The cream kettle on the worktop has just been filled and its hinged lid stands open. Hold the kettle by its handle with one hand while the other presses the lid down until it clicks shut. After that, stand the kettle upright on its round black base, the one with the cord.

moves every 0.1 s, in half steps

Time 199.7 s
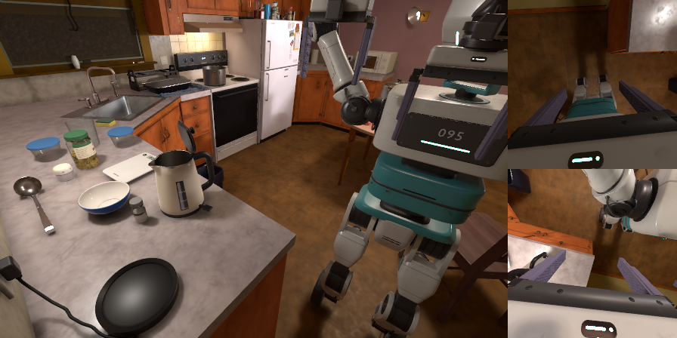C532 R550530408500600500582500442128e557499474 L593551352500600500418500558128e660497323

hold
R500500500500516500500e500500500
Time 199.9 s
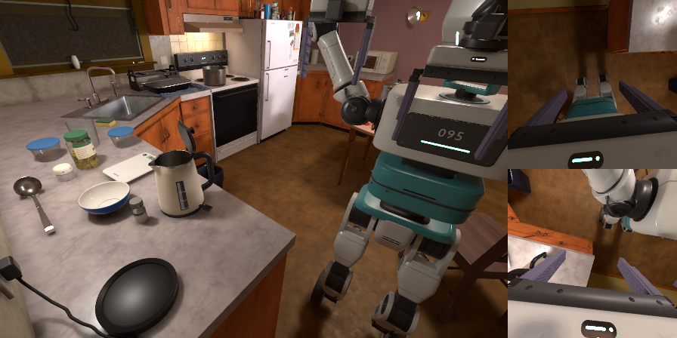C532 R550530408500600500581500441128e557499474 L593551352500600500418500558128e660497323

R500500500500540500500e503498500
R500500500500566500500e504498501
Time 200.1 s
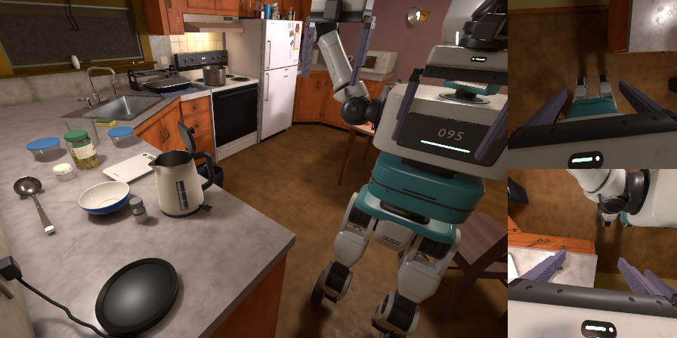C532 R550530408500600500568500427128e558499474 L593550352500600500418500558128e660497323

R500500500500588500500e502500501
R500500500500598500500e500500500
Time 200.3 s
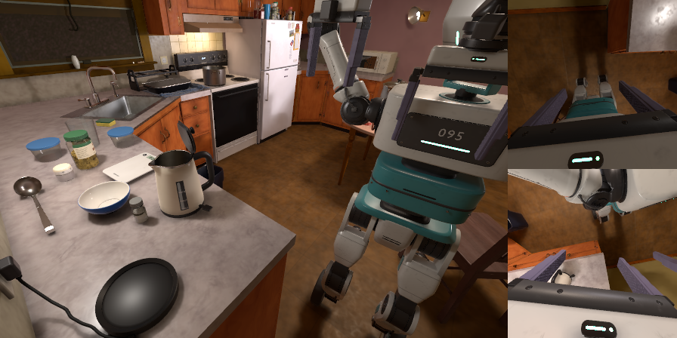C532 R550530408500600500539500408128e558499474 L593551352500600500418500558128e660497323

R500500500500600500500e500500500
R500500500500600500500e500500500
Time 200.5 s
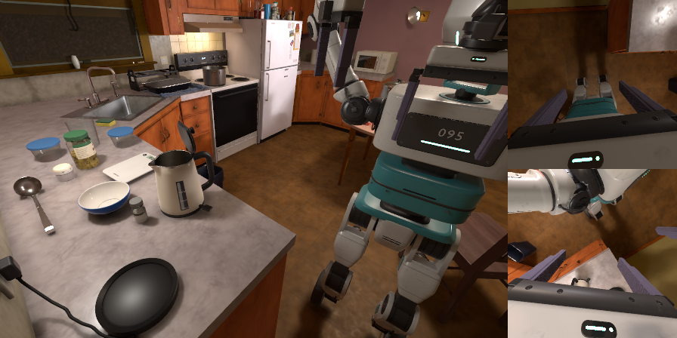C532 R550530408500600500502500400128e558498474 L593551352500600500418500558128e660497323

R500500500500600500494e500502500
R486508507497580497500e489512509
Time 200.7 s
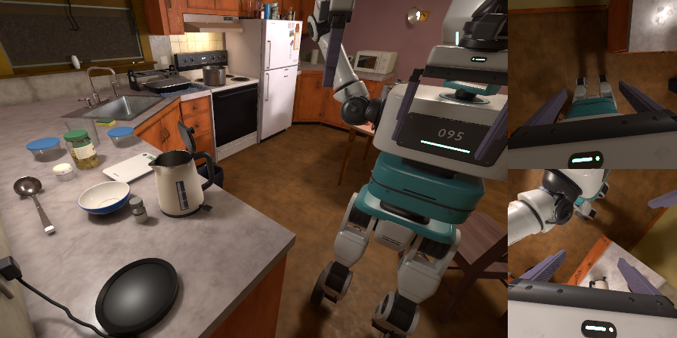C532 R550531408500600500467500406127e558499474 L593551352500600500418500558128e660497323

R462522517494544495485e472532524
R439538529491522492500e458552535
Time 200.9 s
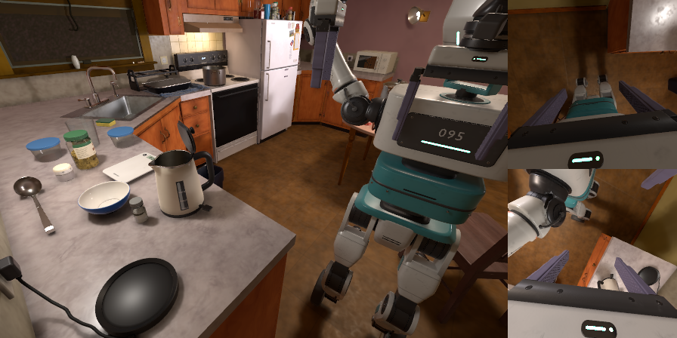C532 R545534411502600497455498411113e555502476 L593551352500600500418500558128e660497323

R425548533489518488491e458562541
R418550535489520488500e478554542
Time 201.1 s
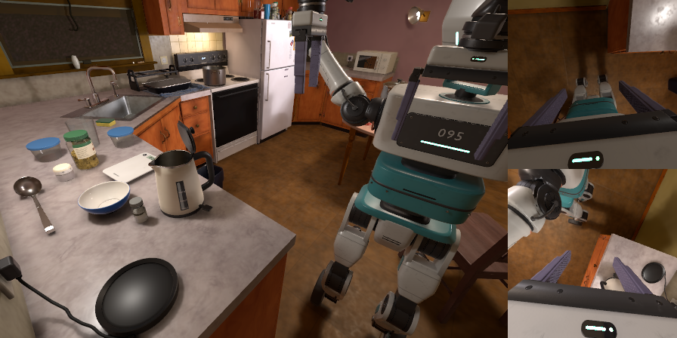C532 R536539414507599492448497414104e550509481 L593550352500600500418500558128e661497323

R415550536488522490491e503538539
R417550537488522493500e520522532
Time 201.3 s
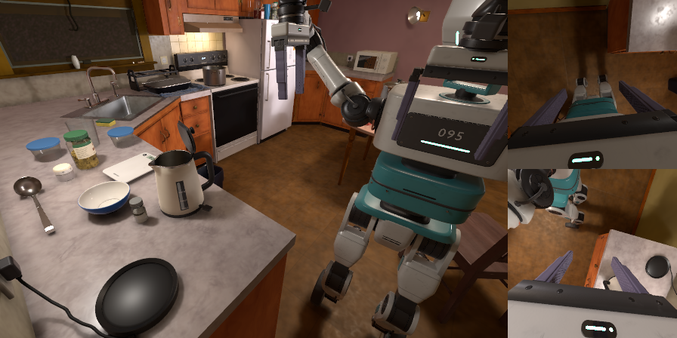C532 R527545418510599486441495419095e550513485 L593551352500600500418500558128e661497323

R415548538488522493491e512522526
R412548539489522491500e503520518
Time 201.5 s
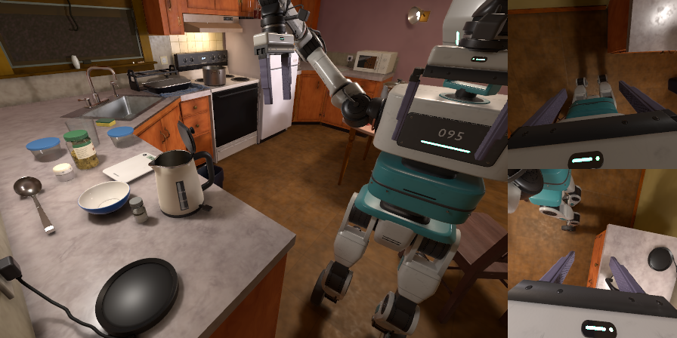C532 R518550422513597481434494425086e551516488 L593550352500600500418500558128e660497323

R411550537488522490491e495518512
R412550539489522491500e487526510
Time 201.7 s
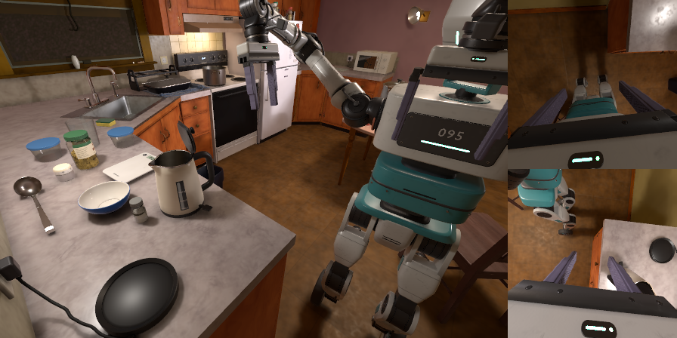C532 R509555426516596475428494431077e551518489 L593550352500600500418500558128e661497323

R414548540488522493491e476532506
R411550540488522493500e470534501
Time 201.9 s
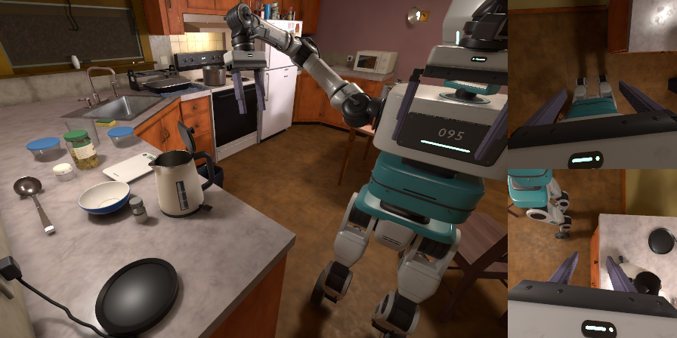C532 R499561430517594469422493437068e548522490 L593551352500600500418500558128e661497323

R410550539489522491491e465534494
R411550537489522491500e461534488
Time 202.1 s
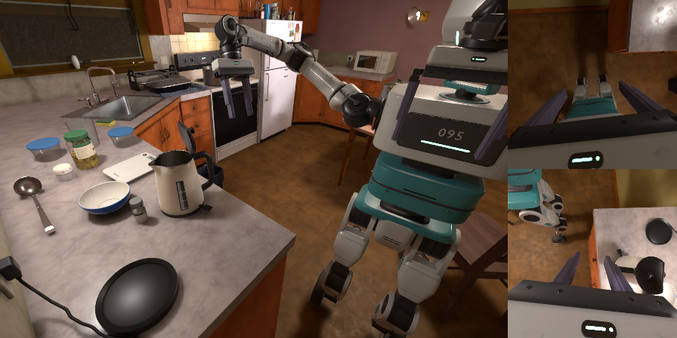C532 R490566434518591464417494444059e544526490 L593551352500600500418500558128e661497323

R412550536489522491493e457534482
R414556527488524490500
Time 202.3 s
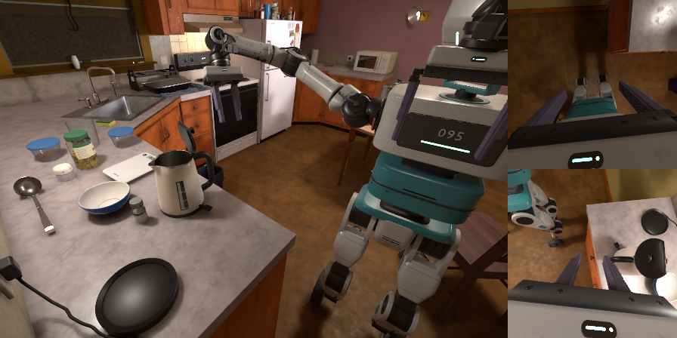C532 R481572438519589458413496452052e539530488 L593550352500600500418500558128e661497323

R418564517485526490497
R427574496485526490500
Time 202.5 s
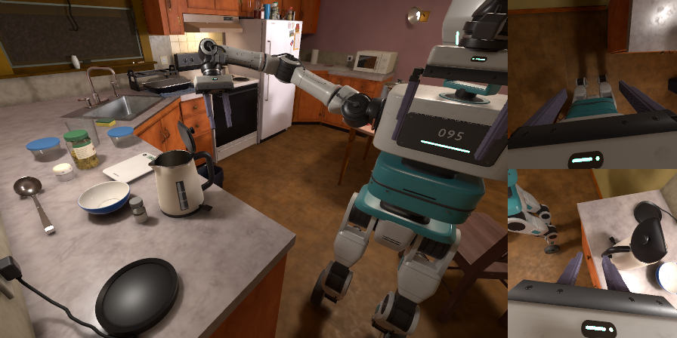C532 R472580439519585451408497461049e534535485 L593551352500600500418500558128e661497323

R440582475486526488500
R457580461488524490500
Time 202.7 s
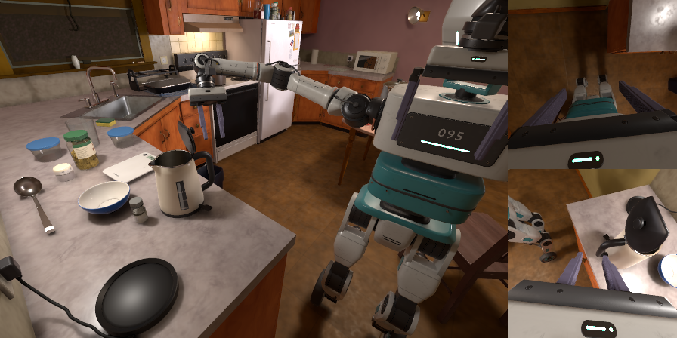C532 R467589436518581445405500469049e529542482 L593551352500600500418500558128e661497323

R472572456489522491500
R484552463492516494500
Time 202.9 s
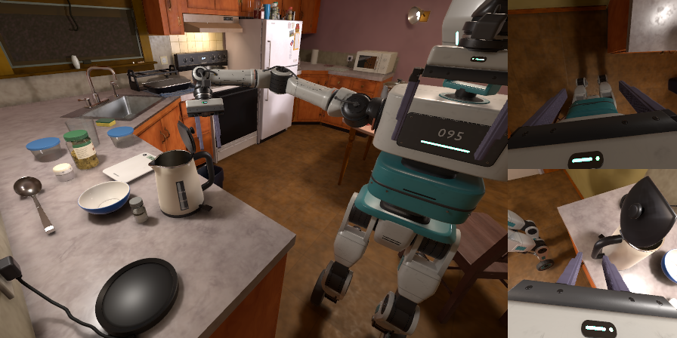C532 R464596431517578440403503477049e528545482 L593550352500600500418500558128e661497323

R492534475495510496500
R496516486
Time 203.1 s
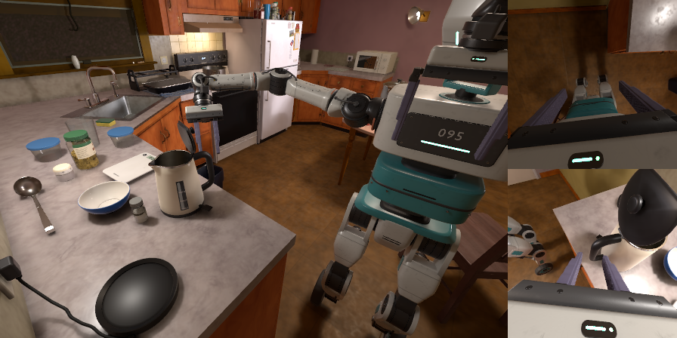C532 R464599428516577439402504479049e527547481 L593551352500600500418500558128e660497323

R500504494499502502500
hold
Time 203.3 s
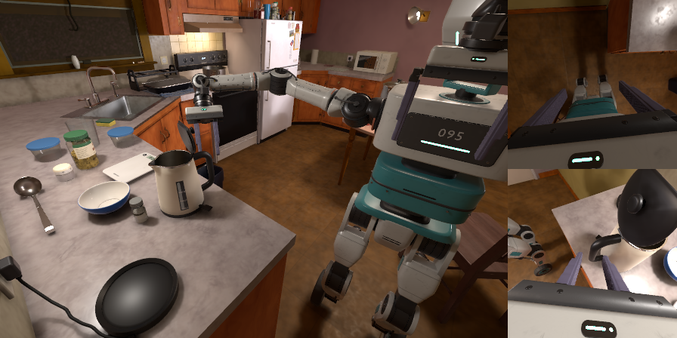C532 R464600428515577438402503480049e527546482 L593551352500600500418500558128e660497323

hold
R498502499
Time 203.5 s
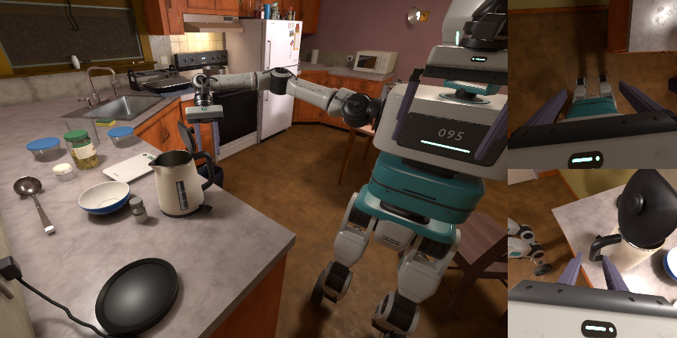C532 R464599428515577438402503480049e527546482 L593551352500600500418500558128e660497323

R498510496
R501520490
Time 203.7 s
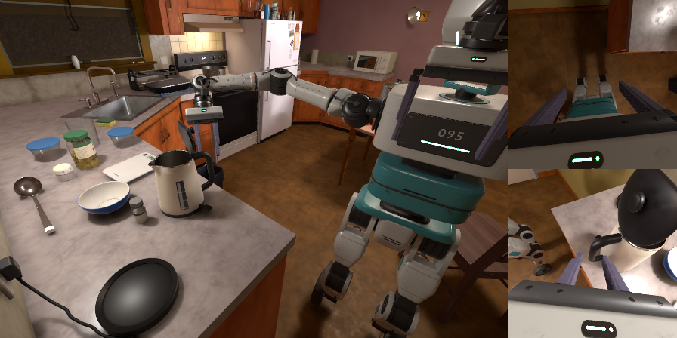C532 R463601427515577438402503480049e527546482 L593551352500600500418500558128e660497323

R504532480
R508542472
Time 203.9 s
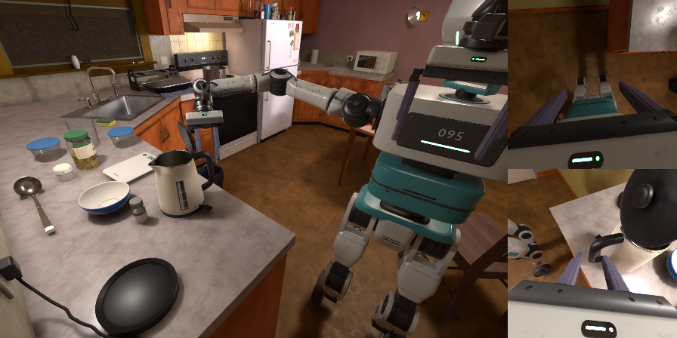C532 R464605425515577438402503480049e527547482 L593551352500600500418500558128e660497323

R509544468
R509540468
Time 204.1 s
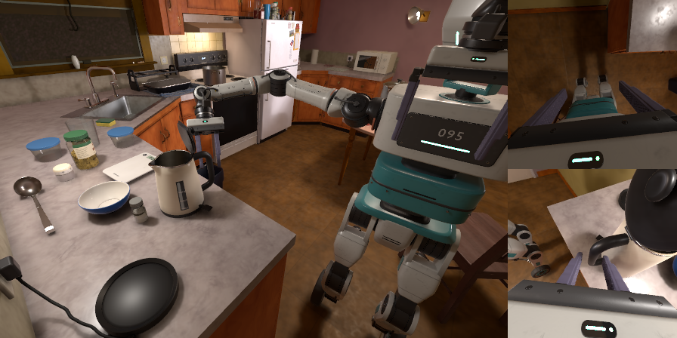C532 R465610421515577438402503480049e527547481 L593551352500600500418500558128e660497323

R506532474
R504524483500500500460
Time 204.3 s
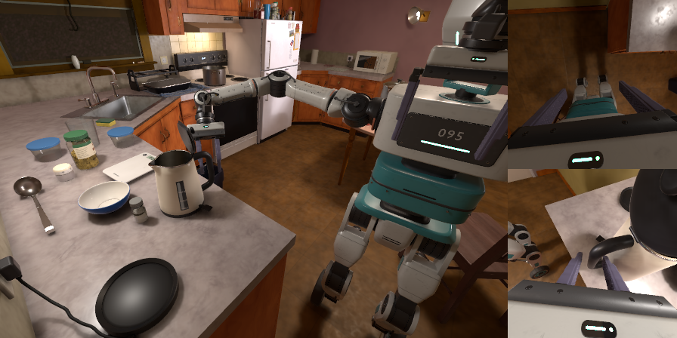C532 R466613419515577438402503479049e527548481 L593551352500600500418500558128e660497323

R502514491500500500460
R500504497500500500460
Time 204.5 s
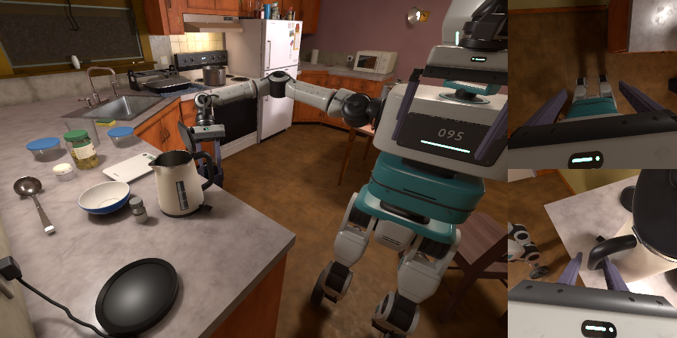C532 R466614418515577438402503480049e526549481 L593551352500600500418500558128e660497323

R500500500
R500500500
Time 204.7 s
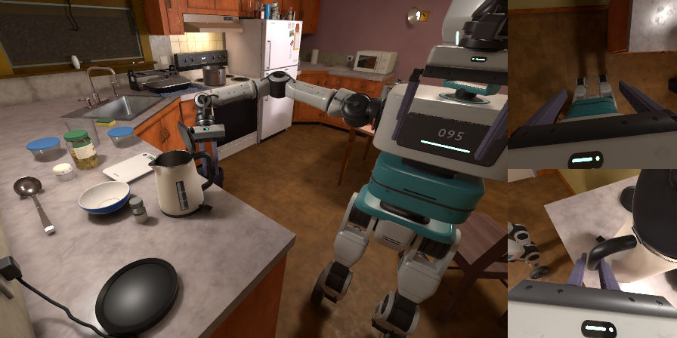C532 R466614418515577438402503480022e526549481 L593551352500600500418500558128e660497323

R500500500500500500472
hold
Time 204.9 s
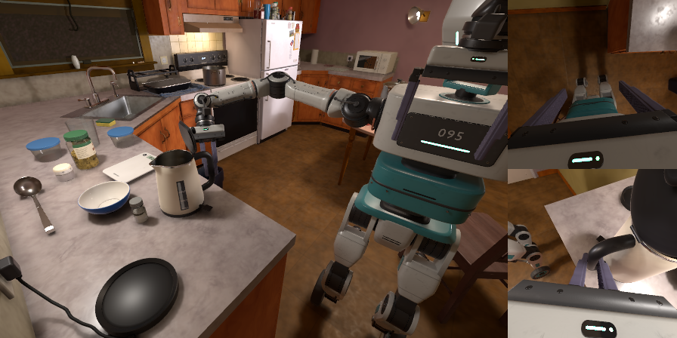C532 R466614418516577439402504479022e526549481 L593551352500600500418500558128e660497323

hold
hold
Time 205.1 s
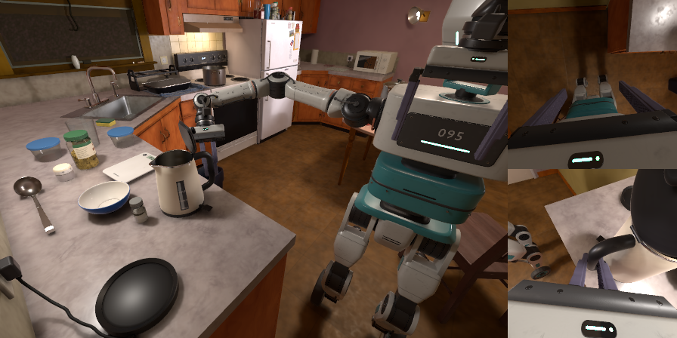C532 R466614418516577439402504480022e526549480 L593551352500600500418500558128e660497323

hold
hold
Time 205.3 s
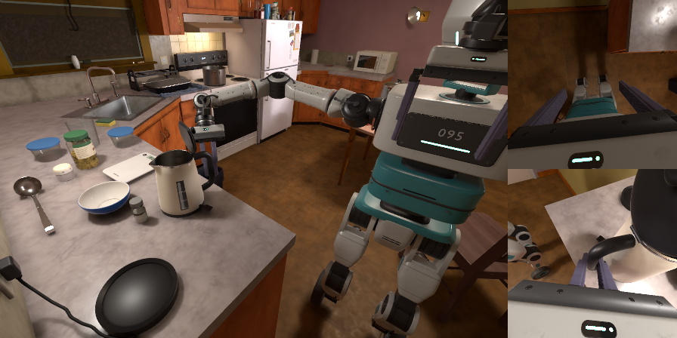C532 R466614418516577439402504480022e526549480 L593551352500600500418500558128e660497323

hold
R498490499 L493502502500502503497
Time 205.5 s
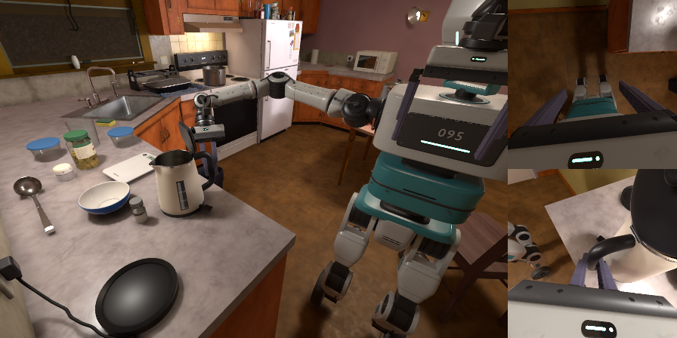C532 R466614418516577439402505480022e526549480 L592551352500600500418500558128e660497323

R503478497 L486504504498506506489
R513460490 L477510509495512512500
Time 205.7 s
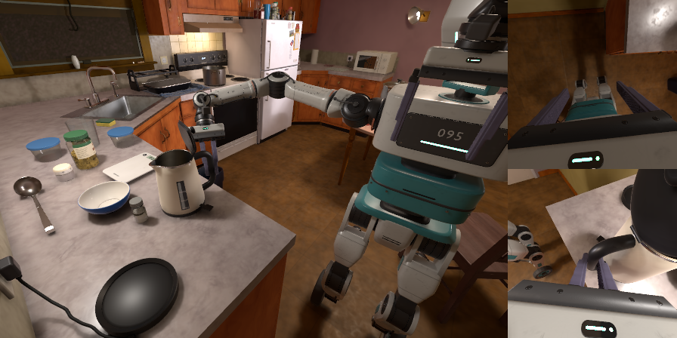C532 R467613418518578440402506479022e526549481 L590551353497600499420498560117e660497323

R527444481 L467512511493518518488
R548448467 L457516514492522522500
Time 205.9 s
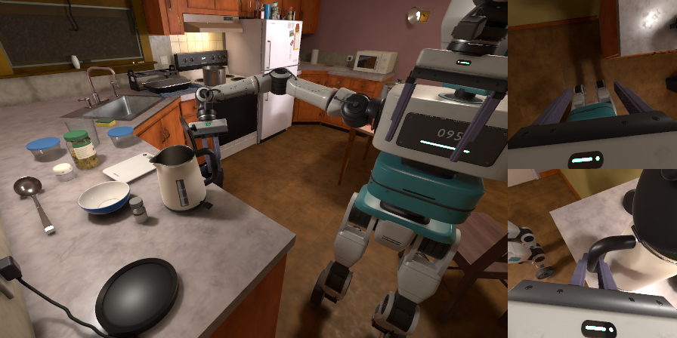C532 R471607415517578440402506480022e528546482 L586553354490599497425495566105e660497323

R570470457 L450518516491524524488
R585488452 L448518519492526525500e493502502
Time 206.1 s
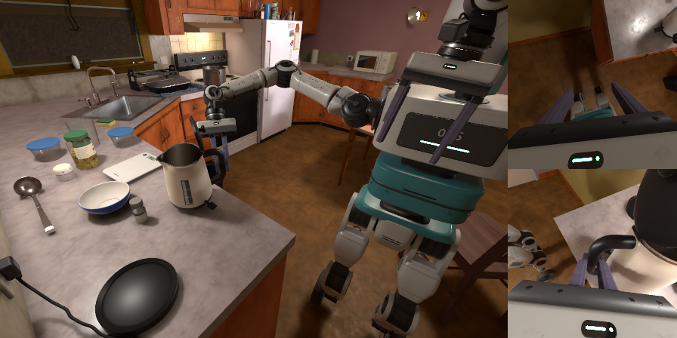C532 R480606410517578440402506480022e532539485 L580555356481598495433491573093e658498323

R588492448 L446518517491526526489
R585494449 L446516517491526526500
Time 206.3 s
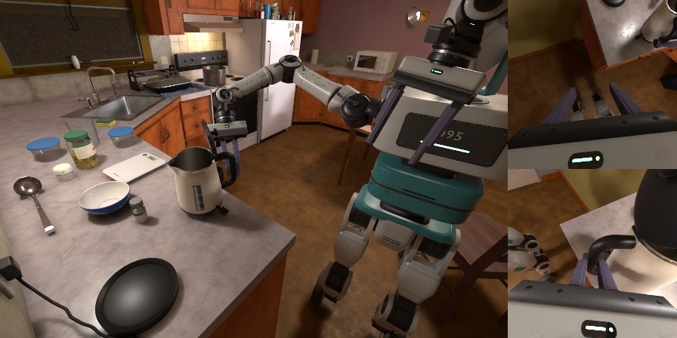C532 R489606405517578440402506480022e536535488 L574557358471595493441488580082e658498323

R584494450 L446516520491526526488
R584494450 L446516520491524526500
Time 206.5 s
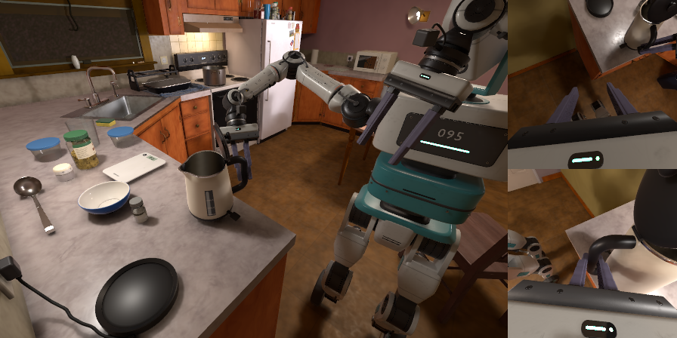C532 R499606399517578440402506480022e539532489 L567559360461592493451485586070e657499323

R584494450 L446516520491526526488
R584494450 L446516520491526526500
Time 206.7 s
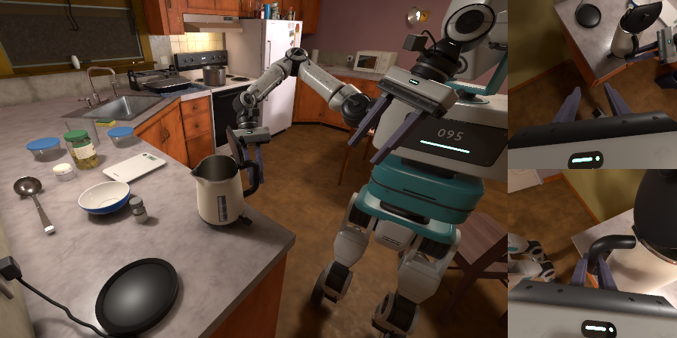C532 R508606394517578440402506480022e541529489 L561561362452588495461484591058e655500322

R584494450 L446516520492526525489e488506498
R581498453 L448516521492526525500e490506499
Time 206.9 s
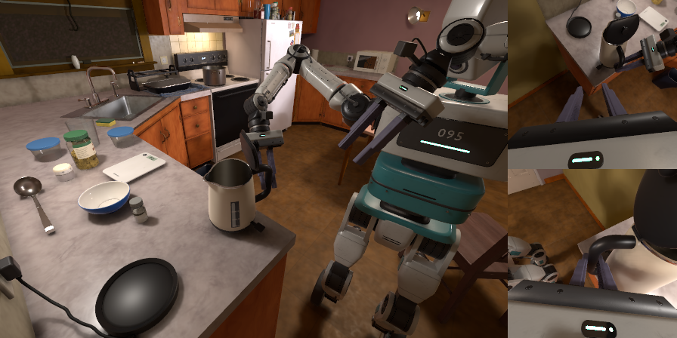C532 R518607388517578440402506480022e543527489 L555562365444583497471484594047e654501322

R572506458 L448514521491526526488e487510497
R549518470 L448514521491524526500
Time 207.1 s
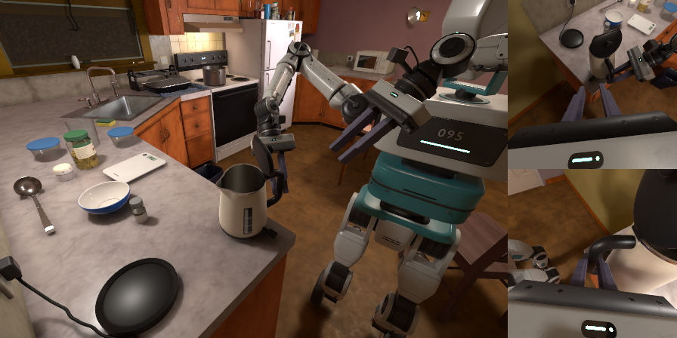C532 R525608384517578440402506480022e543525488 L550564367436577500482485597035e652502322

R525528482 L447514523491524526488
R509528492 L447514523491526526500
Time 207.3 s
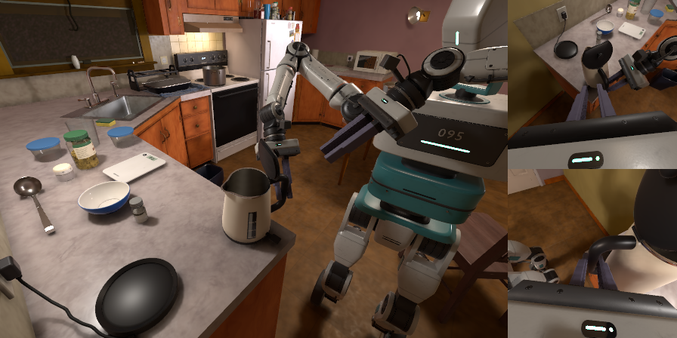C532 R527611383515577438402503480022e541525487 L544566370429570504493488599023e650503322

R506524500 L448514524491526526488
R502516501 L448514521492526525500
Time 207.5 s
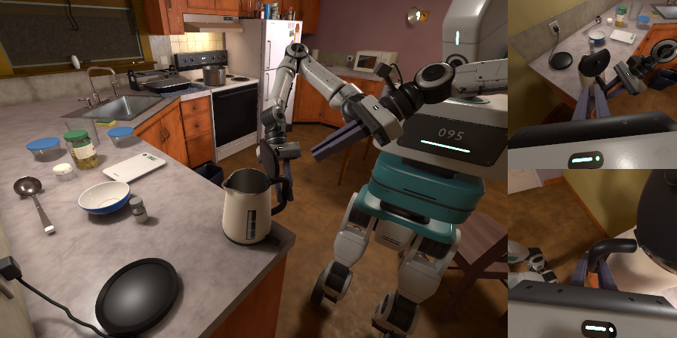C532 R528613382515576437402503480022e541526487 L538567372423564509504491600011e648506321

R497508503 L449514520492526525496
L455512519492522522500
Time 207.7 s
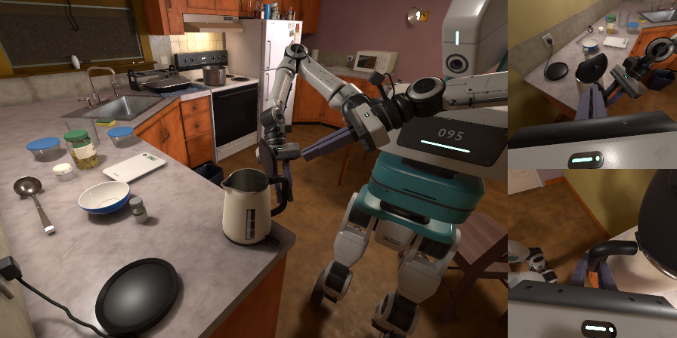C532 R528614383516576437402504480022e540526487 L533569375419557514514495599004e645509320

L462510517492518519495
L474506512496514515500
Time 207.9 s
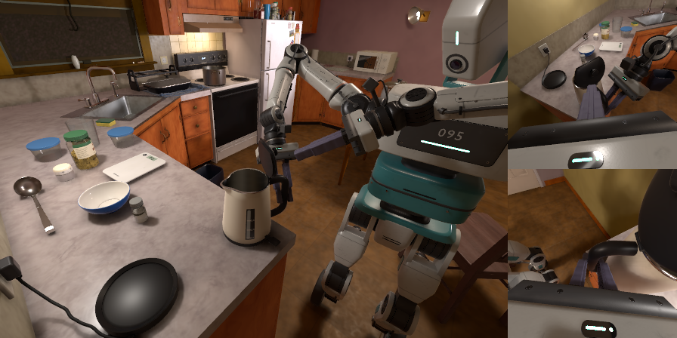C532 R527614383516576437402504480022e540526487 L529570376417552518520499598000e642512320

L484504507498508509500
L493500502499504504500
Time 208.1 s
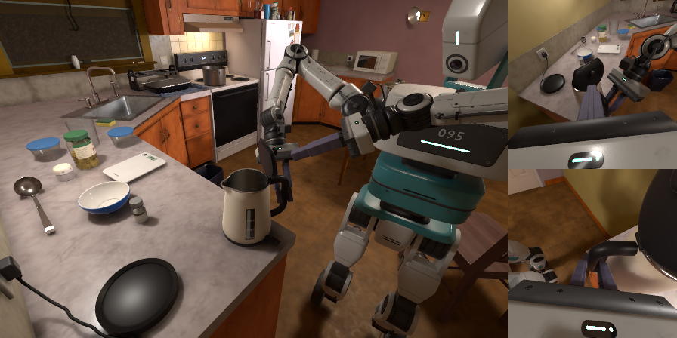C532 R527614383516576437402504480022e540526487 L527570377416550520523500597000e640514319

hold
hold
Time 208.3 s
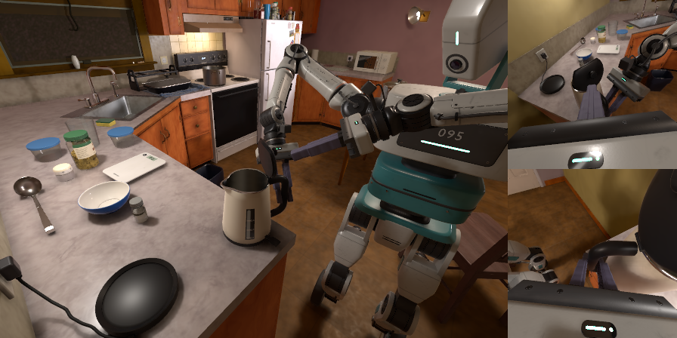C532 R527614383516576437402504480022e540526486 L528570377416550520524500597000e640515318

L498500499
Le496518489
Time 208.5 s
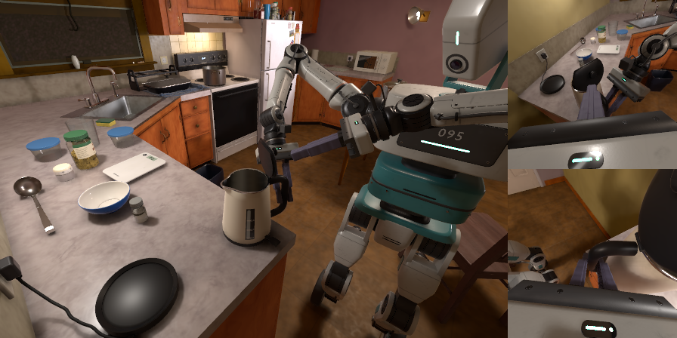C532 R527614383516576437402504480022e540526486 L527570377416550520523500597000e640515318

Le491540474
Le489554467
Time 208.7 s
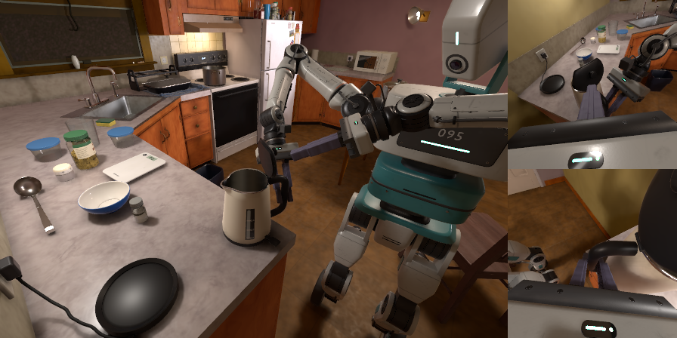C532 R527614383516576437402504480022e540526486 L527570377416550520523500597000e639519316

Le486560470
Le486564473
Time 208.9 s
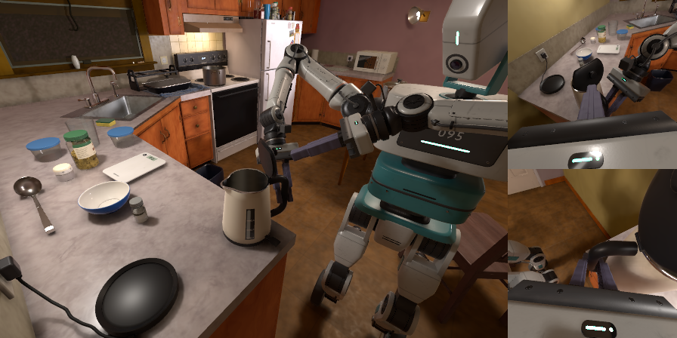C532 R527614383516576437402504480022e540526486 L527570377416550520523500597000e638525312

L498500499e487560478
L491502495e489538491
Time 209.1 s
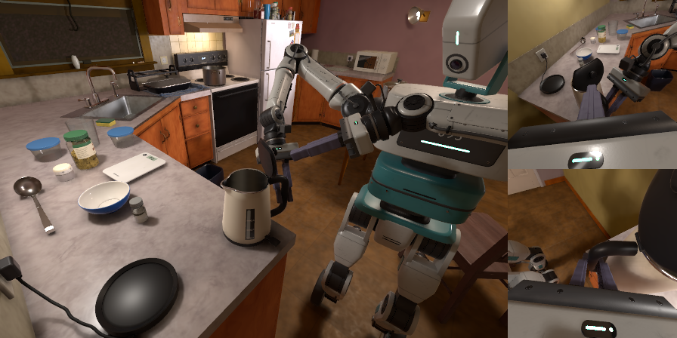C532 R527614383516576437402504480022e540526486 L527570377416550520523500597000e637532310

L478504492e489520501
L459508486
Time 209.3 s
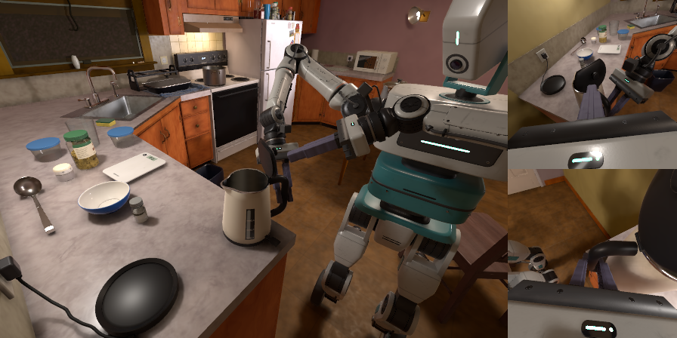C532 R527614383516576437402504480022e540526486 L524571376416550520523500597000e635534310

L443510481
L436512477
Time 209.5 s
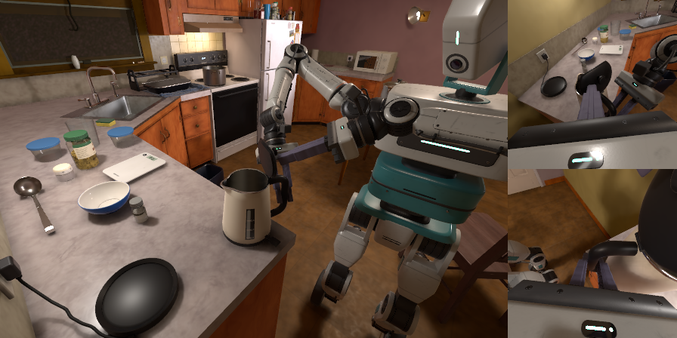C532 R527614383516576437402504480022e540526486 L517572373416550520523500597000e633535312

L433512477
L433516477
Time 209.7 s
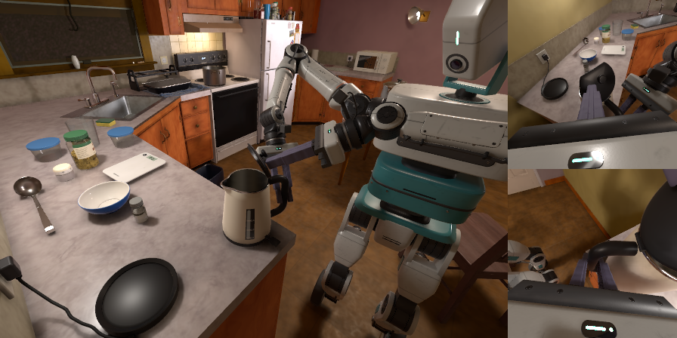C532 R527614383516576437402504480022e540526486 L510574371416550520524500597000e630537314

L436522477
L443532481
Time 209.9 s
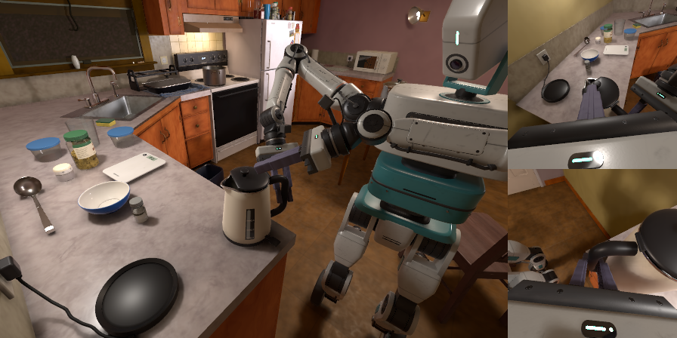C532 R527614383516576437402504480022e540526486 L503577369416550520524500597000e626540317

L453538484
L471540491
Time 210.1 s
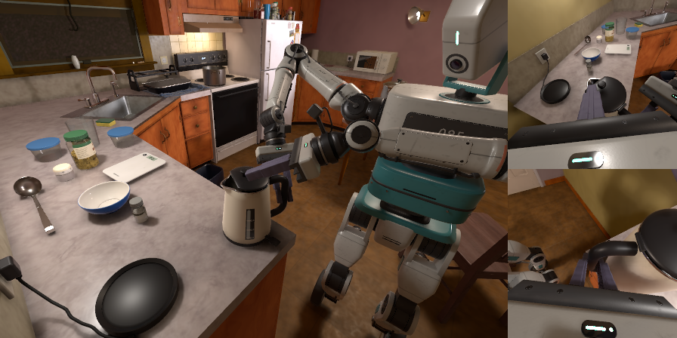C532 R527614383516576437402504480022e540526486 L498581367416550520524500597000e623544320

L488540495
L497538500
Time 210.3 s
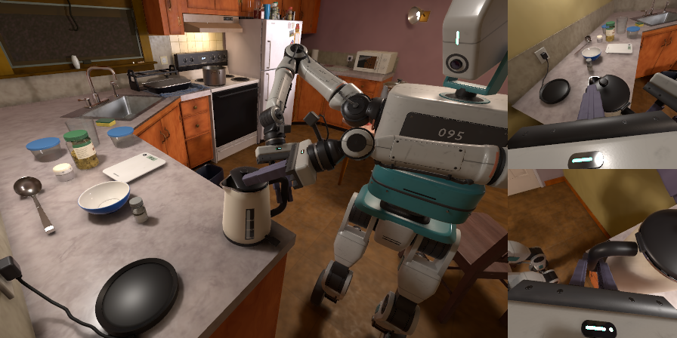C532 R527614383517576437402505480022e540526486 L497584367415549521524500597000e622546321

L502544501
L502552501
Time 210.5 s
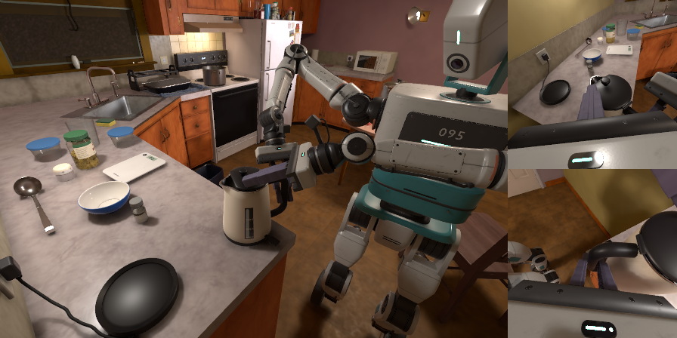C532 R528614383517576438402506480022e539527486 L497584367414547521523500597000e622547320

L503560503
L503558505
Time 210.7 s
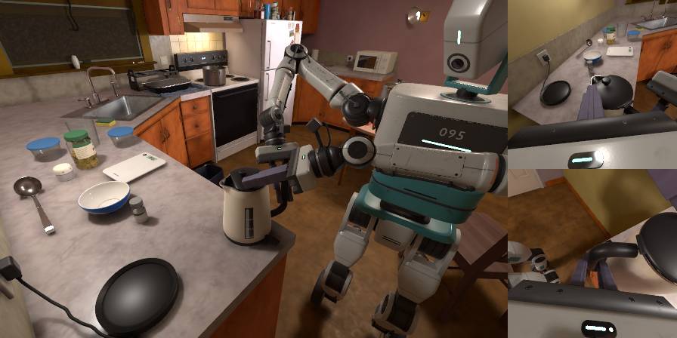C532 R528614383517576438402506480022e539527486 L497585366413545521523500597000e622548320

hold
hold
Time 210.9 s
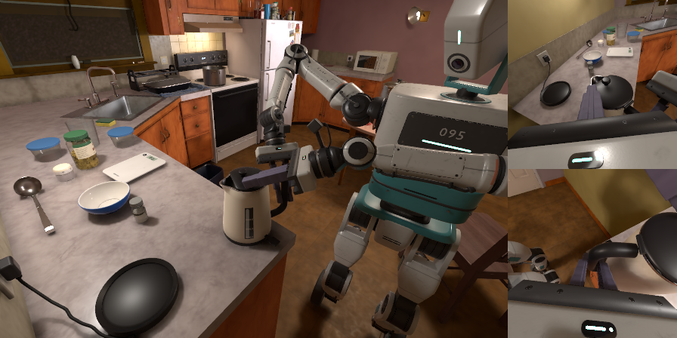C532 R528614383517576438402506480022e539527486 L497585366413544521523500597000e623549319

L503544505
L503524505
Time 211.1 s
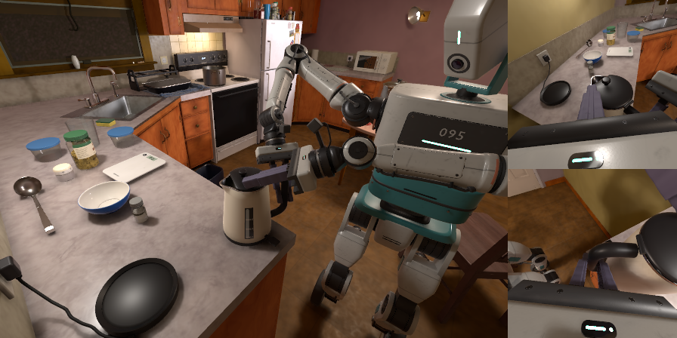C532 R528614383517576438402506480022e539527486 L497585366413545521523500597000e623549319

L503490505
R498500499 L507452501
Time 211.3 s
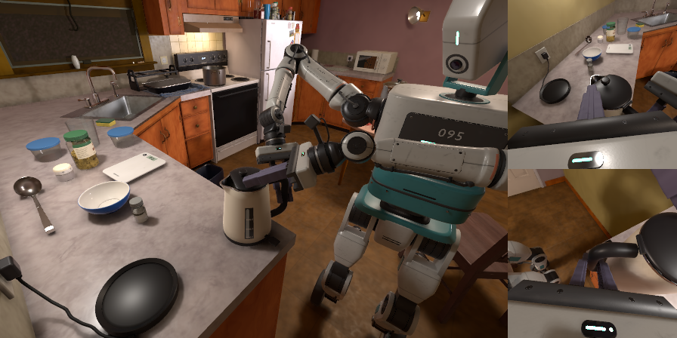C532 R528614383517577438402505480022e540526486 L498583367415549520523500597000e622547320

R497492500 L521418491
R499478502 L541418479
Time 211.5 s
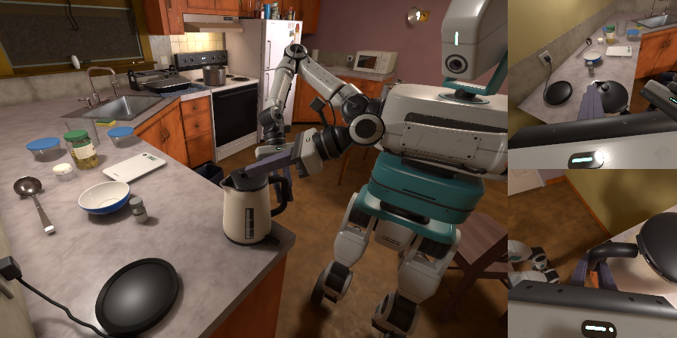C532 R528613383518577439402506479022e540526486 L500574365416550520523500597000e624542320

R497454500 L557432467
R492436494497500510500 L569446456
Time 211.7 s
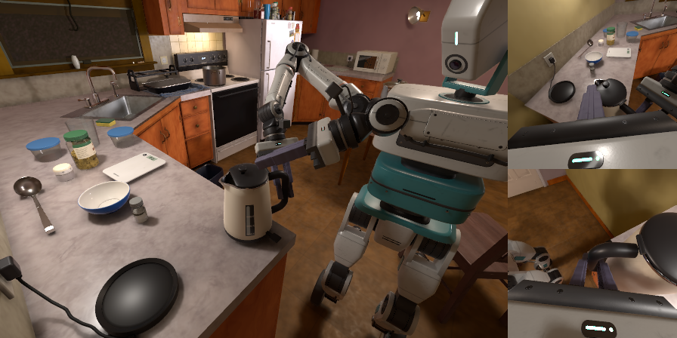C532 R528608383518578440402507479022e541525486 L507567361416550520523500597000e629537315

R475436477495502512500 L571456453
R457448458495506509500 L566462453
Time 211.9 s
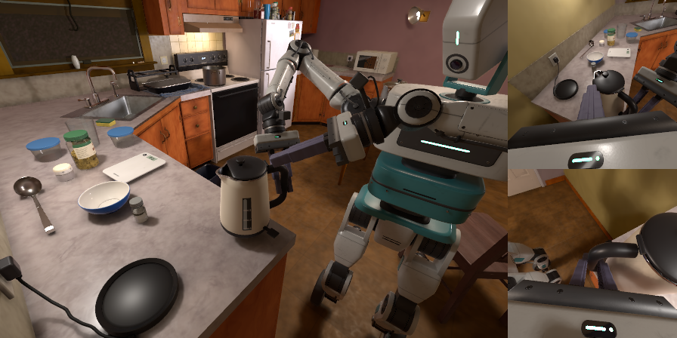C532 R525602380516578440402506481022e542523486 L515562356416550520523500597000e636534309

R437470439495508509500 L548472465
R428488427495508509500 L532484477
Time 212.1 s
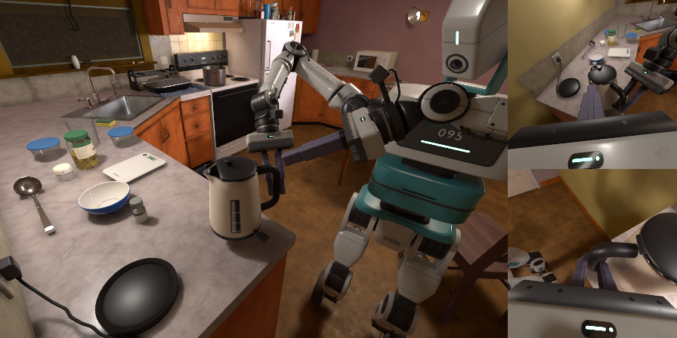C532 R518601373514578440401506484022e537524482 L519559353416550520523500597000e642533305

R427494423494508508500e440524441 L516492490
R427494425495510509500
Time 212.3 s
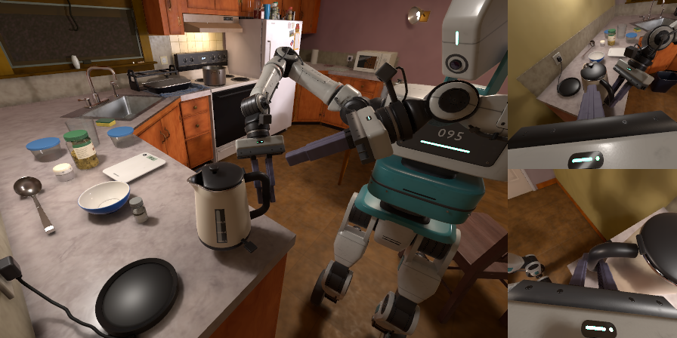C532 R510601365514578439401507486022e529528476 L520559352416550520523500597000e644532304

R428492427495510509500
R430490428494510510500 L503500500
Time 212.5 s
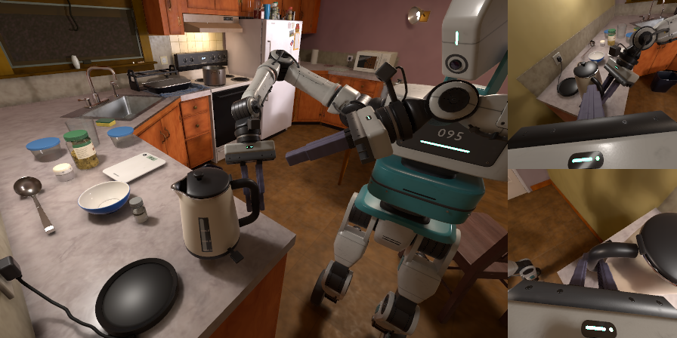C532 R503602358512578438401507490022e524530468 L520559352416550520523500597000e644532304

R427490428495510512500
R424488423495510512500
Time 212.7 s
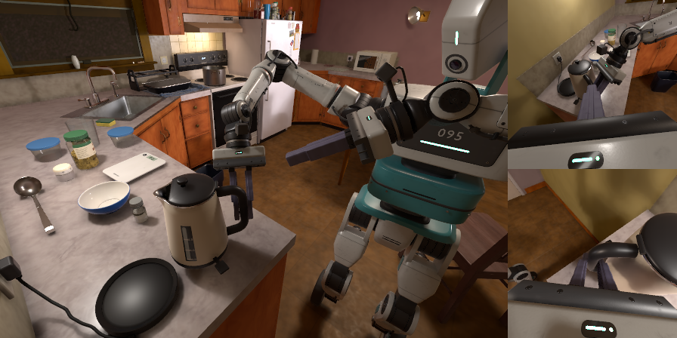C532 R495602350509578438400507493022e520529460 L520559352416550520523500597000e644532304

R424490420497510510500
R422490421497510510500
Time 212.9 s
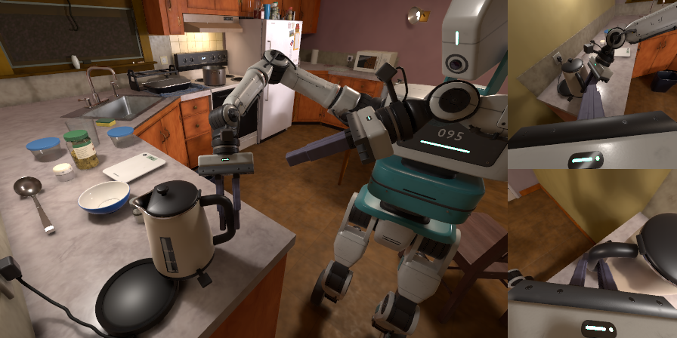C532 R488602342508578438400507497022e517528450 L520559352416550520523500597000e644532304

R422490421497510513500
R422488421497510513500
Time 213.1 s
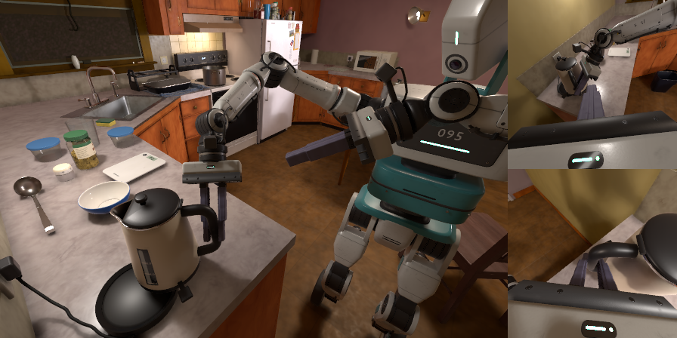C532 R480603333505578438400507500022e515529440 L520559352416550520523500597000e644533304

R431488429498510512500
R439488438497510510500
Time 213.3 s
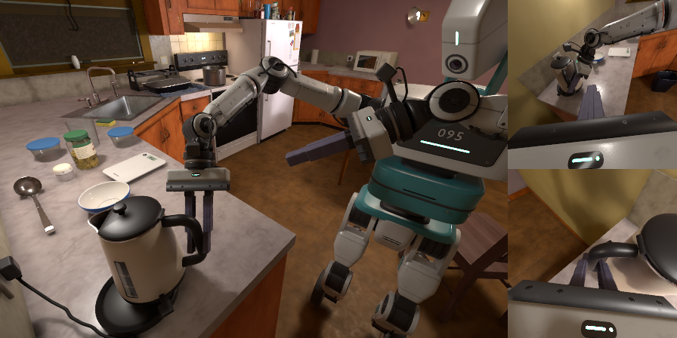C532 R473603326503578438400507503022e514531430 L520559351416550520523500597000e644532304

R455488454
R469486469497504513500
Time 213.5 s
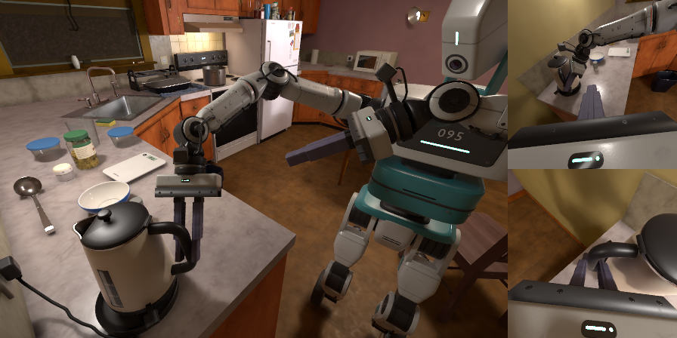C532 R469603322502578437400507505022e514534423 L520559351416550520523500597000e644533304

R483486483
hold
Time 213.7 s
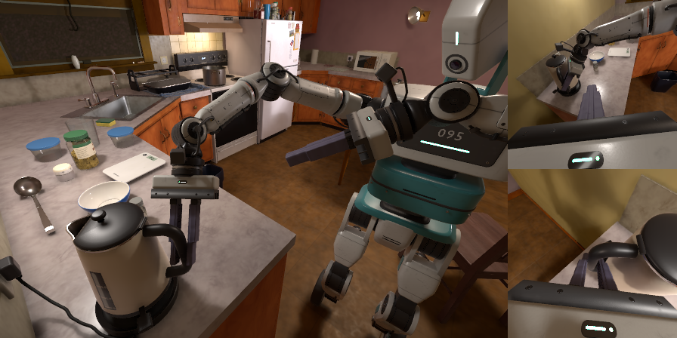C532 R468602321500578437400505506022e514534420 L520559352416550520523500597000e644533304

R496490499499500507500
R497490500
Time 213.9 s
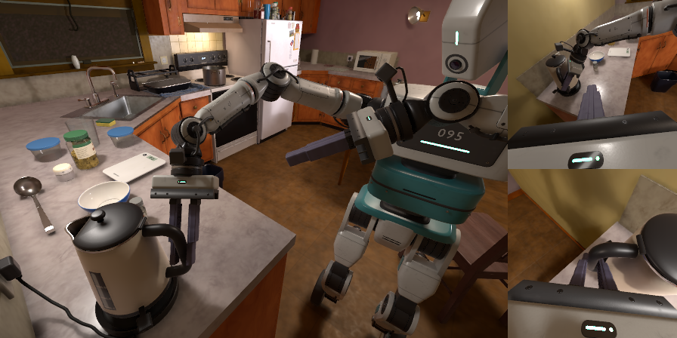C532 R468602321501578437400506506022e515534420 L520559352416550520523500597000e644533304

R497490500498500509500
R497490500498500512500
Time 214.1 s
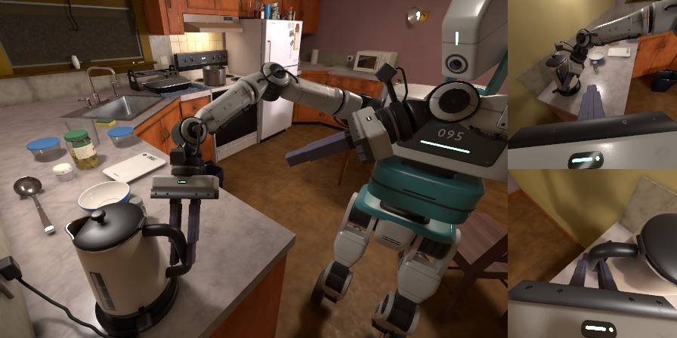C532 R468602321500577437400505506022e514534420 L520559352416550520523500597000e644533304

hold
L504498501
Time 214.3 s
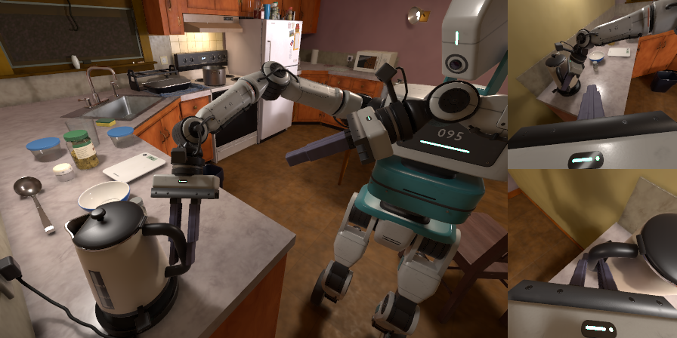C532 R468602321499577437400504506022e515534421 L520559352416550520523500597000e644533304

hold
L503496503
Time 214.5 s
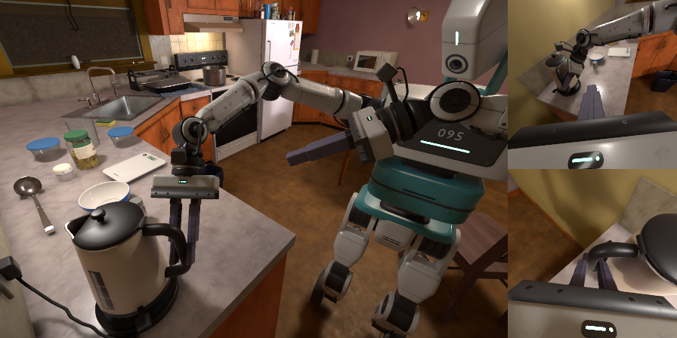C532 R468602321499577437400504506022e515534421 L521559352416550520523500597000e644533304

R499492502499500510500
hold
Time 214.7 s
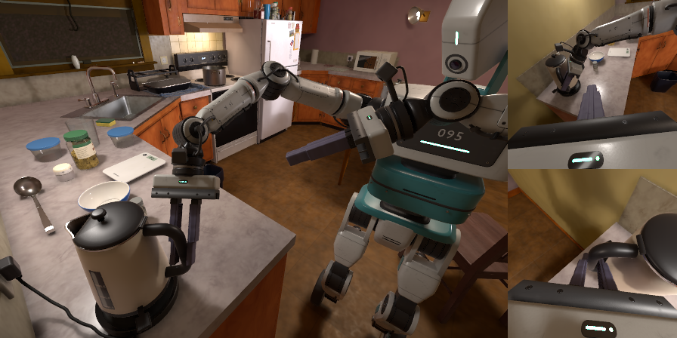C532 R468602321499577437400503506022e515533421 L520559352416550520523500597000e644532304

R497494500
R497504500
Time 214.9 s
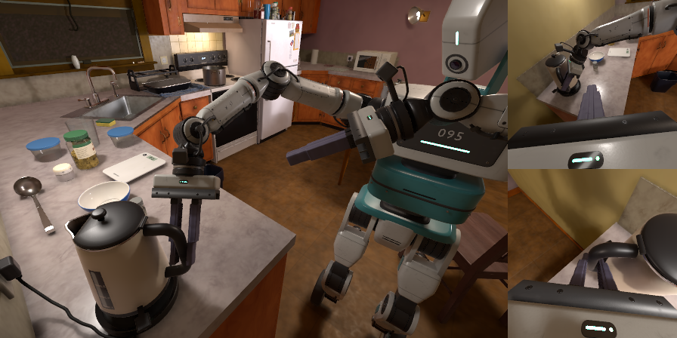C532 R468602321499577437400503506022e515533421 L521558352416550520523500597000e644532304

R498516499
R500528497
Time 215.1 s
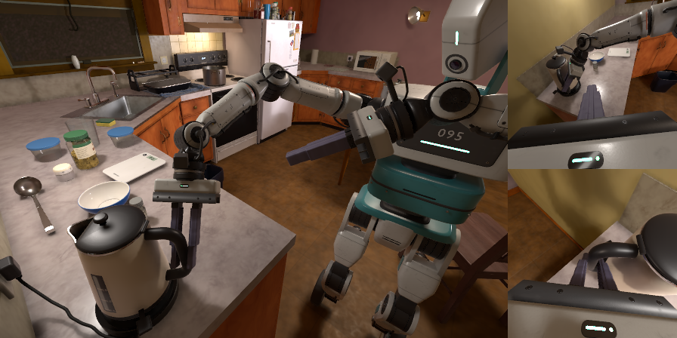C532 R468606320499577437400503506022e514534420 L521559352416550520523500597000e644532304

R497530497
R496522499
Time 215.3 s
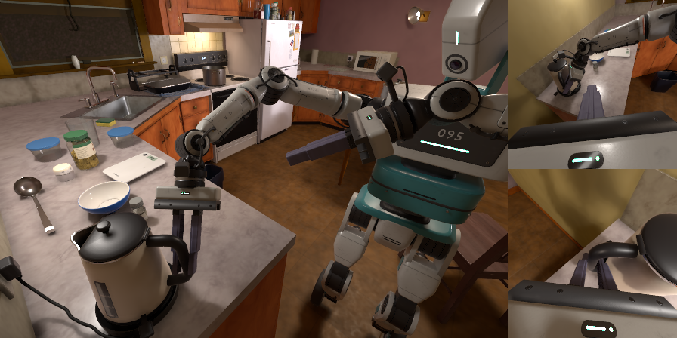C532 R468610320499577437400503505022e514537420 L520559352416550520523500597000e644532304

R497510500
hold
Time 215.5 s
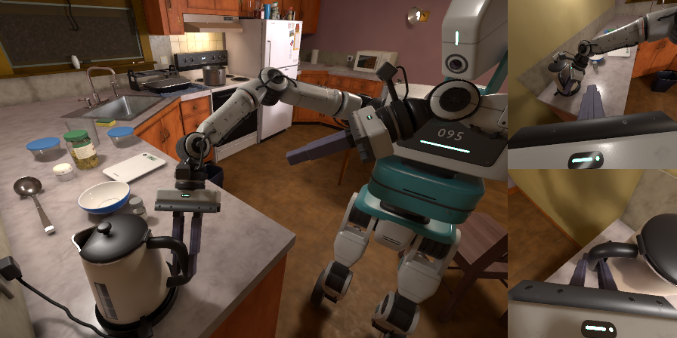C532 R468610320498577436400502506022e514537420 L521558352416550520523500597000e644532304

hold
R499500502
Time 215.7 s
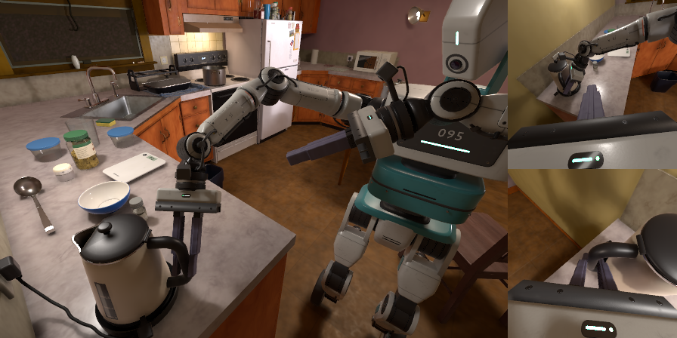C532 R468610320498577436400502506022e514537420 L521558352416550520523500597000e644532304

hold
R500506500501500498527
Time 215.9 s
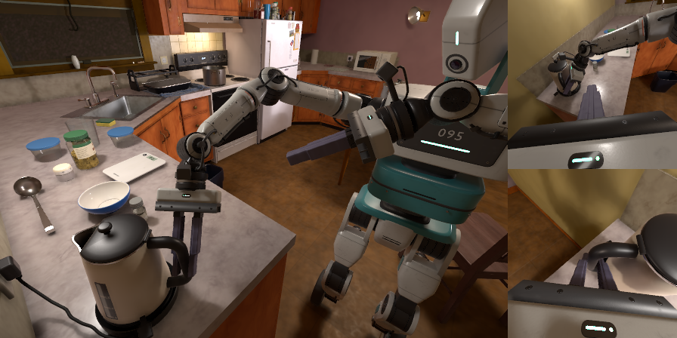C532 R468610320498577436400502506022e514537420 L521558352416550520523500597000e644532304

hold
hold
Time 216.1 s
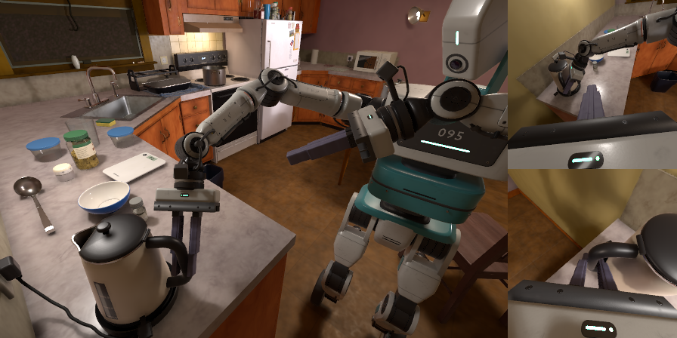C532 R467610320499576436400504506023e513538419 L521558352416550520523500597000e644532304

hold
R500504500
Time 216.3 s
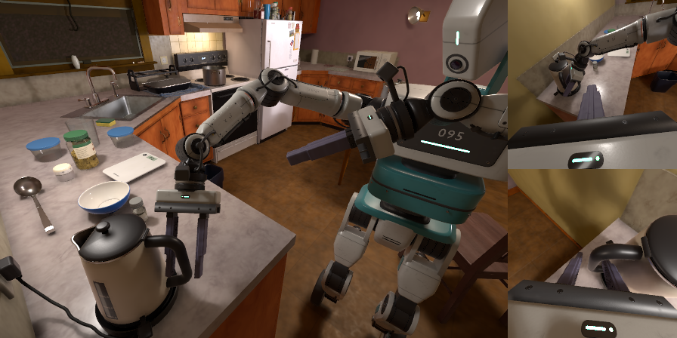C532 R468611320498577436400503506049e513538419 L521558352416550520523500597000e644532304

L500500500
R500498503
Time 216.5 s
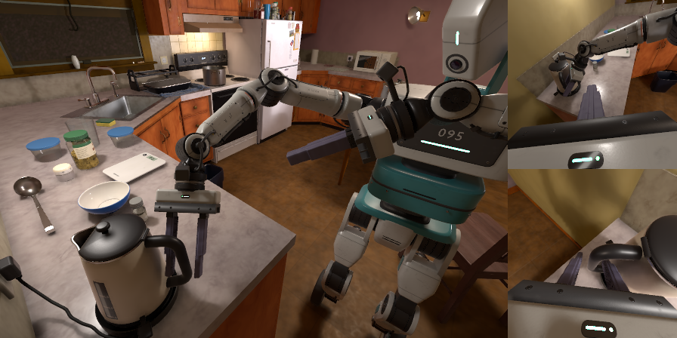C532 R467611320498577436400503506049e514538419 L521558352416550520523500597000e644532304

R502494507
R500484516
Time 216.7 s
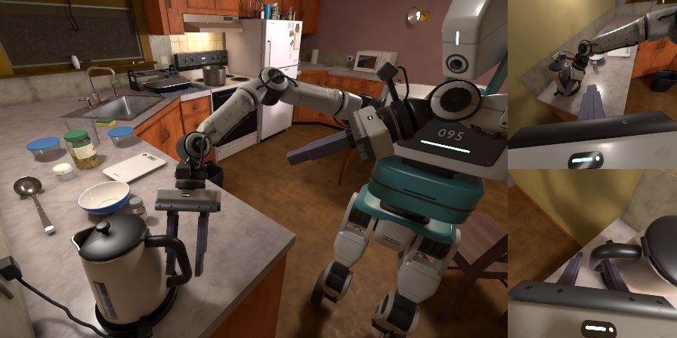C532 R468610321498577437400502506049e514537420 L521559352416550520523500597000e644532304

R501468527
R502454538501500498504
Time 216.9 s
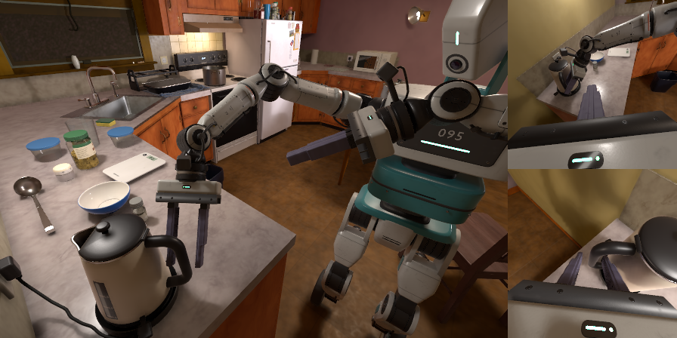C532 R468606324498577436400502506049e514535423 L521559352416550520523500597000e644532304

R501442548
R500438552500500500517
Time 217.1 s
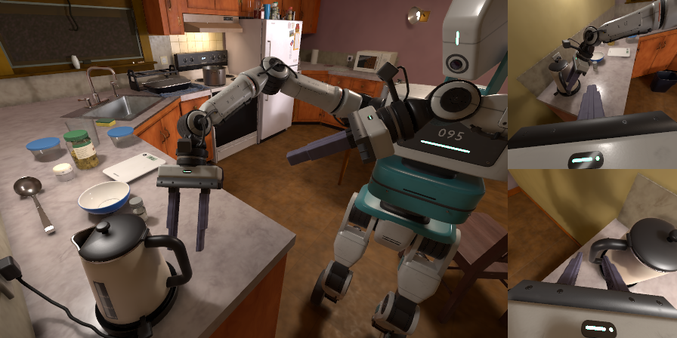C532 R468599329498577437400503506049e514532428 L521558352416550520523500597000e644532304

R501442548
R502454538501500498521
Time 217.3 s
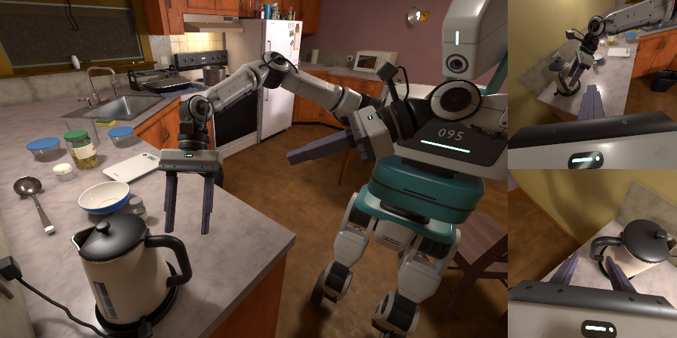C532 R468593334498577436400502506070e515529434 L521558352416550520523500597000e644533304

R501470524
R501484514
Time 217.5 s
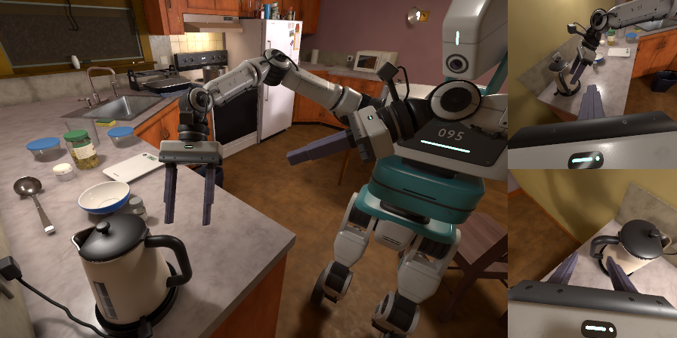C532 R468590337498577437400503506070e516527437 L521558352416550520523500597000e644533304

R500494506
hold
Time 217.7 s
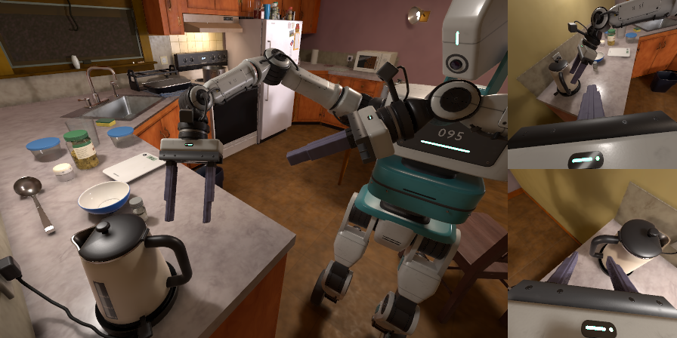C532 R468590337498577437400503506070e516527437 L521558352416550520523500597000e644532304

R500500500
R500500500
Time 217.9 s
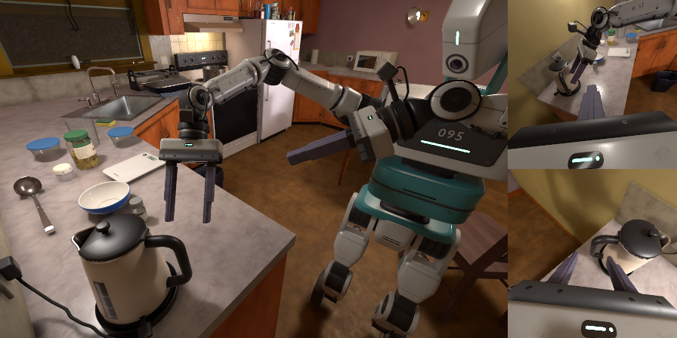C532 R468590337499578437400503506070e516527437 L521558352416550520523500597000e644532304

hold
hold
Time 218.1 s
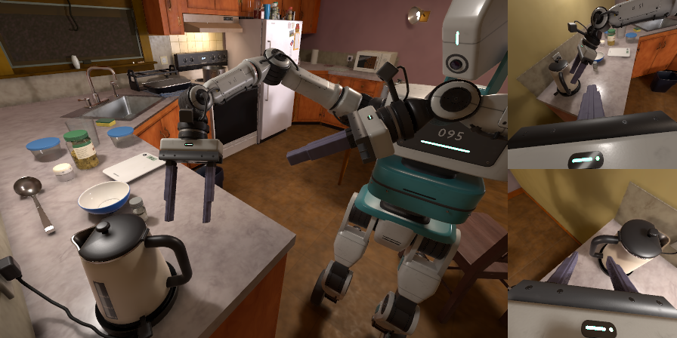C532 R468590337499578437400503506070e516527437 L521558352416550520523500597000e644532304

hold
hold
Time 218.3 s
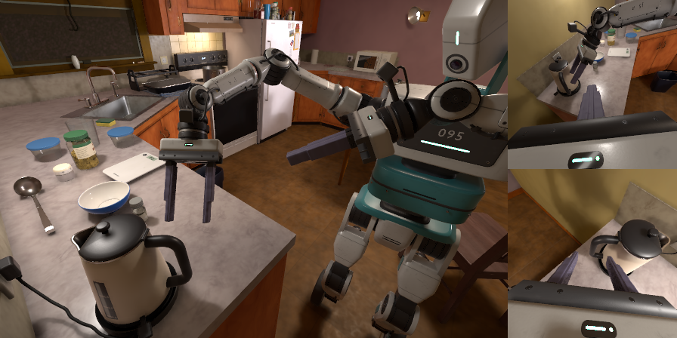C532 R468590337499578437400503506070e516527437 L521558352416550520523500597000e644532304

done
